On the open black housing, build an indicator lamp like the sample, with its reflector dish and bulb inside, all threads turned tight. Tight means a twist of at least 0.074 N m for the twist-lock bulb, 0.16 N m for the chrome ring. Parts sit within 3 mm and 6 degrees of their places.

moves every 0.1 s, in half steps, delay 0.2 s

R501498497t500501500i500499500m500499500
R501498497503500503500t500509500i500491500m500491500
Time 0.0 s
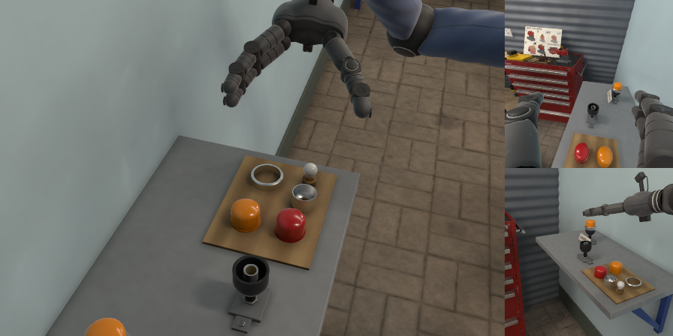C542 R517610409481533408402499520152t500408677i515590678m485590678e597654540

R503498497507500510500t500512500i500488500m500488500
R504500499512498519500t500511499i500489499m500489499
R506502500521496529500t500508499i500490499m500490499
R506504500529496539500t500506500i500489500m500489500
R506506500536494548500t500506500i500488500m500488500
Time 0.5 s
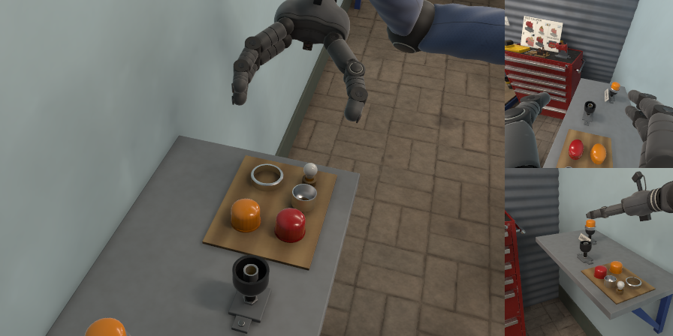C542 R517610409479536409402491519135t500420677i515578678m485578678e597652541

R506508500541490550500t500506500i500488500m500488500e512426532
R507506502543488550500t500507500i500488500m500488500e515412535
R508506504543486550500t500508500i500488500m500488500
R507508502544484547500t500509500i500488500m500488500
R506508500545482545500t500509500i500488500m500488500
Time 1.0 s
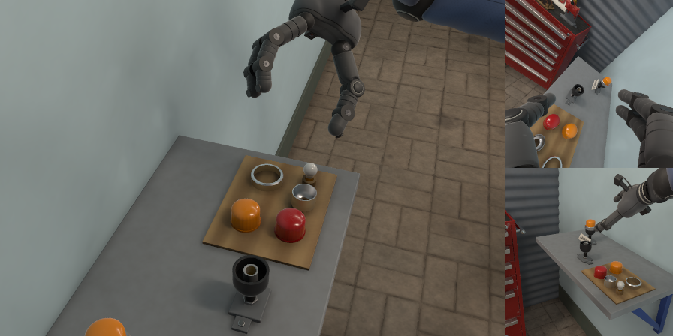C542 R518613410466551421415448502108t500430677i515561678m485561678e597635547

R506508500546480542500t500509500i500488500m500488500
R507508502546480542500t500509500i500495500m500495500
R507508502545478538500t500510500i500495500m500495500e494448500
R509506501547476536500t500510500
R507506502545476532500t500501500i500499500m500499500e504424507
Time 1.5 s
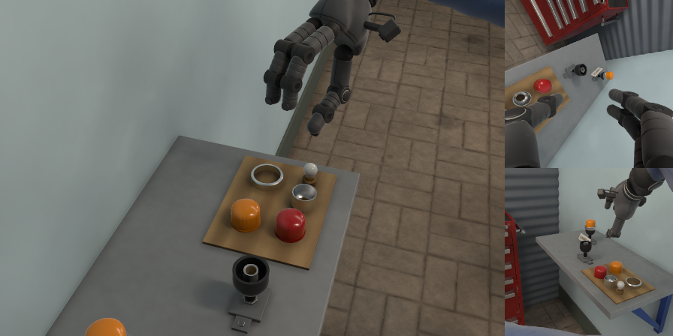C542 R519617412453563439450424459076t500445677i515544678m485544678e595621547

R506508500545476530500t500509499i500492499m500492499
R507508502547474530500t500505500i500499500m500499500
R509512501548470527500e498440494
R505508503547470525500t500502500e505424496
R507508502547470523500t500501500i500502500m500502500e507422496
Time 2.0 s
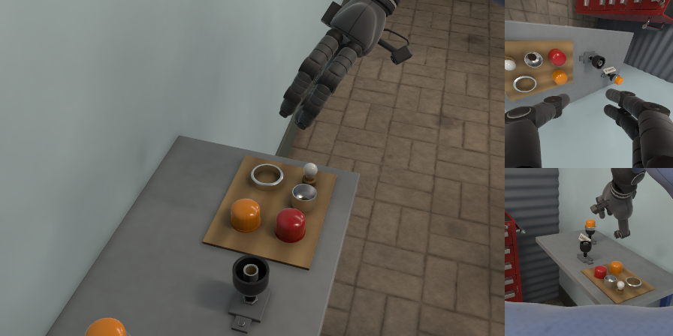C542 R520620413445570455486439422060t500456676i515539678m485539678e593605546

R509510501548468519500e501430489
R507512502549466516500e502426487
R507512502548464514500e513410488
R507512502548462512500e518402484
R508512504549460510500e519404481
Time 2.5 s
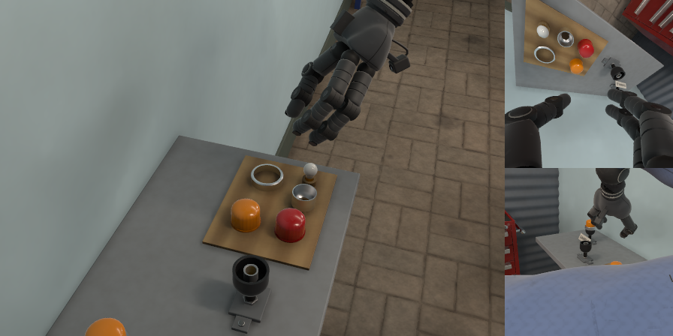C542 R521624415442575468518474405062t500457677i515541678m485541678e593584543

R507514502549458508500e521398473
R505516503547456504500e528388468
R507516502546454500500e530388461
R508518504545452497500e516420464
R506520505544452493500e495458470
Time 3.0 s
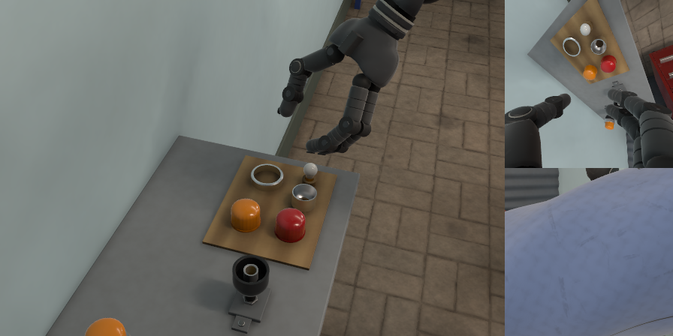C542 R523629417445581483557521420062t500457677i515542678m485542678e598556536

R504526505540450488500e484482474
R504528505537448484500e493464464
R503528503534448481500e495460462
R504530501531446480500e482476464
R503538503527448473500
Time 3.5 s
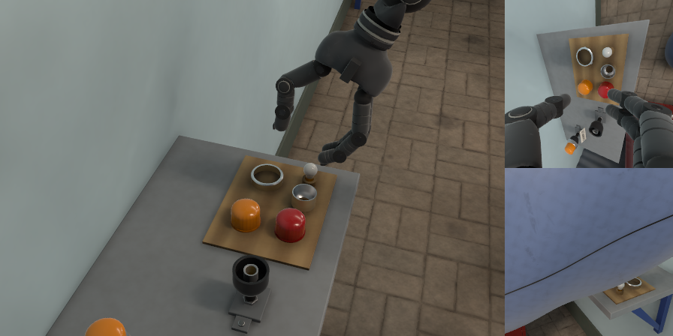C542 R524636419456590491584537461062t500457677i515542678m485542678e598541526

R501544504522450468500
R500550500517454466500e457510463
R499550498512460463500e462488445
R499542496507474469500e469484447
R499528496504486478500e475498466
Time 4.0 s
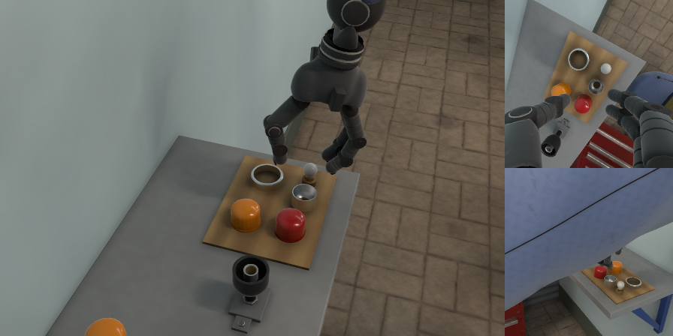C542 R525649421486599498598514516062t500457677i515542678m485542678e590538516

R502512499
R502502499
R504498499500500500500
hold
hold
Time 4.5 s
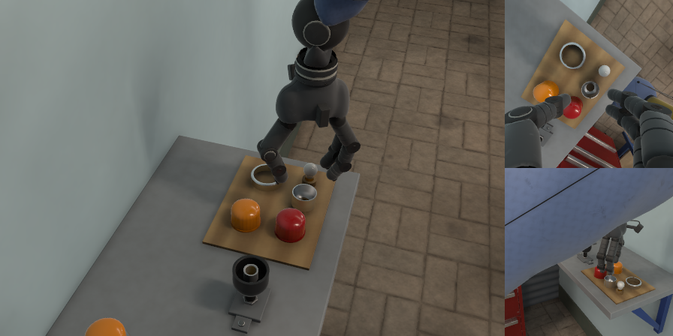C542 R525655421500600500597500526062t500457677i515542678m485542678e585536507

hold
hold
hold
R501496498
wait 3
R501504497t500505500i500495500m500495500
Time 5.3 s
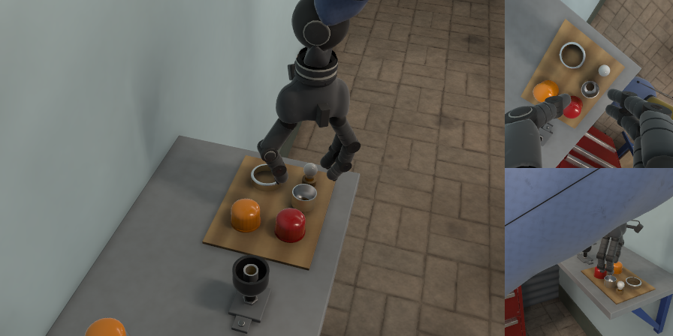C542 R525655421500600500597500526062t500457677i515542678m485542678e585536507

R502514499
R503530501t500505500i500495500m500495500
R502542506t500501500i500499500m500499500
R501544504t500507499i500495499m500495499
R500536500t500503500i500497500m500497500
R501526497t500507499i500495499m500495499
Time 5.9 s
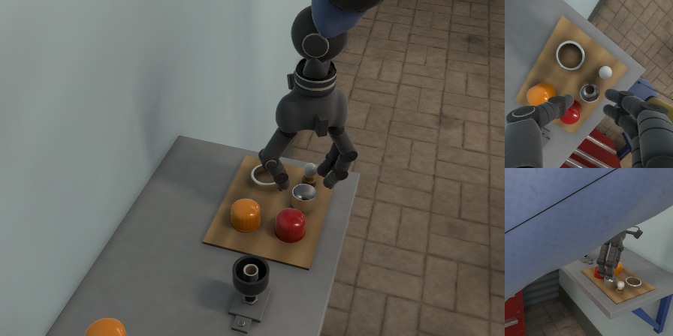C542 R525661421500600500597500526052t500462677i515537678m485537678e583540508

R503514497t500499500i500500501m500500501
R501504497
hold
R501498497
hold
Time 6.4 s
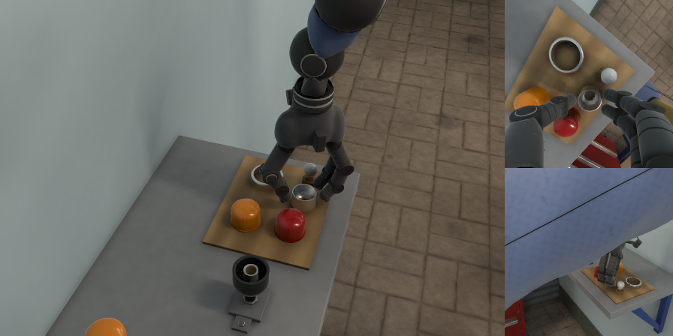C542 R525667422500600500597500526046t500466676i515534678m485534678e580544509

Rt500503501i500495500m500495500
Rt500504501i500494500m500494500
Rt500504500i500494499m500494499
Rt500506500i500494500m500494500
Rt500506500i500494500m500494500
Rt500501500i500499500
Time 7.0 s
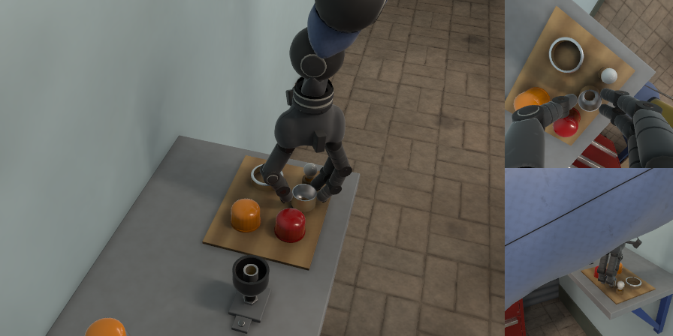C542 R525667422500600500597500526038t500468677i515529678m485529678e580544509

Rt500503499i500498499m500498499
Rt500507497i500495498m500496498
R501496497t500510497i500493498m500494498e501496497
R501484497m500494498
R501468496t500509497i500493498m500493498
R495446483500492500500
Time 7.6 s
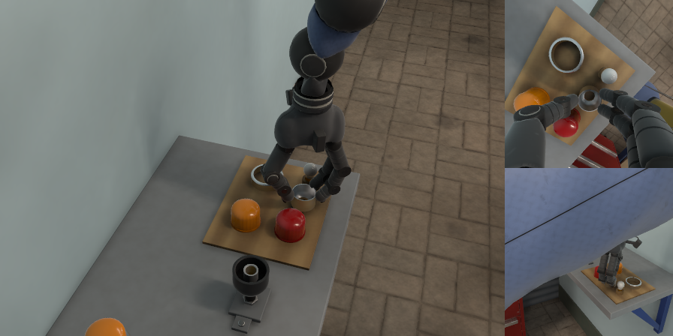C542 R525667422500600500597500526033t500471676i515527678m485527678e581544509

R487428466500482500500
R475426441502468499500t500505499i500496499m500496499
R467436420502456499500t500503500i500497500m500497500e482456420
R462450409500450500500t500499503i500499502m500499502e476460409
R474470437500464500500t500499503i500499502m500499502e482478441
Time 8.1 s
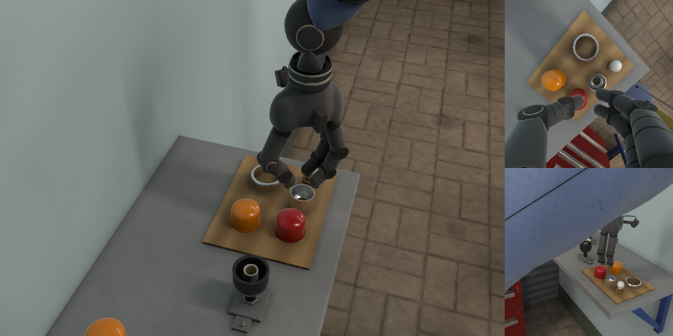C542 R521652413500600500591500542017t500480674i515520676m485520676e582535502

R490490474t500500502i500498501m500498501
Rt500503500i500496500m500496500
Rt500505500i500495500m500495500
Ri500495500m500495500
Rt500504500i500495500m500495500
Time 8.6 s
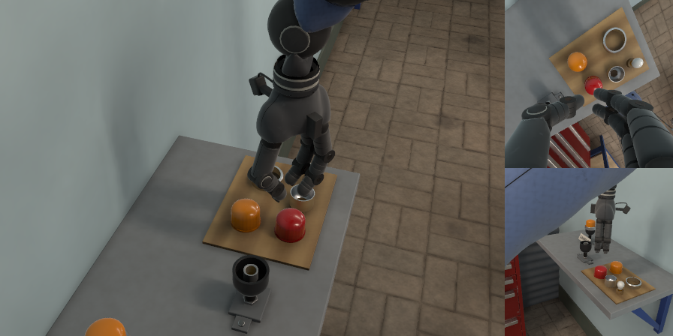C542 R516647403500600500580500560013t500481676i515517678m485517678e579530489

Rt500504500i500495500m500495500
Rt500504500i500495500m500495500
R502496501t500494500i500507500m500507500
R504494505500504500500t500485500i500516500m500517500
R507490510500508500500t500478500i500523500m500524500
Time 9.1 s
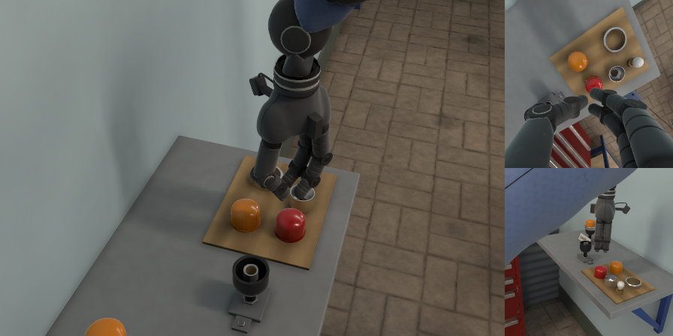C542 R516647403500600500580500560000t500488676i515510678m485510678e578530489

R513492523500516500500
R517496535500524500500m500510500
R520506546500530500500i500504500
R524516551500534500500
R525532553502534499500
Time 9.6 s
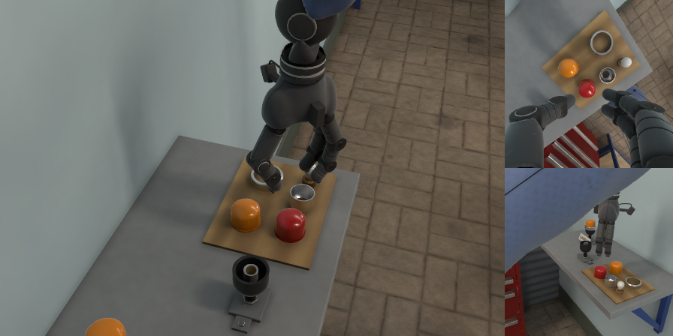C542 R519646409500600500588500548046t500465676i515533678m485534678e581530495

R522544545502528499500e507530544
R515550529500518500500e499530530
R509546514500510500500
R504534505
R502522499
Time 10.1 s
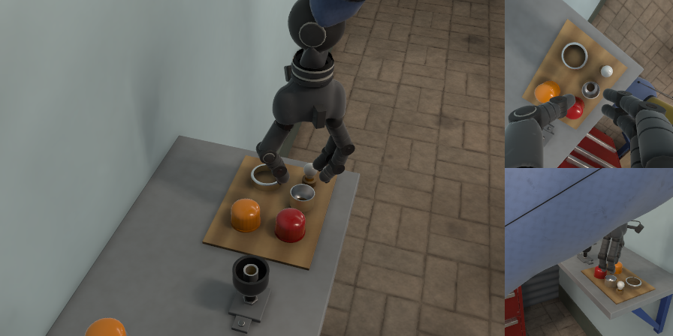C542 R524656421500600500597500525047t500465676i515534678m485534678e584537507

R501508498
hold
hold
hold
hold
R502504499
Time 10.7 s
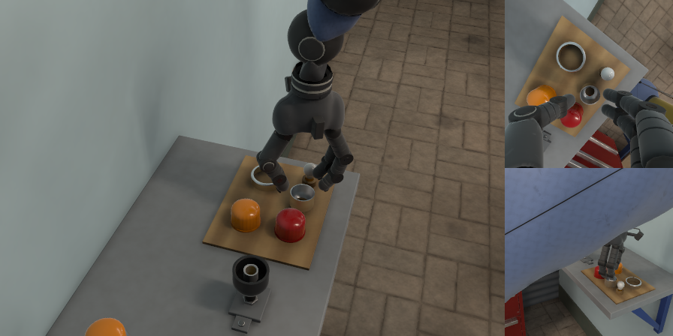C542 R524661422500600500597500524047t500465676i515534678m485534678e582540508

R504514499
R504524499
R501528497
R501524497
R501514497
hold
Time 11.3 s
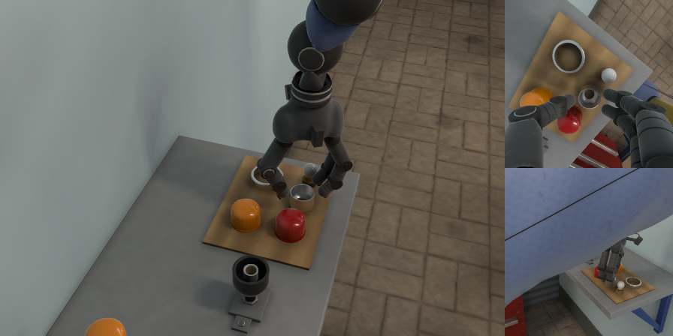C542 R524665422500600500597500524047t500465676i515534678m485534678e581543508

hold
hold
Rt500505500i500495500m500495500
hold
Ri500495500m500495500
Rt500504500i500495500m500495500
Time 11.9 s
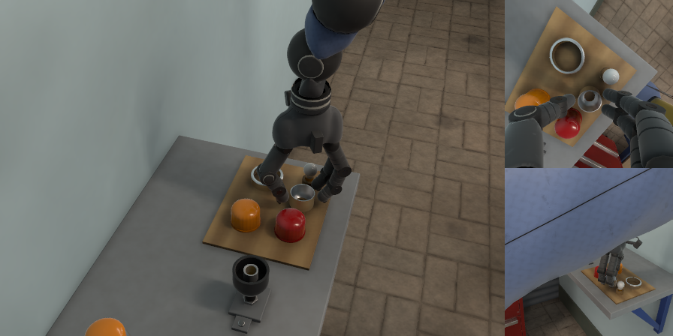C542 R524668422500600500597500524045t500466676i515533678m485533678e580544509

Rt500504500i500495500m500495500
Rt500499500i500499500m500495500
Rt500502499i500498499m500498499
Rt500506498i500496498m500497498
Rt500509497i500495498m500496498
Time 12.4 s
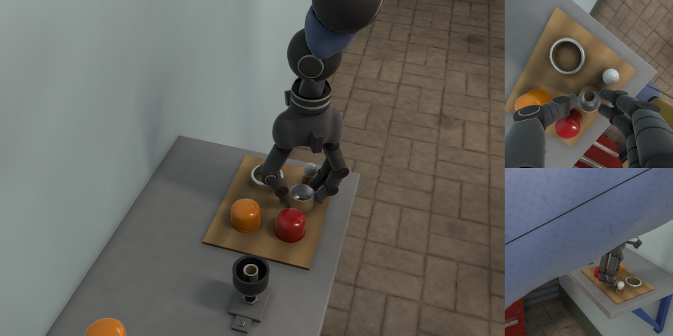C542 R524668422500600500597500524036t500469677i515528678m485527679e580544509

Rt500507498i500496499m500497499
R501490497m500496499
R501478497503498501500t500506499
R499456490503494501500i500495499
R493430477500488500500e512460479
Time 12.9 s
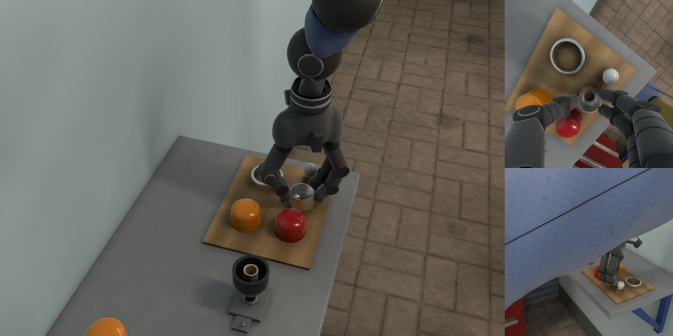C542 R524667422500600500597500524034t500471676i515527678m485527678e580544509

R485418457500478500500e507452460
R474420435500464500500t500507498m500495499e495452437
R465436414500454500500e481460418
R458448404500448500500t500508498i500494499m500494499e473466406
R456462398500444500500e469474399
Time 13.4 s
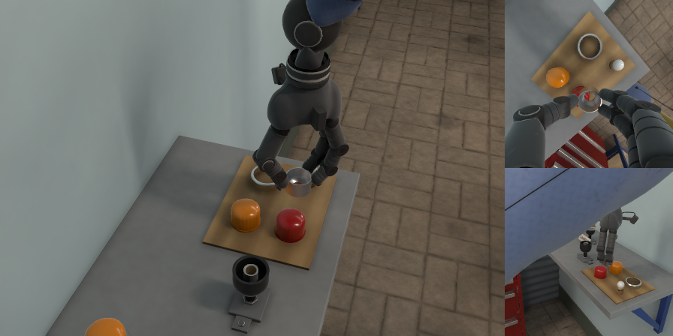C542 R520649412500600500590500544034t500471676i515527678m485527678e582533500

R458472398500442500500i500493498e468480397
R459484395500444500500t500508498m500493498e468488397
R458492398501446502500e471494398
R461502407499452503500e473502406
R468508424498464501500
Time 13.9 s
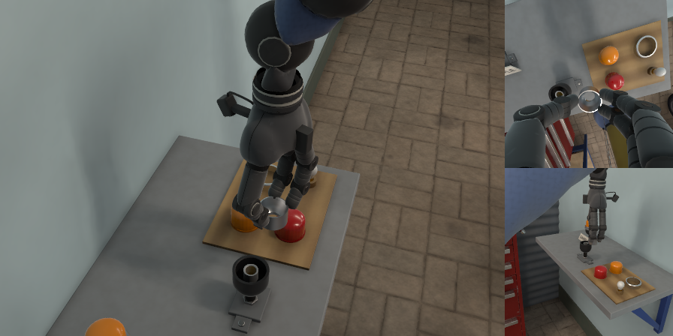C542 R509642388500600501560499580033t500471676i515527678m485527678e575526472

R481516451498478501500
R490518476
R500514492
R502506499
R502500499501500502500
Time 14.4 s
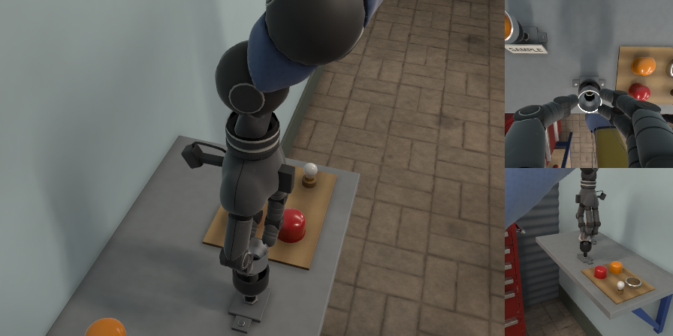C542 R502645371500600501535499594033t500471676i515527678m485527678e569527454

hold
hold
hold
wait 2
R500504500
R498510501499500498500
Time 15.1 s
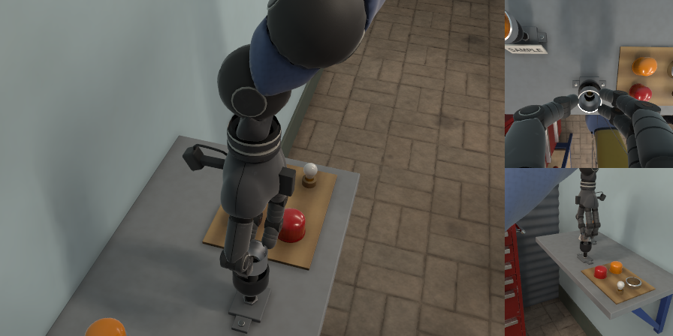C542 R502646371500600501535499594033t500471676i515527678m485527678e569527455

R500516500
R499516498
R501516497
R503516497
R504516499
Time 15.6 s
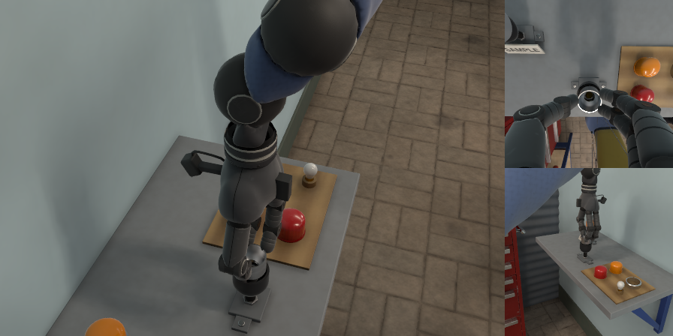C542 R501649371501600500535499594033t500471676i515527678m485527678e568529455

R499512498
hold
hold
hold
hold
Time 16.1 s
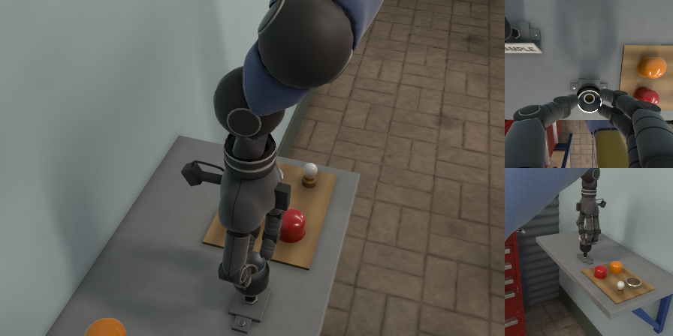C542 R501653371501600500535500594033t500471676i515526678m485526678e566532455

Rt500507498i500496499m500496499
Rt500502500i500499500m500499500
Rt500499500i500501500m500501500
Rt500498500i500502500m500502500
Rt500497500i500503500m500503500
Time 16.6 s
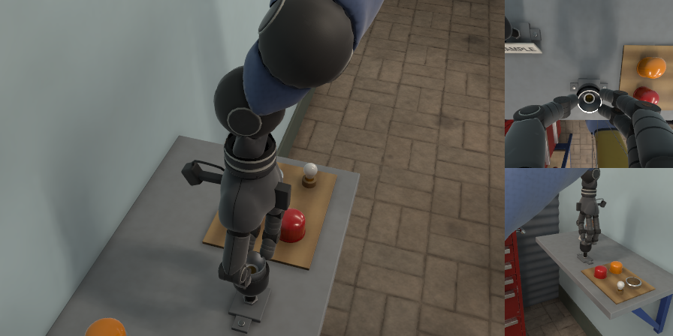C542 R501653371500600500535500594034t500471676i515527678m485527678e566531455

Rt500497500m500503500
Rt500498500i500503500
Rm500502500
R503496497
R503486497
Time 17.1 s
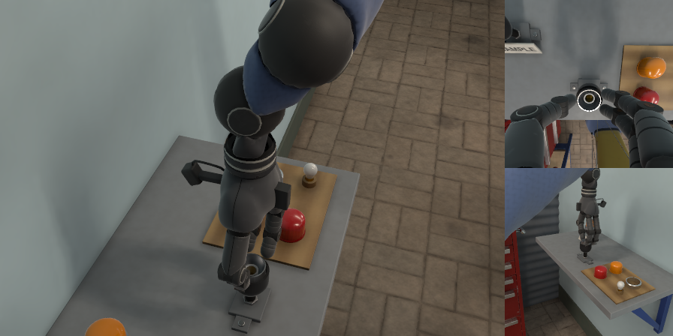C542 R501653371500600500535500594042t500467677i515531678m485531678e566531455

R505478503
R515474527500498500500
R525478553500496500500
R535486579498494501500
R541494592500494500500e535486587
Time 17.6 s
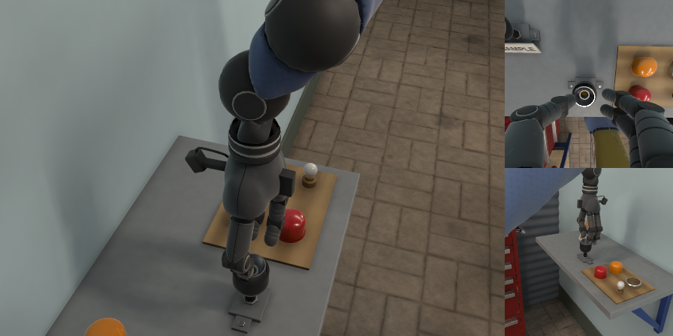C542 R503649375500600500534500594043t500466677i515532678m485532678e568529458

R545498597500494500500e539486586
R545500593500494500500
R543502593502494499500
R543504593501494498500
R543506593501494498500e546500580
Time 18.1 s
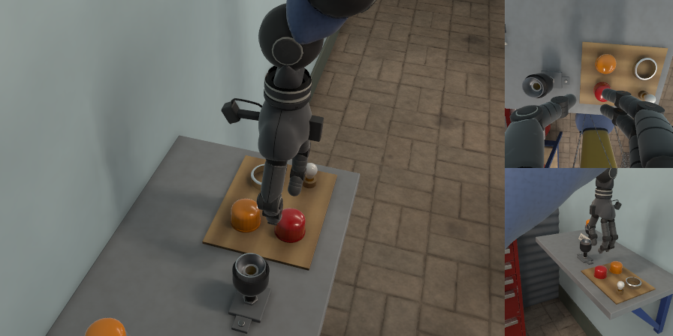C542 R513648397499600499529501596043t500466677i515532678m485532678e578525481

R544510595500494500500e547502578
R542512590502494499500e546504576
R538514582502496499500e540510567
R530522564502496499500e529514554
R523526547e519516540
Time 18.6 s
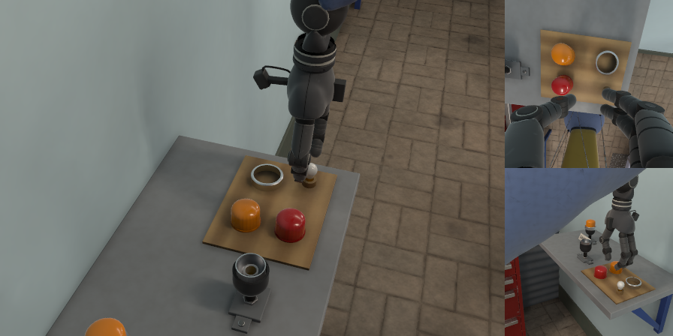C542 R525651425499600499524501597043t500466677i515532678m485532678e591525503

R513524523
R504516507
R502508499
hold
hold
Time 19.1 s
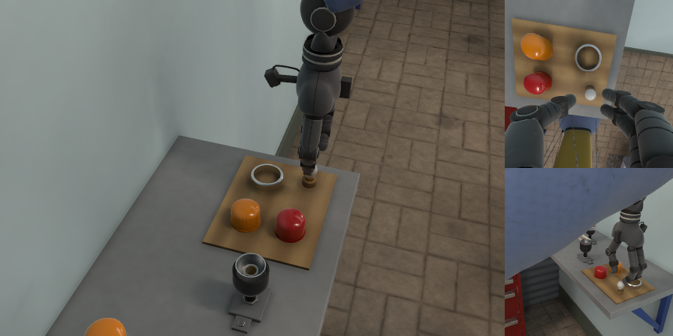C542 R528657434499600500522501597043t500466677i515532678m485532678e595528512

hold
R501498497
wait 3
R501506496t500505500i500495500m500495500
R503516495
R503528495499498498500t500505500i500495500m500495500
R501532496t500503499
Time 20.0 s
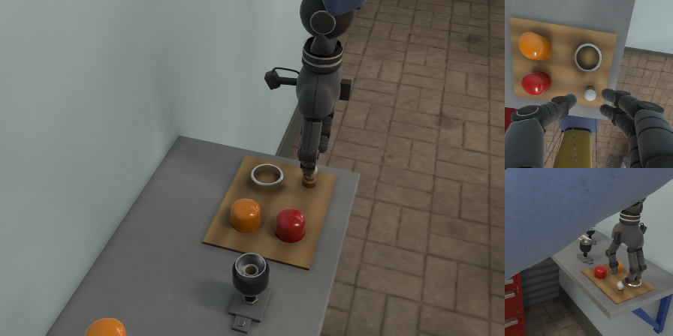C542 R528658434499600500522500597041t500467677i515531678m485531678e595528512

R501528498500500500500t500501500i500499500m500499500
R501516498
R501504497
R501500497
hold
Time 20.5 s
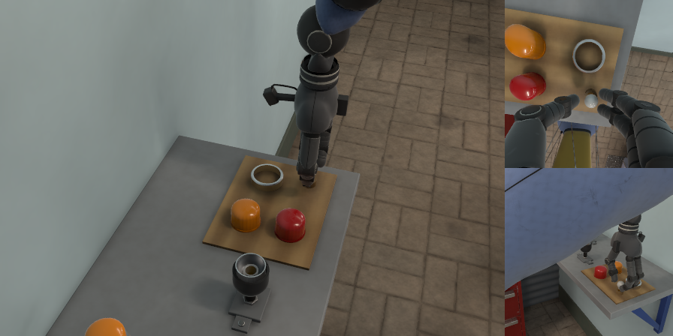C542 R528665434500600500522500598032t500472677i515526678m485526678e591533512

hold
Rt500504500i500496500m500496500
Rt500505500i500495500m500495500
Rt500505500i500495500m500495500
Rt500505500i500495500m500495500
Rt500505500i500495500m500495500
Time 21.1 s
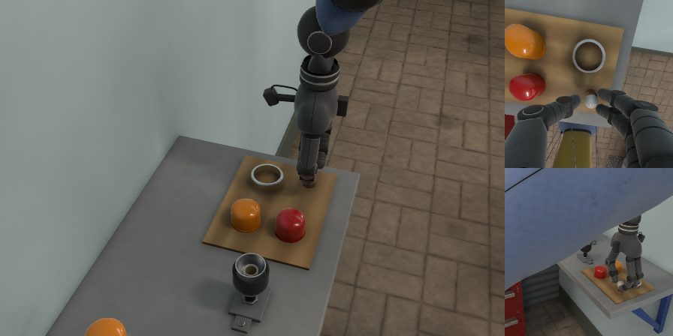C542 R528665434500600500522500598026t500475677i515524678m485524678e591533512

Rt500505500i500495500m500495500
Rt500505500i500495500m500495500
Rt500501500i500499500m500499500
Rt500504498i500497499m500497499
Rt500508496i500495497m500495497
R501496497t500509496i500493497m500493497
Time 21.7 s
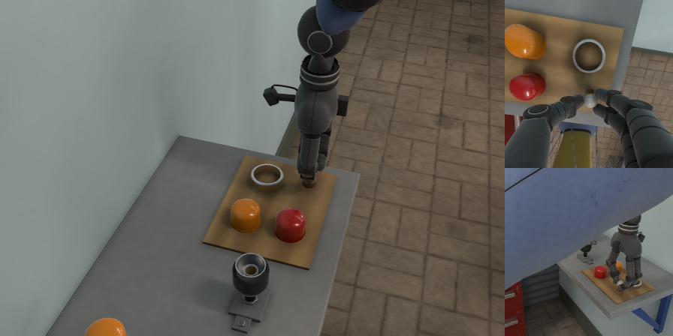C542 R528665434500600500522500598015t500480677i515518679m485518679e591533512

R503488497
R503476497t500508497i500493498m500493498
R501462497e514480498
R498448492500498500500e516472491
R491436469500488500500e508466472
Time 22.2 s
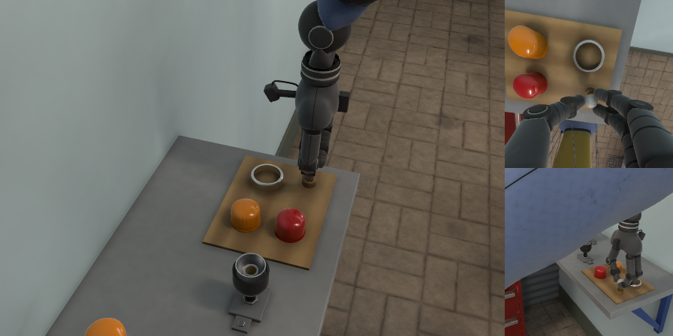C542 R528662434500600500522500598013t500482676i515517678m485518678e592532512

R479432446500478500500
R468440424502468499500
R464454409500462500500
R462468403500460500500
R463476407500462500500e465484414
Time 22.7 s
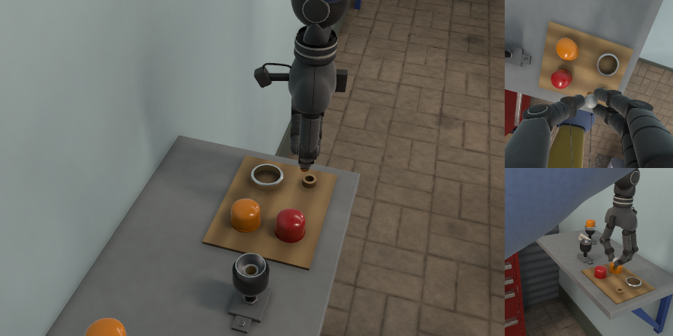C542 R523647422500600500504500600013t500482676i515517678m485518678e593523502

R462480405500460500500e466486410
R462484403498460501500e466490410
R461488401498460501500e464496411
R462492403499462503500
R462494405501464502500
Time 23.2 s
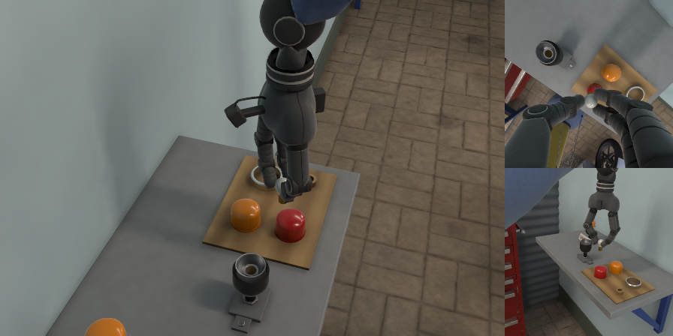C542 R514642399501600500471500596013t500482676i515517678m485518678e584518478

R463498407501464502500
R468502418498470501500
R476506436498480501500
R487510464499490503500
R498514486
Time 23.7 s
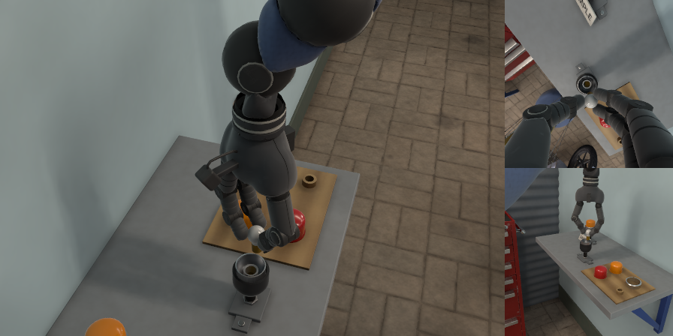C542 R503642373501600500440500580013t500482676i515517678m485518678e576518454

R501510497
hold
hold
hold
hold
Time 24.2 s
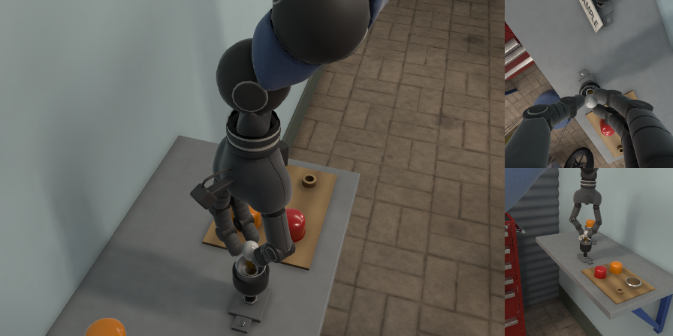C542 R502645371500600500438500578013t500482676i515517678m485518678e574520450

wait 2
R501502498506500494500
R501506496511500488500
R500510492513500488500
R501514496510500491500
R501514497
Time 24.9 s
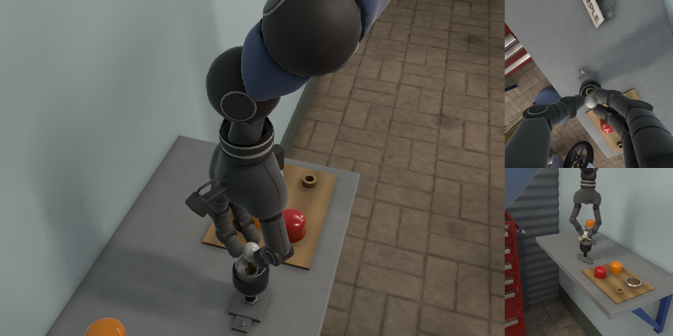C542 R502646370505600505438500578013t500482676i515517678m485518678e573520444

R501514502
R503512501502500499500
R504514499
Rt500506498i500494498m500494498
Rt500507498
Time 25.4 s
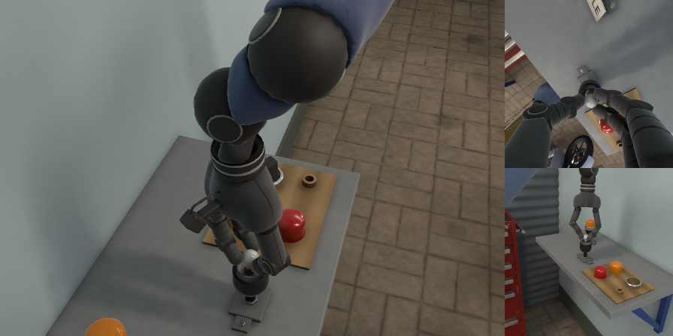C542 R502649371508599508438499578012t500482676i515517678m485517678e572522438

Ri500493498m500493498
Rt500508497
R504502499499500503500t500506498i500495498m500495498
R505502503490500509500t500502499i500498499m500499499
R508500504484500515500t500499500i500501500m500501500
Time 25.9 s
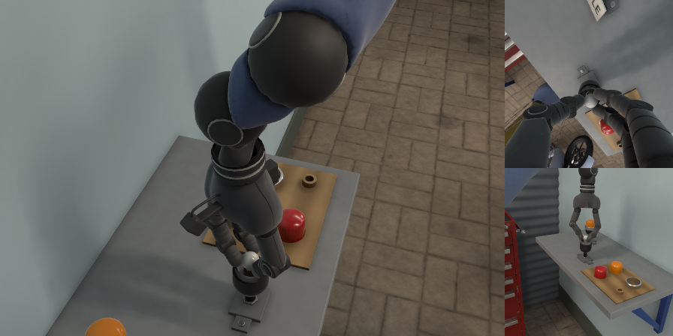C542 R502650370508599508438498578013t500482676i515517678m485517678e571523438

R506500505487500512500t500498500i500502500m500502500
Rt500497500i500504500m500504500
Rt500497499i500504500m500505500
Rt500498500
Rm500504501
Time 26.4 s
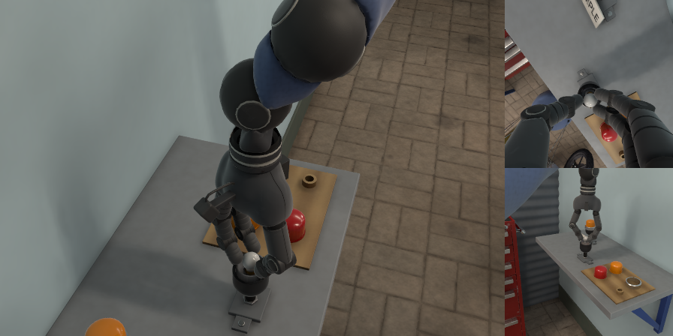C542 R502651371500600500438500578018t500478677i515520677m485519677e572523450

Ri500502501
Ri500501501
hold
Rt500505500i500496501m500496501
Ri500496500m500496500
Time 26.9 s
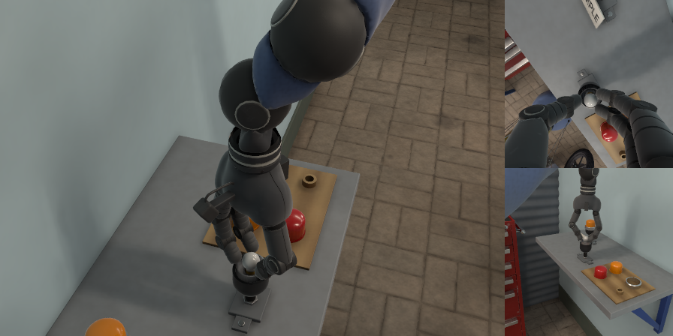C542 R502650371500600500438500579022t500477677i515522678m485522678e572523450

Rt500505500i500495500m500495500
Rt500501500i500494500m500494500
hold
Rt500504498i500498499m500498499
Rt500510497i500496498m500496498
Rt500514494i500493496m500493496
R503500497500514500500t500514495i500491497m500492497
R501500497500538500500i500491497m500491497
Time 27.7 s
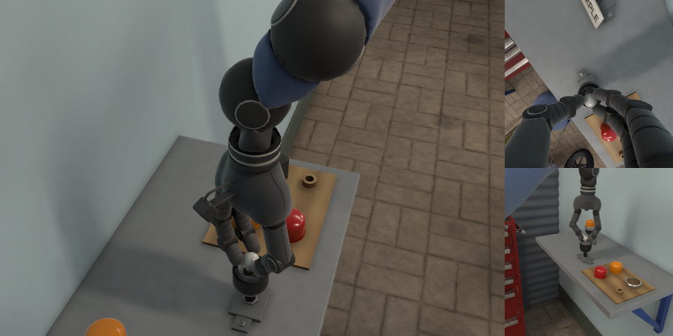C542 R502650371500600500438500579013t500481677i515517678m485517678e572523450

R499498496500564500500m500491497
R499500498500586500500i500490497
R499500498500598500500
R499500498500600500500
R499500498502602499500e477538513
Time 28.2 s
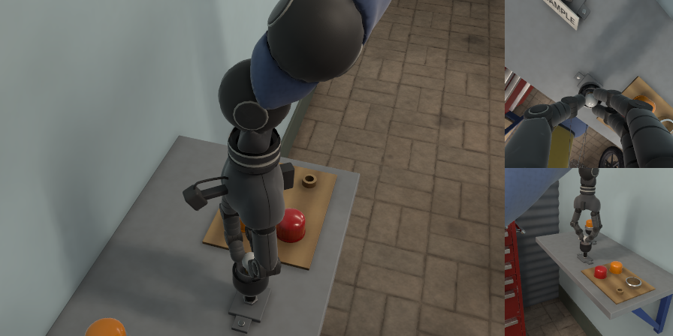C542 R502650371500600500477500597011t500483676i515517678m485516678e569527454

R499500498502602499500
R501500498500602500500
R502500499500602500500
R502500499500594500500e490516503
R501500497502578499500e501496491
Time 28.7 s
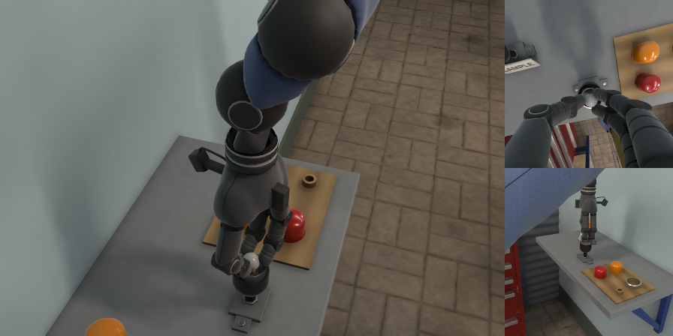C542 R501650371499600500564500577010t500483677i515516678m485516678e563537459

R503500497502552499500
R503500497500524500500i500495498
R503500495
hold
hold
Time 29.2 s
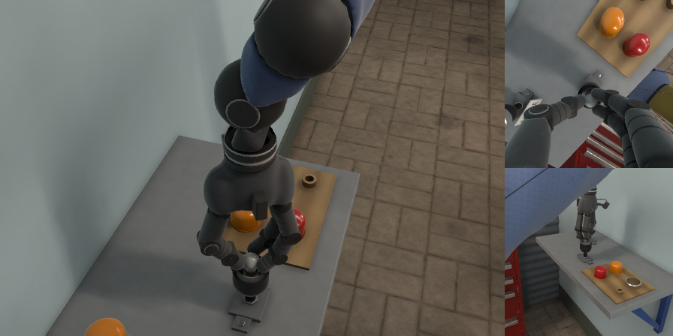C542 R501650371500600500596500529009t500483676i515513677m485517678e563539460

Rt500506497i500498499m500495498
R505496494t500499500i500499500m500499500
R505486494t500498500i500502500m500501500e507486489
R503474497t500498500i500503500m500503500e515472489
R504462505498486507500t500497500i500504500m500504500e524466509
R505462522498470515500t500493500i500509500m500508500
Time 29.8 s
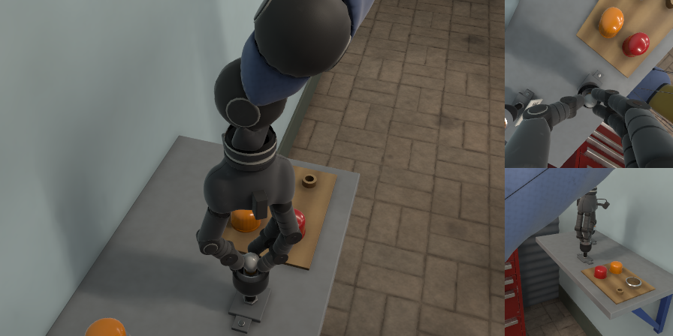C542 R501650371500600500596500528012t500481677i515514678m485518678e563537460

R507476544499452525500t500485500i500517500m500515500
R509490558500438534500t500481500i500521501m500518500
R513498561503432537500
R513500561507430537500i500509500
R512504559514432540500i500504500e553480584
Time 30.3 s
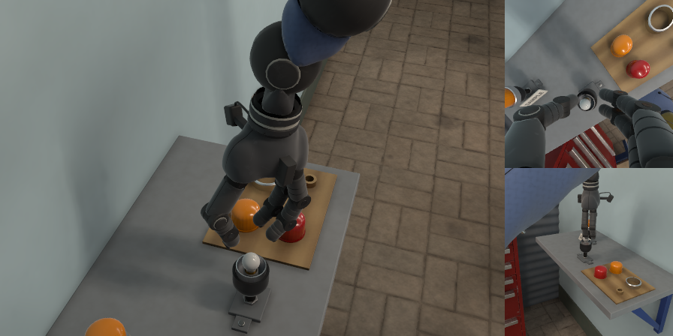C542 R502643379483599497581516557042t500467677i515530678m485532678e573528472

R510508560517434541500e552486580
R510508560521436542500
R511514564526438542500
R511520564530442543500
R511528562529448541500
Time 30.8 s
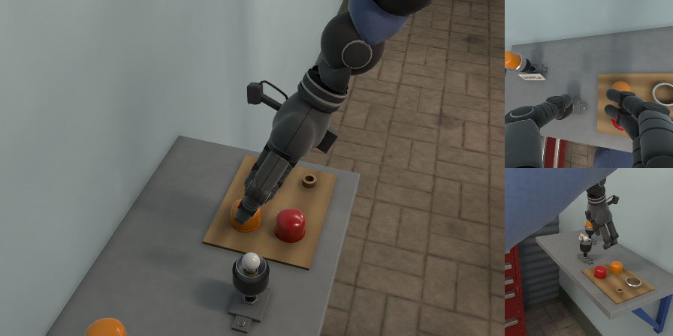C542 R503645396453588489523525594058t500459677i515539678m485539678e587523494

R509538550525460532500e515540569
R507544537518474524500e503542551
R504536520510486514500
R502526506
R502512499
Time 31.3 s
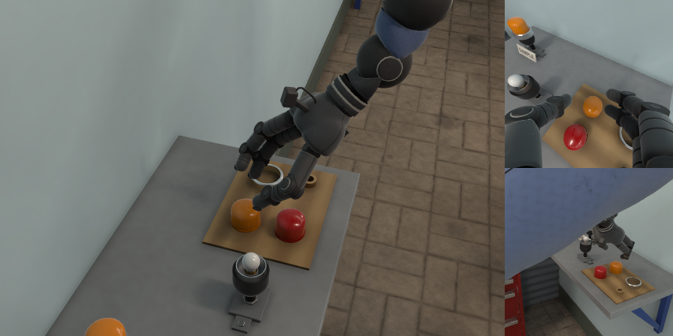C542 R505652410434573483480504598058t500459677i515539678m485539678e593530511

hold
hold
hold
hold
R499504496
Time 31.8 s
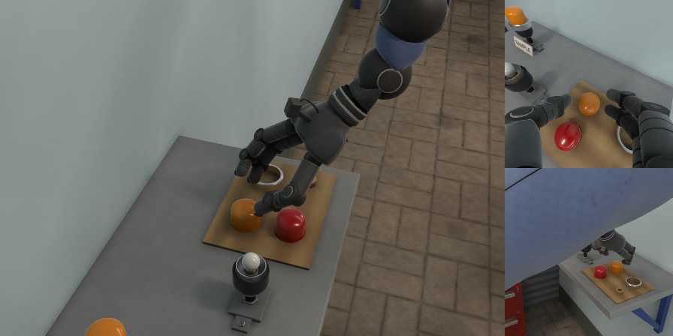C542 R505657412432571483476500597058t500459677i515539678m485539678e592533513

R497514497
R491528497
R484536496
R486538496
R493536496e479528500
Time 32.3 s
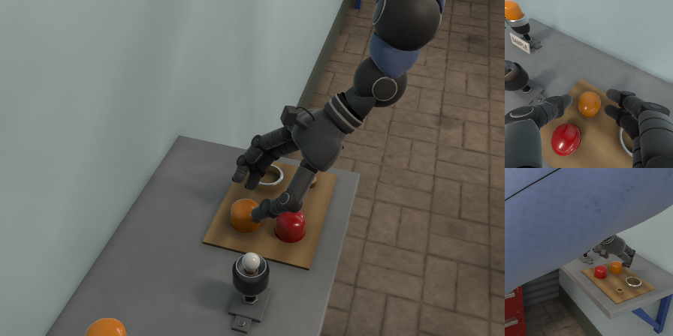C542 R504661412432571483476500597058t500459677i515539678m485539678e589536513

R499524496
R503514497
hold
hold
hold
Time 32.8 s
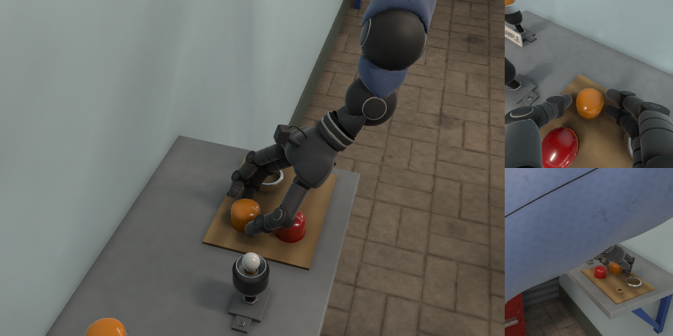C542 R502669411432571483476500597058t500459677i515539678m485539678e584541512

Rt500505500i500495500m500495500
hold
Rt500505500i500495500m500495500
Rt500505500i500495500m500495500
Rt500505500i500495500m500495500
Rt500505500i500495500m500495500
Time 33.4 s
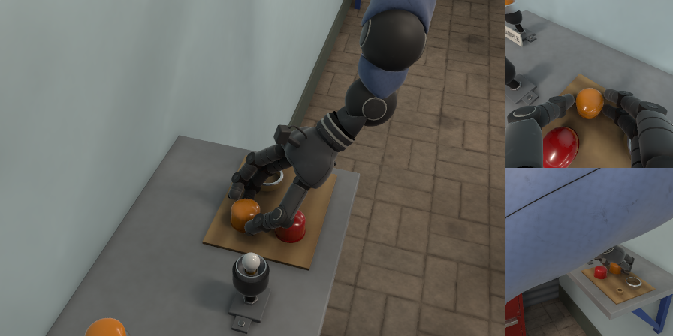C542 R502669411432571483476500597049t500463677i515535678m485535678e584542512

Rt500501500i500499500m500499500
Rt500504499i500498499m500498499
Rt500507498i500495499m500496499
Rt500509497i500494498m500494498
R501492497
R501482497t500508498i500493498m500493498
R500462494m500493499
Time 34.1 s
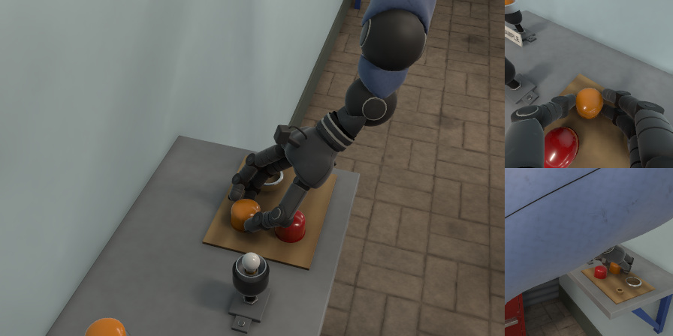C542 R502669411432571483476500597042t500467677i515532678m485532678e584542512

R502440487
R502424472e523452480
R501416456e517442461
R501422435e506444444
R501434420e494452433
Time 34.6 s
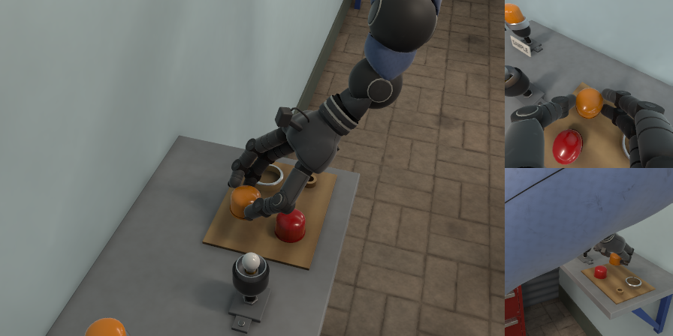C542 R502657409432571483476500597041t500468676i515531678m485532678e589534510

R499450408e482462422
R500462404501500502500e475468413
R502474403e473478412
R503484409e473486418
R502496426e473496433
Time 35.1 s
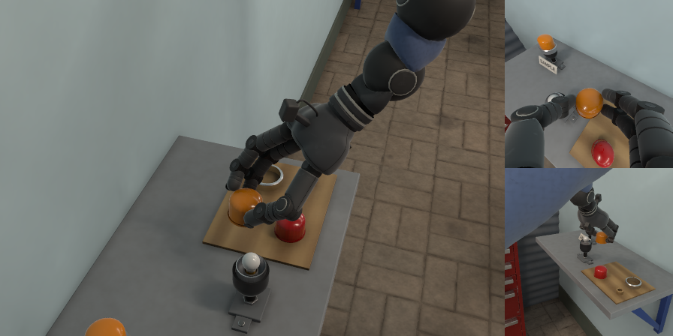C542 R502642388432571483476500597041t500468676i515531678m485532678e587521490

R502506445
R502512466
R501514483
R501510496
hold
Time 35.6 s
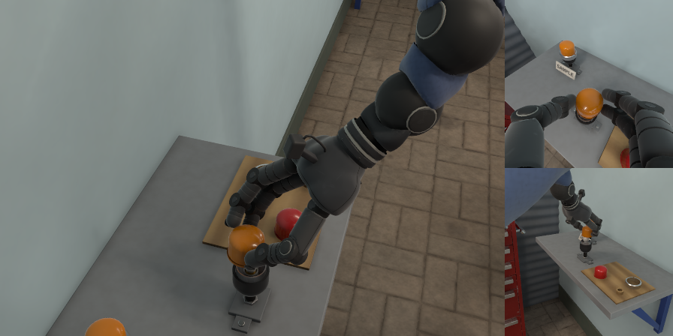C542 R502642371431571483476500597041t500468676i515531678m485532678e581519473

hold
hold
hold
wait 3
R506504498502500499500
R508510498
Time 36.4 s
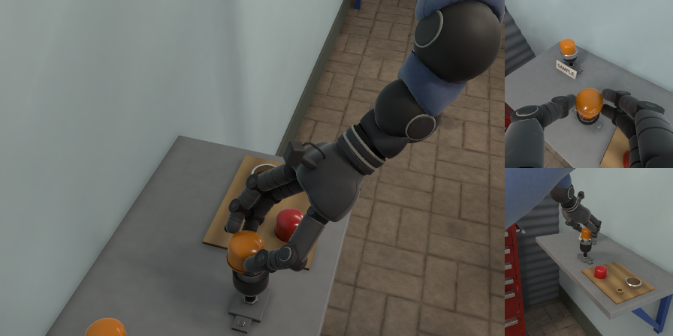C542 R502644371431571483476500597041t500468676i515531678m485532678e580520473

R510516499502500501500
R510518499504500501500
R508518498
R503516497
R502512499
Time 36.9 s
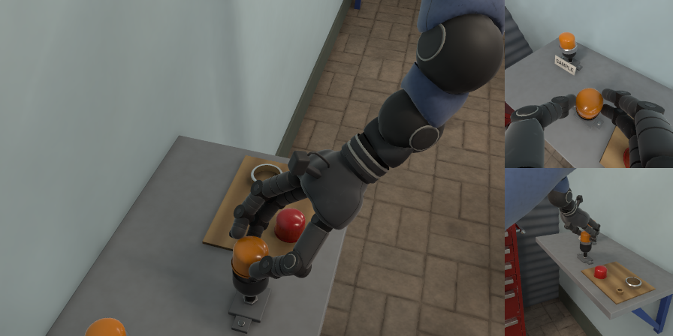C542 R504647371431571484476498597041t500468676i515531678m485532678e579520471

R502508499
R501504497
hold
hold
hold
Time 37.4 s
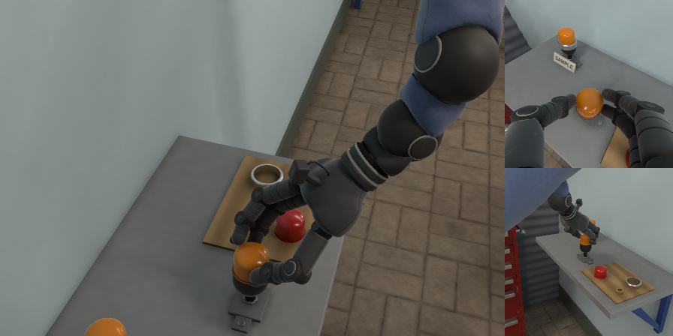C542 R504650371431571485476498597041t500468676i515531678m485532678e577522470

Rt500504499i500497499m500496499
Rt500499500i500499500m500499500
Rt500498500i500501500m500502500
R501498497500500500500t500497500i500503500m500503500
Rt500497500i500504500m500504500
Rt500493500i500508500m500508500
Rt500492500i500508500m500508500
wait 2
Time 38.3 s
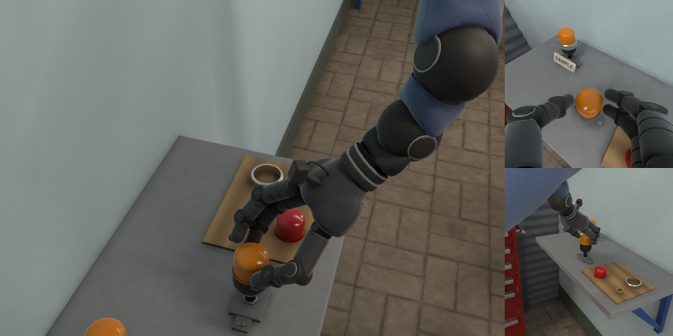C542 R504651371431571484476498597054t500461676i515538678m485538678e577522470

hold
R501492497t500499500
R501482497e510492505
R501466497e518484509
R503450497e523478514
R503450516502500493500e530480535
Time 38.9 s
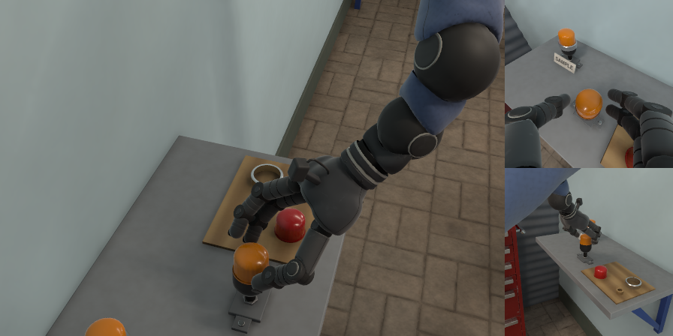C542 R504649372431571484476498597063t500456676i515542678m485542678e578521470

R505464549505500482500e536488562
R506478580506500471500e538498582
R509492596506500465500e535506586
R508500600507500460500e529510575
R508506602509500460500
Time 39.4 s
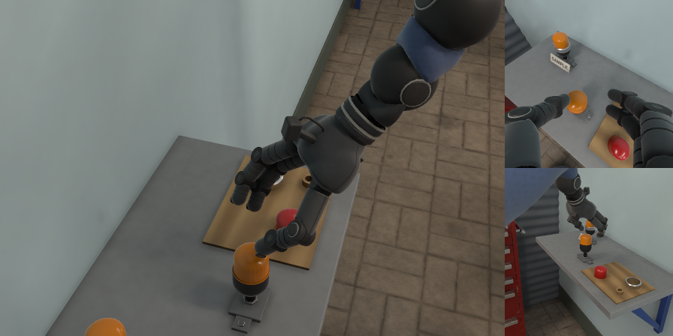C542 R505640381440579486475498597063t500456676i515542678m485542678e587517482

R506510603510500459500
R509516604510500459500
R509522604509500462500e502516527
R507532605509500462500e495516516
R507542598508500466500e483522507
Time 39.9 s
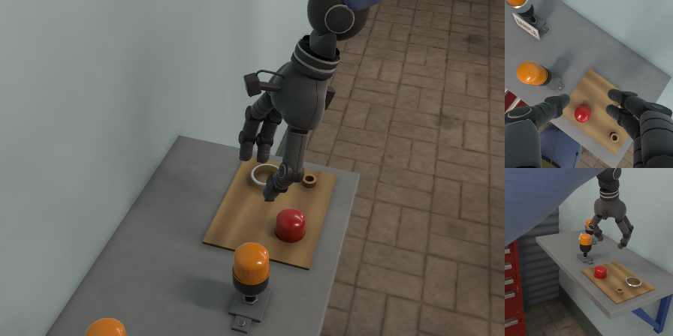C542 R507642406467594492475499597063t500456676i515542678m485542678e593520498

R508556586508502470500e473528502
R506562567507502477500
R505562542506500486500e468540506
R504552520e470550520
R504536507e477548522
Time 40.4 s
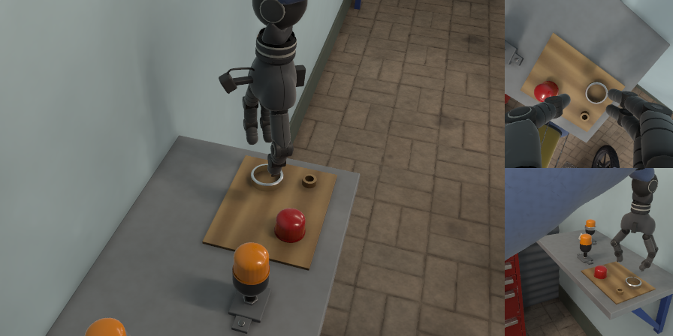C542 R509655433498600498475501597063t500456676i515542678m485542678e590525501

R503518501e486532515
hold
hold
hold
hold
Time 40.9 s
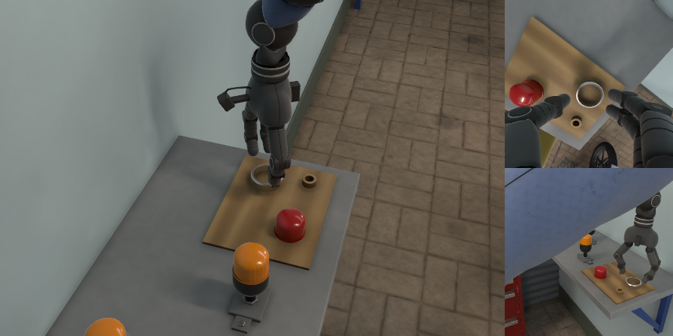C542 R509664437500600500475500597063t500456676i515542678m485542678e585533505

hold
R501504497
R503512497
R503524497
R501528497
R501522497
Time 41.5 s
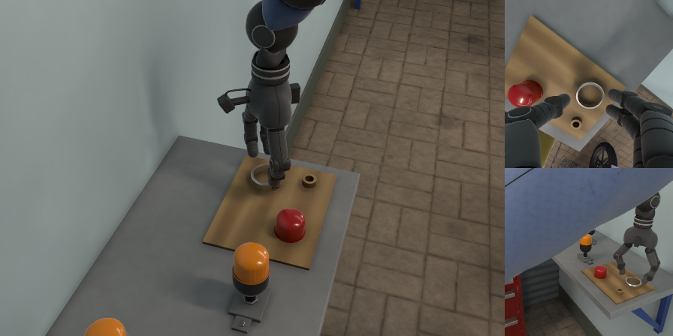C542 R509665436500600500475500597063t500456676i515542678m485542678e585534505

R501512497
R501504497
hold
hold
Rt500504500i500496500m500496500
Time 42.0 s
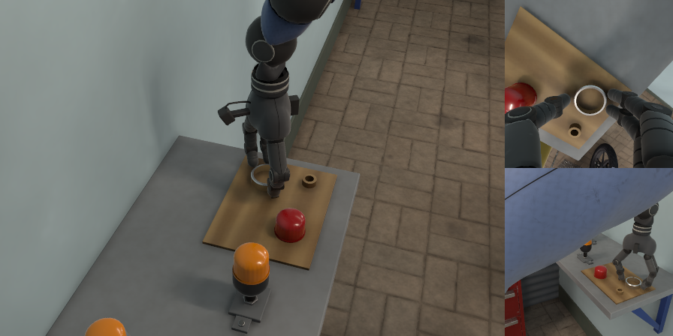C542 R509670436500600500475500597063t500456676i515542678m485542678e583537505

Rt500505500i500495500m500495500
Rm500495500
Rt500505500i500495500m500495500
Rt500505500i500495500m500495500
Rt500499500i500495500m500499500
Rt500502500i500499500m500498500
Rt500506499i500497499m500495499
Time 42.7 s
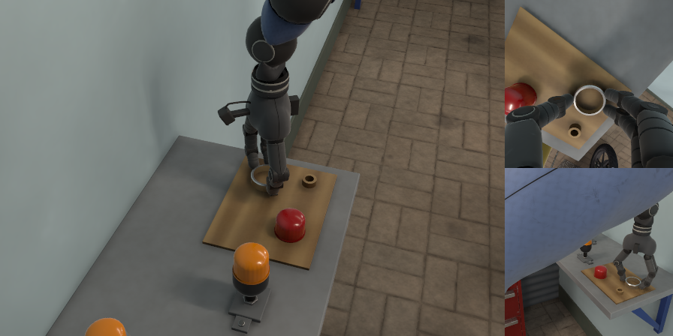C542 R509670436500600500475500597052t500461677i515536678m485537679e583537505

Rt500511498i500495499m500493498
hold
R501496497t500510498i500493499m500492499
R501486497m500492499
R503472495
R501450489500498500500
R500432479500494500500
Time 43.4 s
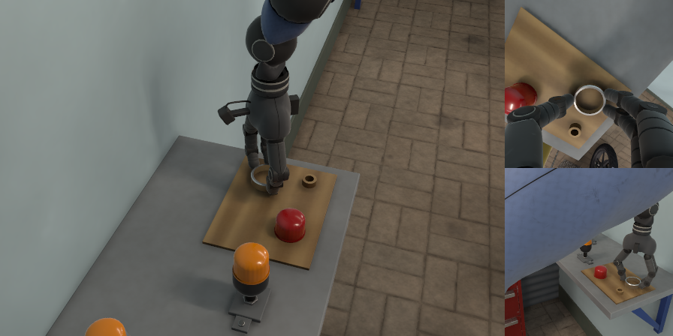C542 R509670436500600500475500597050t500463677i515535678m485536678e583537505

R497422457500486500500
R493422435500478500500e500454446
R491434417502472499500
R488444407500468500500
R489458403500466500500
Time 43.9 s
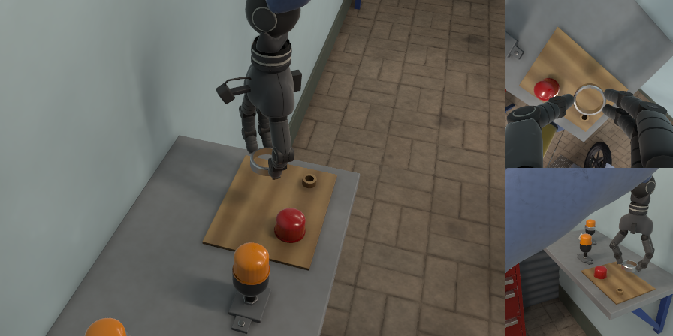C542 R509655430500600499468500595050t500463677i515535678m485536678e586527499

R489464403500466500500
R490470399500466500500
R489476397500464500500
R489484397500464500500
R489488397498466501500e480494416
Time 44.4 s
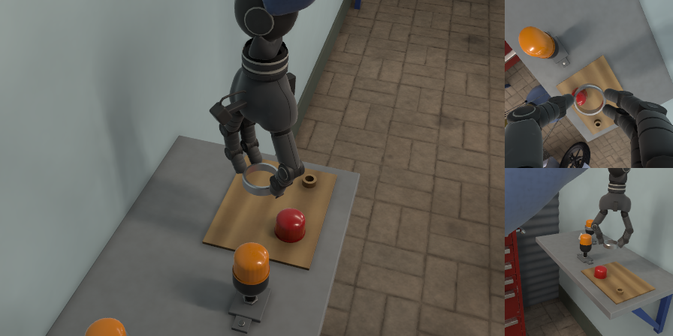C542 R506642403500600500439500579050t500463677i515535678m485536678e582520478

R488490401498470501500
R492494413498474501500
R495502430499480503500
R495510451499488503500
R498514473500494500500
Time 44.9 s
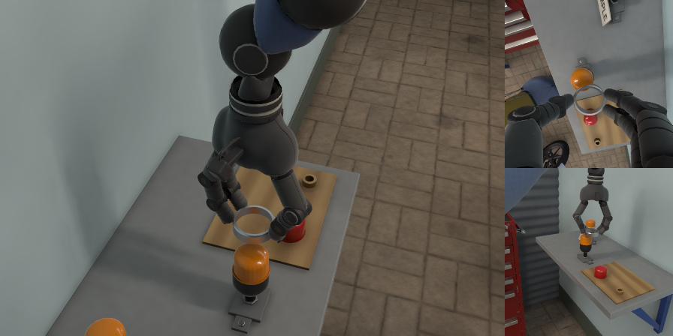C542 R503640378500600500418500557050t500463677i515535678m485536678e577518455

R500514492
R501508497
hold
hold
hold
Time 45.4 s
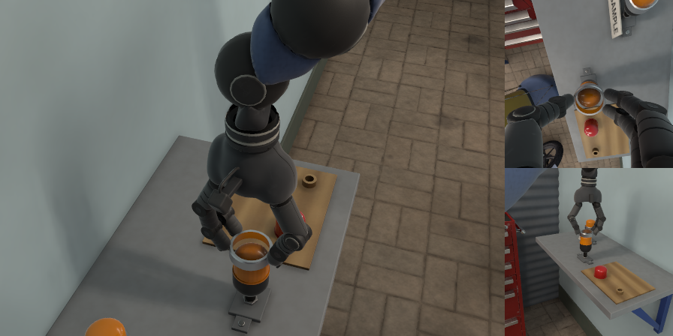C542 R502643371500600500415500552050t500463677i515535678m485536678e575520450

hold
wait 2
R502502499
R502506499
R502512499
R502516499
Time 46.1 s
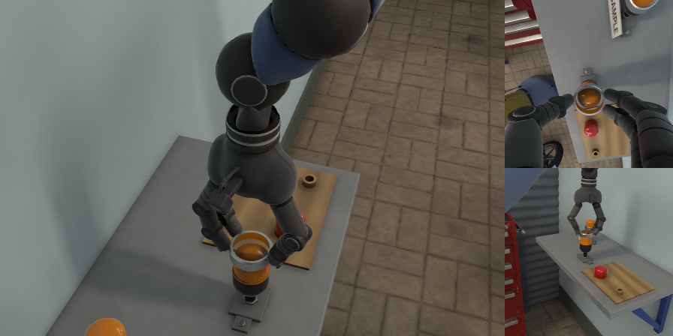C542 R502644371500600500415500552050t500463677i515535678m485536678e575520450

R503518497
R503518497
R501518497
R502520499
R501518497
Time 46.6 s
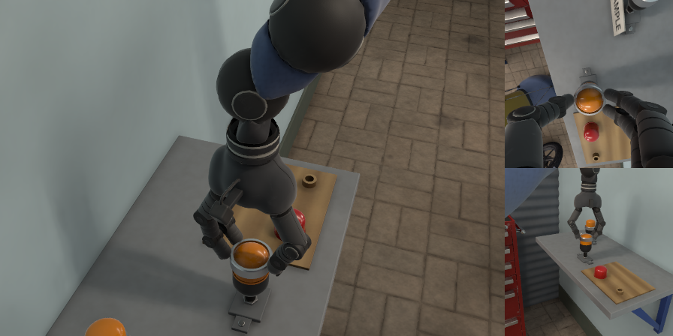C542 R502648371500600500415500552050t500463677i515535678m485536678e573522451

R501516497
R501512497
R501510497
hold
hold
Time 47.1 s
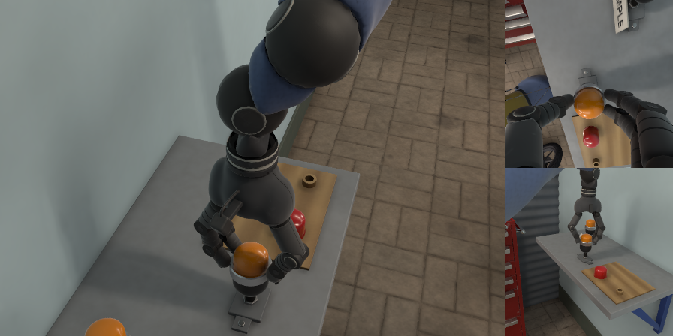C542 R502653372500600500415500552050t500463676i515535678m485536679e571524451

hold
hold
R502500499
R502502499500506500500
R501502498500528500500
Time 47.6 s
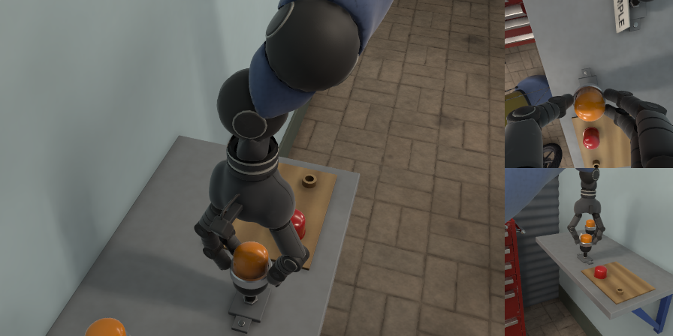C542 R502654371500600500415500552050t500462677i515535678m485535678e570525451

R501502498500552500500
R500502500500578500500
R500502500500598500500
R500502500500606500500
R502502499500604500500
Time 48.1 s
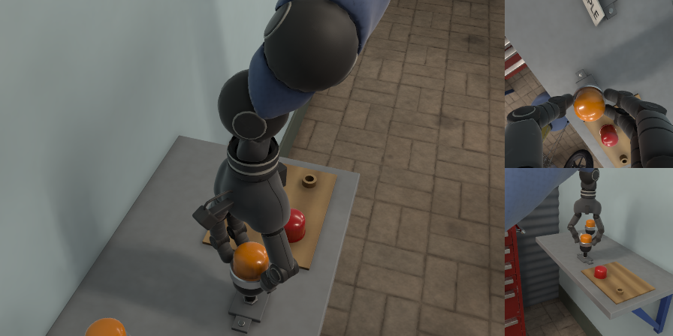C542 R502654371500600500438500578050t500462677i515535678m485535678e568529454

R502502499500604500500
R500502500500604500500
R500502500500604500500e479538515
R502502499500604500500
R502502499500604500500
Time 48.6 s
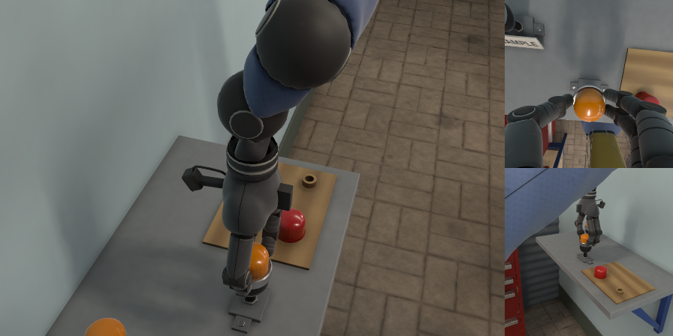C542 R502654371499600500527500596050t500462677i515535678m485535678e562539460

R500502500500604500500
R500502500500602500500
R502502499502602499500e485534507
R503502501502604499500
R502502499502604499500
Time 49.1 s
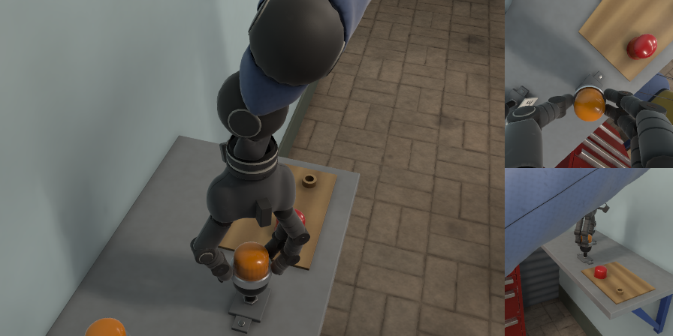C542 R502654371500600499597501526050t500462677i515535678m485535678e558548464

R503502501500602500500e495514504
R503502501500596500500e501494497
R503500501503592501500
R502502499502590499500e492520502
R502502499500590500500e499502498
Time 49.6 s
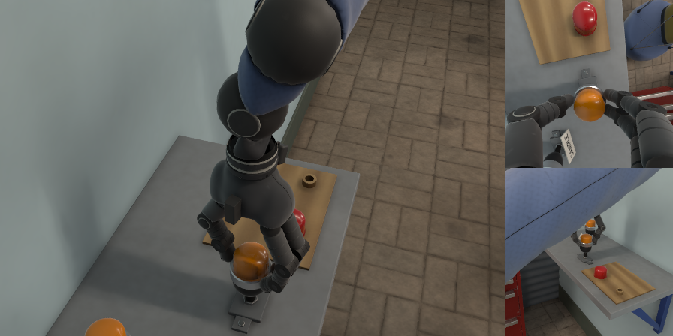C542 R502654372500600500580500440050t500463677i515535678m485535678e557552465

R502500499500594500500e501496497
R502500499502600499500
R502502499502600499500e497506499
R502502499500594500500e501494497
R504500499501592502500
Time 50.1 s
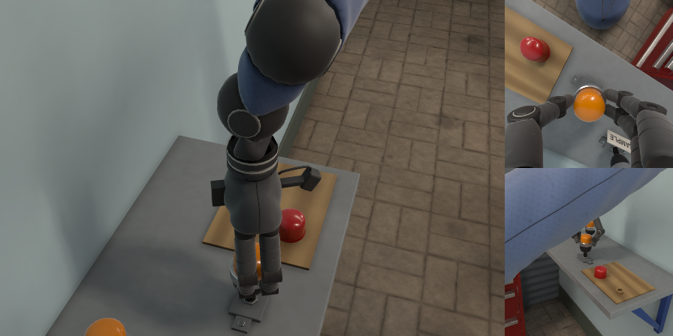C542 R502654372500600500506500400050t500463677i515535678m485536678e556553466

R502502499502592499500e492520502
R502502499502590499500e500498494
R502500499502594499500e501496496
R502500499500598500500
R500502500500592500500e497506499
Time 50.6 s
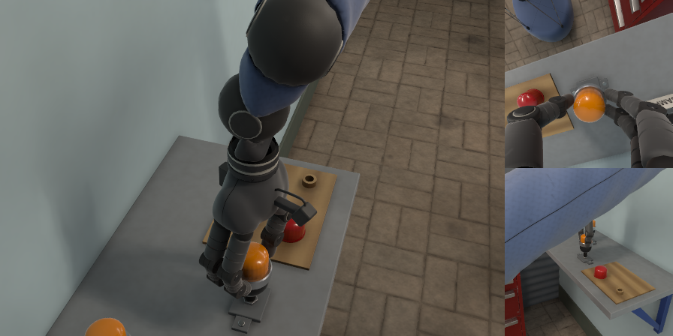C542 R502654372500600500437500423050t500463677i515535678m485536678e556553466

R500500500500578500500e512468486
R501500498502552499500e516460483
R502500499500524500500
hold
hold
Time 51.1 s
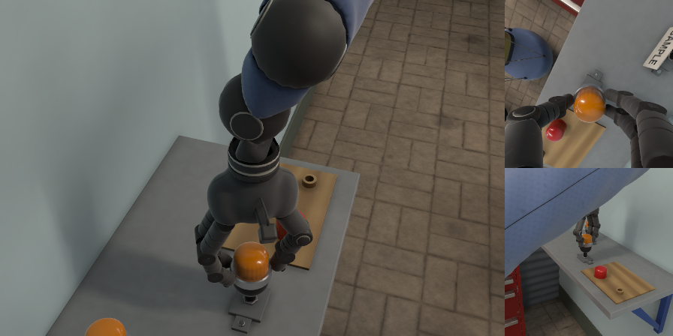C542 R502654371500600500401500486050t500463677i515535678m485535678e558549464

Rt500509498m500494499
R502500499502498499500t500504499i500497499m500497499e501492491
R502500499502496499500t500499500i500501500m500501500e507482488
R501500498500494500500t500498500i500502500m500502500e509478489
R502500499500488500500t500497500i500503500m500503500e508482491
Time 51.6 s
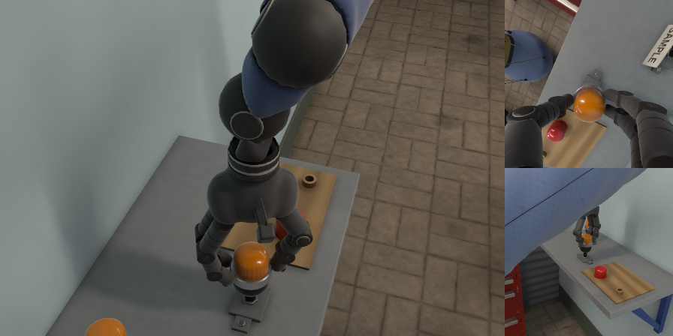C542 R502654371499600500401500487051t500462677i515536678m485536678e559547464

R502498499500468500500t500497500i500504500m500504500
R501498497500444500500i500503500e509480489
R501498496500420500500i500502500
R501498497500404500500e513470481
R502498499500404500500
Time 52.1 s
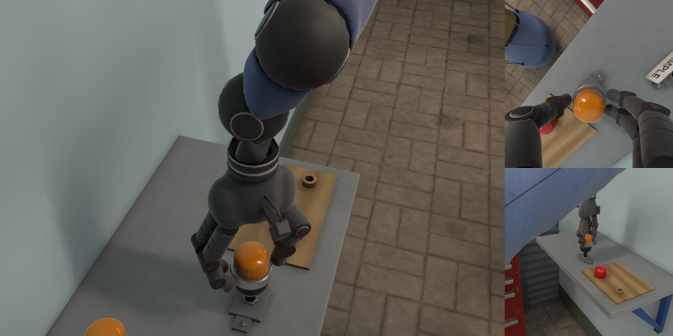C542 R502655372500600500410500457059t500458677i515540678m485540678e561541461

R502496499500408500500
R502500499500408500500
R501500497500402500500
R501500497500398500500
R501498497500396500500
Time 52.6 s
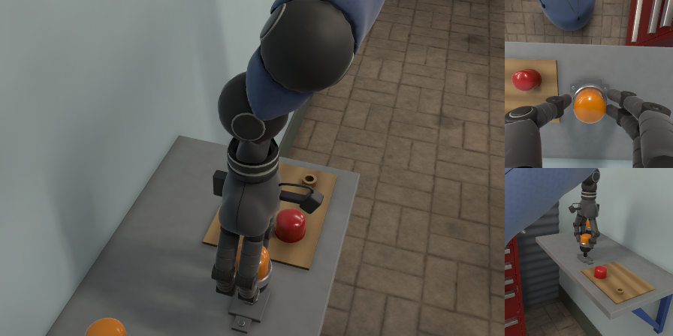C542 R502655372500600500467500406059t500458677i515540678m485540678e565533457

R501498497500396500500e519468473
R499498498500396500500
R499498496498396501500e522468468
R499498496498394501500
R501498497500392500500
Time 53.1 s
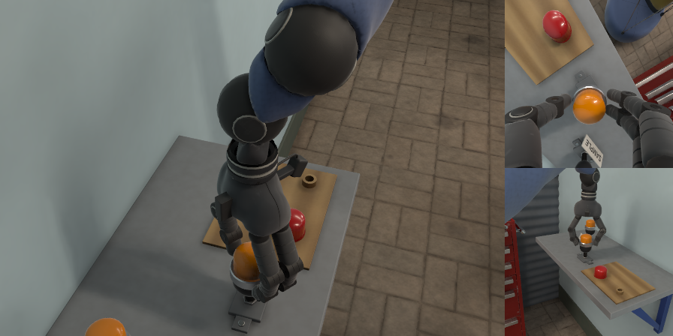C542 R502655372500600500566500425060t500458677i515540678m485540678e570525451

R501498497501390502500e523468459
R501500498500390500500
R501498497500390500500e522472457
R501498496498390501500
R501498497498390501500e524476455
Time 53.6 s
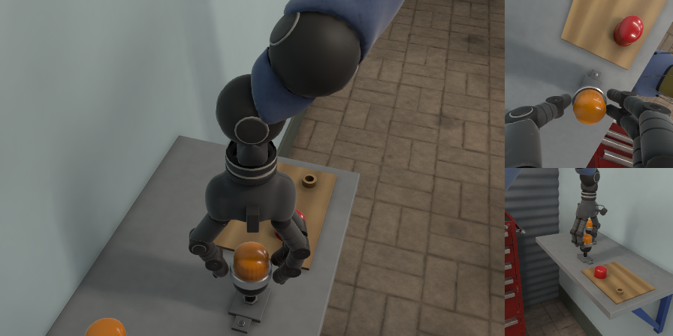C542 R502656372500600500599500515060t500458677i515540678m485540678e577516440

R501500497500394500500
R501498497501410502500e503498489
R503498497498432501500e483516526
R501498502498464501500
R500498500500488500500
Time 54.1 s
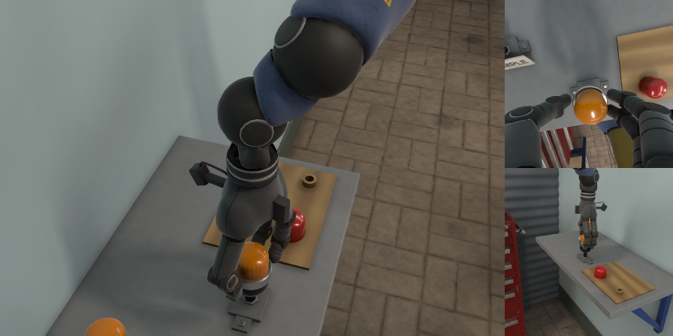C542 R502656371500600500548500588060t500458677i515540678m485540678e583510430

hold
hold
hold
R502500499t500501500i500499500m500499500
Rt500505500i500495500m500495500
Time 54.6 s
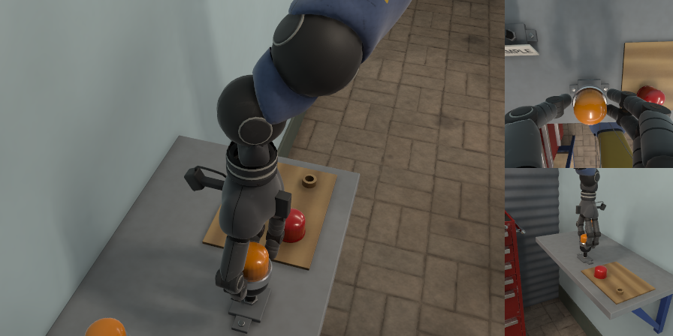C542 R502656371500600500539500592060t500458677i515540678m485540678e582511433

hold
Rt500505500i500495500m500495500
Rt500499500i500495500m500499500
Rt500502500i500498500m500498500
Rt500506499i500497499m500495499
Rt500511498i500495499m500493499
Ri500494499
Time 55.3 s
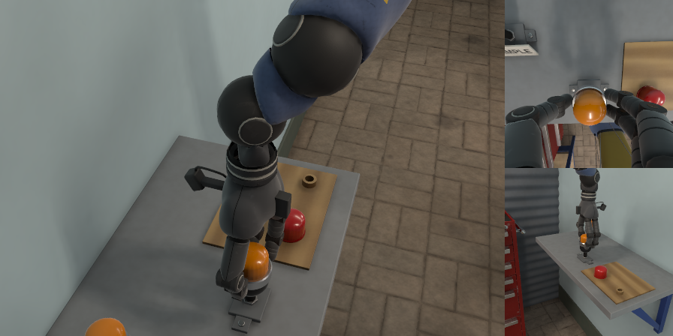C542 R502656372500600500539500592053t500461677i515536678m485537678e582511433

R501498497500518500500t500510498i500493499m500492499e478522530
R502498499500544500500e465536550
R502498499500572500500m500492498
R502498499500596500500
R502498499500608500500
R502498499500608500500e471540534
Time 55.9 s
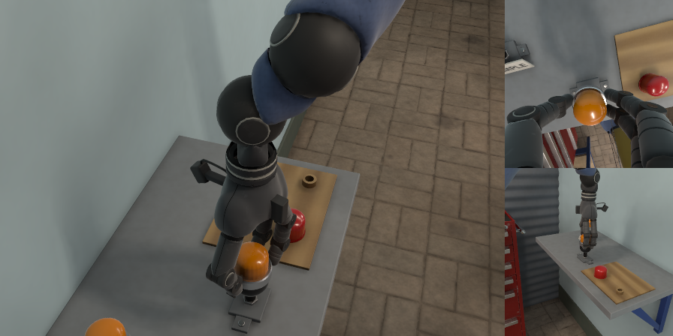C542 R502656372500600500564500577051t500462677i515535678m485536678e577516441

R502498499502606499500
R504498499502606499500
R502498499500606500500e471542530
R502498499500606500500
R502498499500606500500
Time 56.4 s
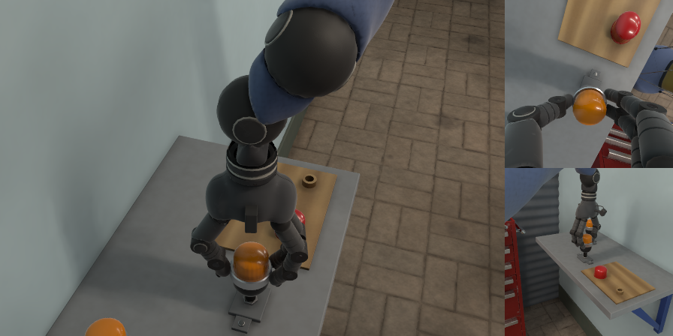C542 R502656372500600500599500489051t500462677i515535678m485536678e570526451

R502498499500606500500e475542520
R501498498502602499500
R503498497502596499500e487522504
R503498497500590500500
R503498497500590500500e486526510
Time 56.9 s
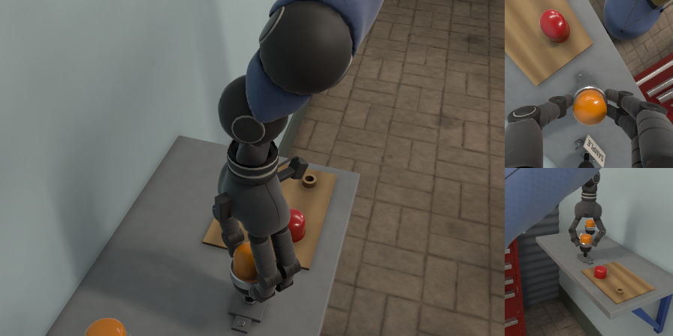C542 R502656372499600500548500412051t500463677i515536678m485537678e564536458

R502498499500594500500
R501498497502598499500
R501498497500600500500e480538510
R501498498500602500500
R501498497500602500500e484534509
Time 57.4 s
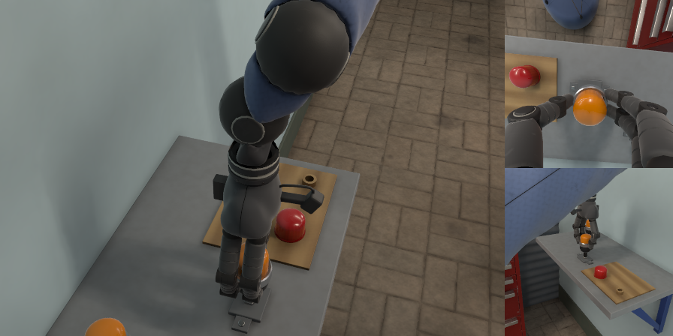C542 R502656372500600500464500407051t500463677i515536678m485537678e561543462

R500498500502598499500e489526504
R501498498502586499500e501494491
R501498498500570500500e514466483
R502498499501540502500
R500498500500514500500e504490492
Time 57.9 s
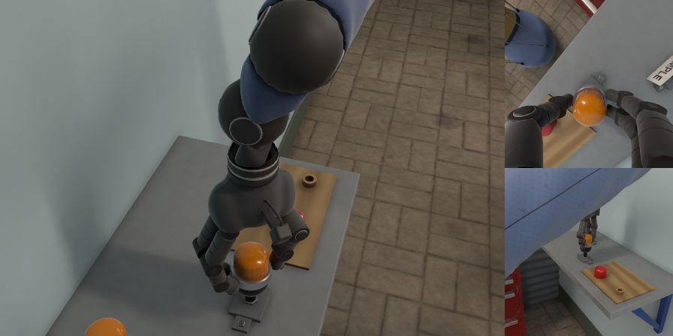C542 R502656371500600500407500463051t500463677i515536678m485536678e558548464

R500498500500502500500
hold
Rt500507498i500495498m500495499
Rt500502500i500498500m500498500
R502498499500496500500t500499500i500501500m500501500
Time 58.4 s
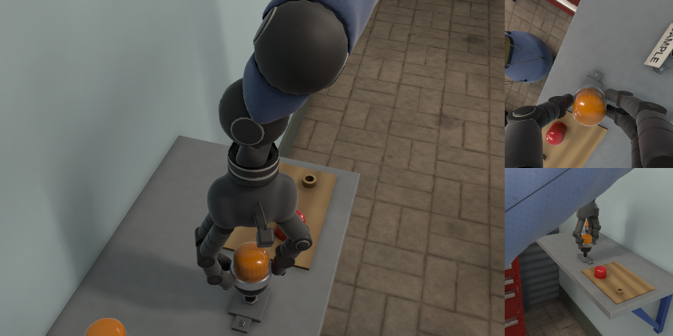C542 R502656371500600500401500488051t500462677i515535678m485536678e560544462

R502498499500492500500t500498500i500502500m500502500
R502498499502486499500t500497500i500503500m500503500
R502498499502466499500t500497500i500503500m500503500
R501498497500444500500i500503500
R501496497500420500500e512474486
R501496497500404500500
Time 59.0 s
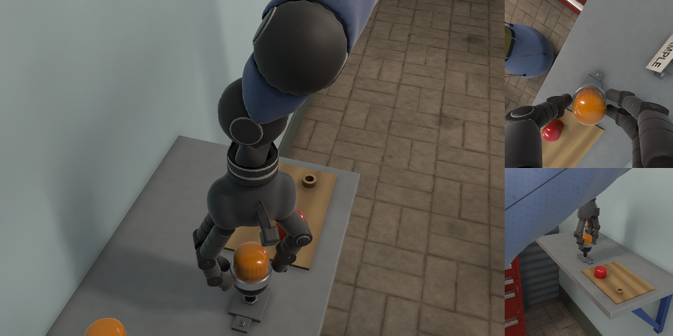C542 R502656372500600500403500475057t500459677i515539678m485539678e561543461

R501498497500398500500e517466480
R501498497498396501500
R501498497500394500500e520464477
R501498497500394500500
R501496498500396500500e520464471
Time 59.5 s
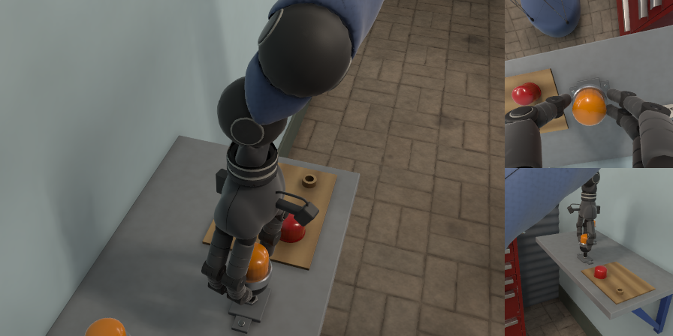C542 R502656372500600500455500411060t500458677i515540678m485540678e565534457

R502496499500396500500
R499496498499396503500e522466470
R499498498498396501500
R501498497500396500500e520470464
R501498497500392500500
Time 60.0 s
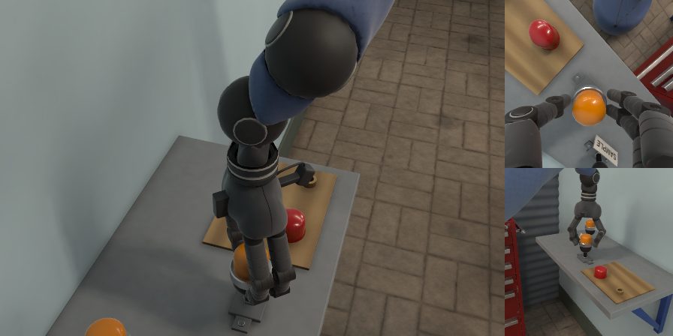C542 R502656372500600500549500413060t500458677i515540678m485540678e571524449

R501498496501392502500e522470458
R501496497500390500500
R501496497500390500500e525472452
R501498497498390501500
R501498496498392501500e523478453
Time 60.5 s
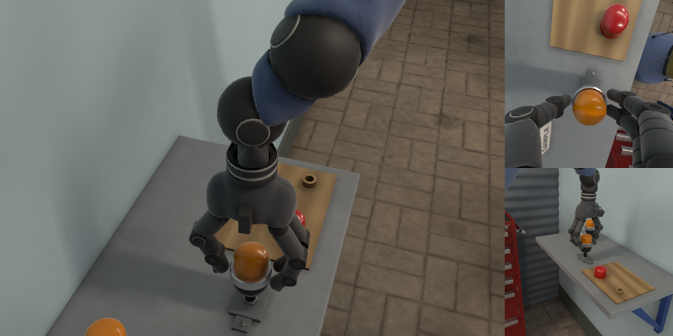C542 R502656372500600500600500493060t500458677i515540678m485540678e578515439

R499498498500390500500
R501498498500400500500e513490469
R503496497498418501500e494506508
R502498499498444501500e485512526
R501500502500474500500
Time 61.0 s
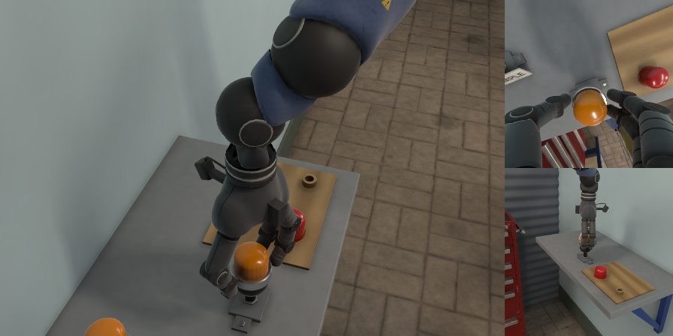C542 R502656371500600500561500579060t500458677i515540678m485540678e585508427

R502498499
hold
hold
hold
Rt500505500i500496500m500496500
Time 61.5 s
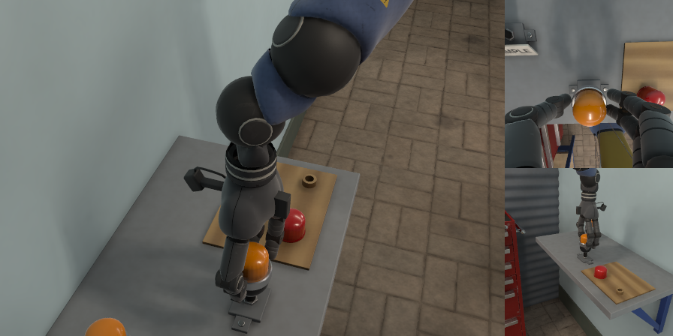C542 R502656372500600500539500592060t500458677i515540678m485540678e584509429

Ri500495500m500495500
Rt500506500i500495500m500495500
Rt500501500i500495500m500499500
Ri500499500
Rt500506498i500496499m500496499
Rt500511497i500493498m500492498
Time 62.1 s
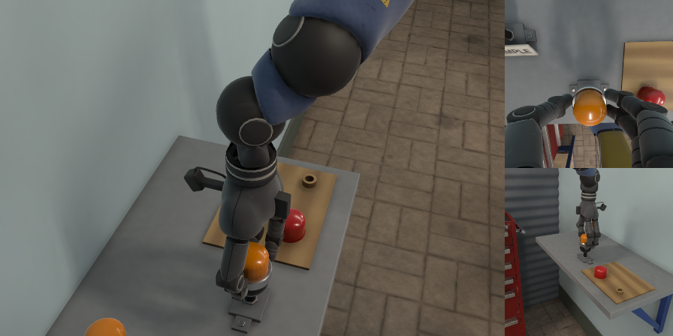C542 R502656372500600500539500592052t500461677i515536678m485537678e584509429

Rt500514497i500491498m500490498
R501498497500504500500e489510512
R501498497500528500500i500491498e470528545
R502498499500556500500e453548573
R502498499500582500500m500490498
R502498499500600500500
R504498499502608501500
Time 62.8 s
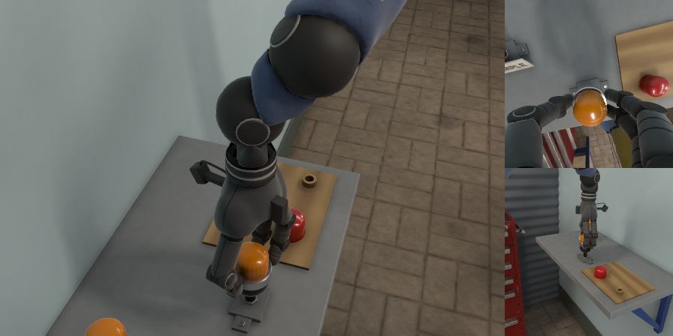C542 R502656372500600500563500578050t500463677i515535678m485536678e579514438

R504498499502608499500
R502498499500606500500
R502498499500606500500e472542532
R502498499500606500500
R501498498502606499500
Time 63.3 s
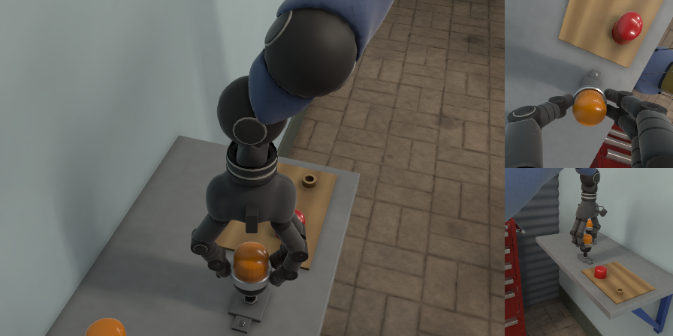C542 R502657372499600499600500491050t500463677i515535678m485536678e571525451

R502498499502606499500e475540520
R502498499500604500500
R502498499500600500500e483528514
R501498497500594500500e489520504
R501498498502588499500
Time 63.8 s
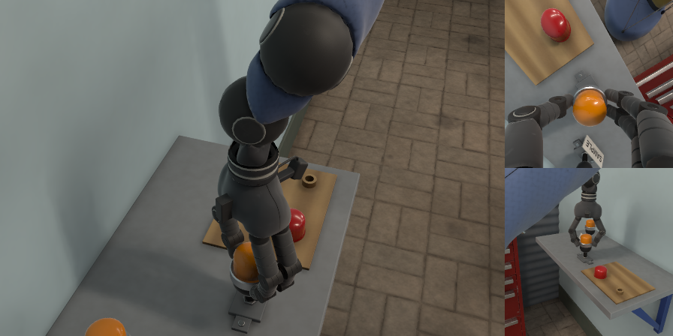C542 R502657372499600499549500413050t500463677i515536678m485536678e565535458

R501498497500590500500
R501498497500598500500e481536514
R502498499500602500500
R501498497502602499500
R499498498502604499500e483536507
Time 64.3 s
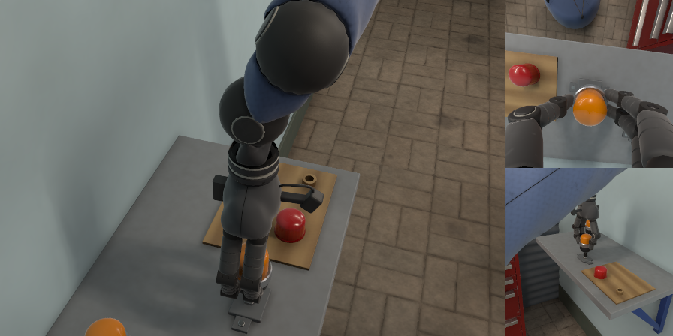C542 R502657372499600499475499403050t500464677i515536678m485536678e561542462

R501500498500604500500
R501500498500598500500e492516502
R501500497500584500500e507482487
R501498497502562499500
R503498495500532500500i500489498m500493499e502494493
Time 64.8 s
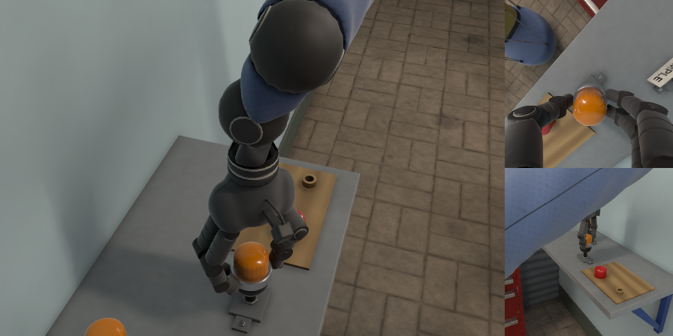C542 R502657372500600499408500460050t500463677i515536678m485536678e558549464

hold
hold
hold
R502496499t500507498i500495499m500495499
Rt500501500i500499500m500499500e503488491
R501494498t500499500i500501500m500501500e509480487
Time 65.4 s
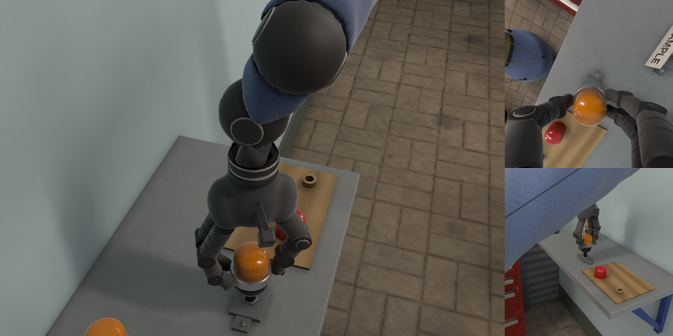C542 R502657372500600499401500486050t500463677i515535678m485536678e559545463

R501492498t500497500i500502500m500503500e510476484
R501484498t500497500i500503500m500504500e507482489
R501472497t500493500i500507500m500507500
R501448497t500486500i500515500m500514500
R504426499501498502500t500482500i500518500m500518500
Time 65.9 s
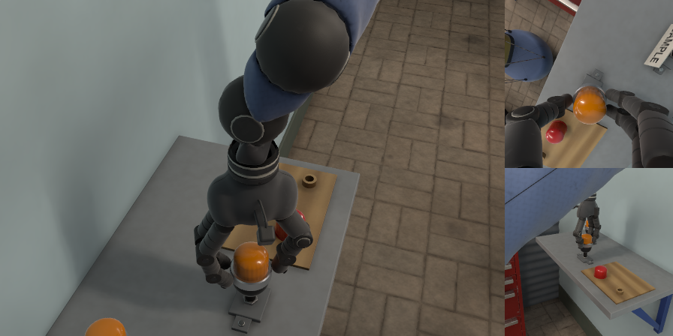C542 R502655372500600500401500487056t500460677i515538678m485539678e562540461

R513414500497492511500e535452519
R522420504494486521500e544450547
R528432508494480527500e545462566
R532448509494478529500e536484575
R536458510494480529500e534492575
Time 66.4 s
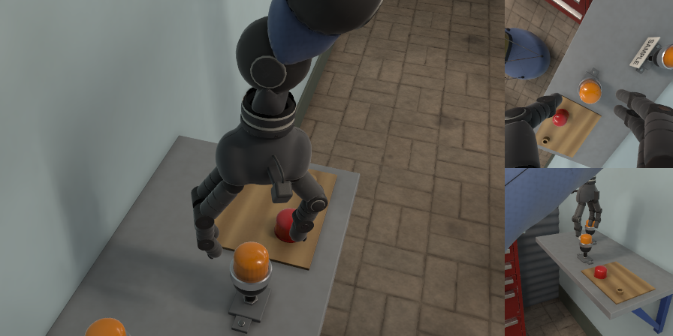C542 R504638372492600497402491482093t500441677i515557678m485557678e570530466

R541460512496482528500
R550464512497486524500
R550468512498490515500
R536478510500494506500
R523486506
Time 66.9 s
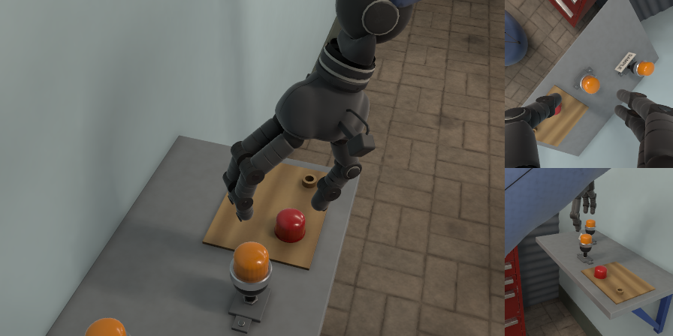C542 R513626376468594489412466466095t500440677i515557678m485558678e581524484

R513496500500498500500
hold
hold
hold
hold
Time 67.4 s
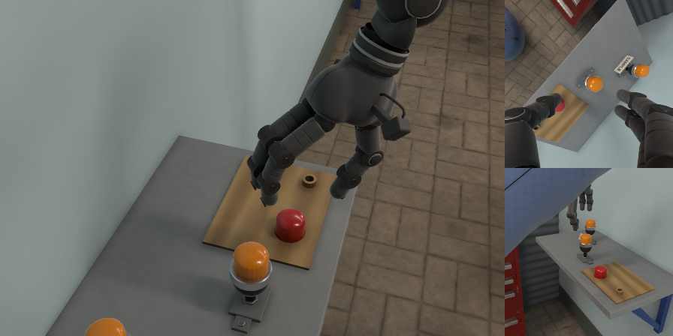C542 R519623378464593488415463464095t500440677i515557678m485558678e584523489

R501498497
hold
hold
hold
hold
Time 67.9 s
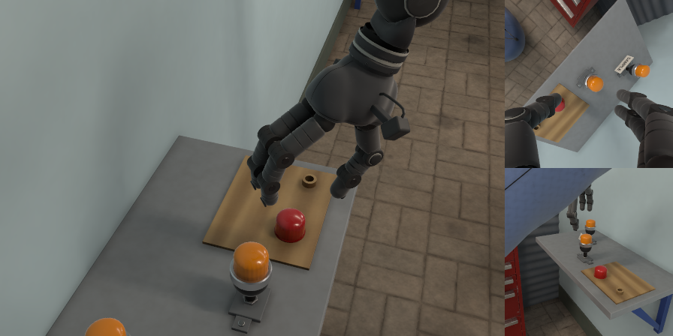C542 R519623378465593488415463464095t500440677i515557678m485558678e584523489

hold
hold
hold
hold
hold
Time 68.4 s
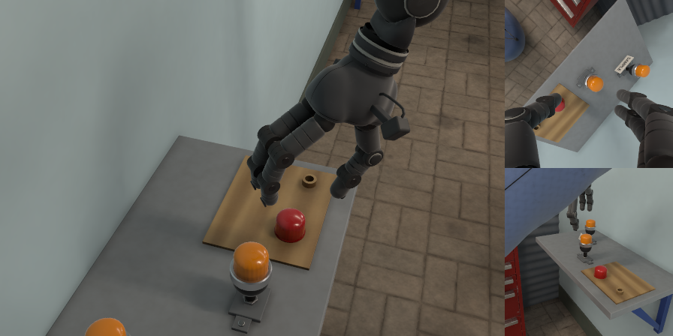C542 R519623378465593488415463464095t500440677i515557678m485558678e584523489

done
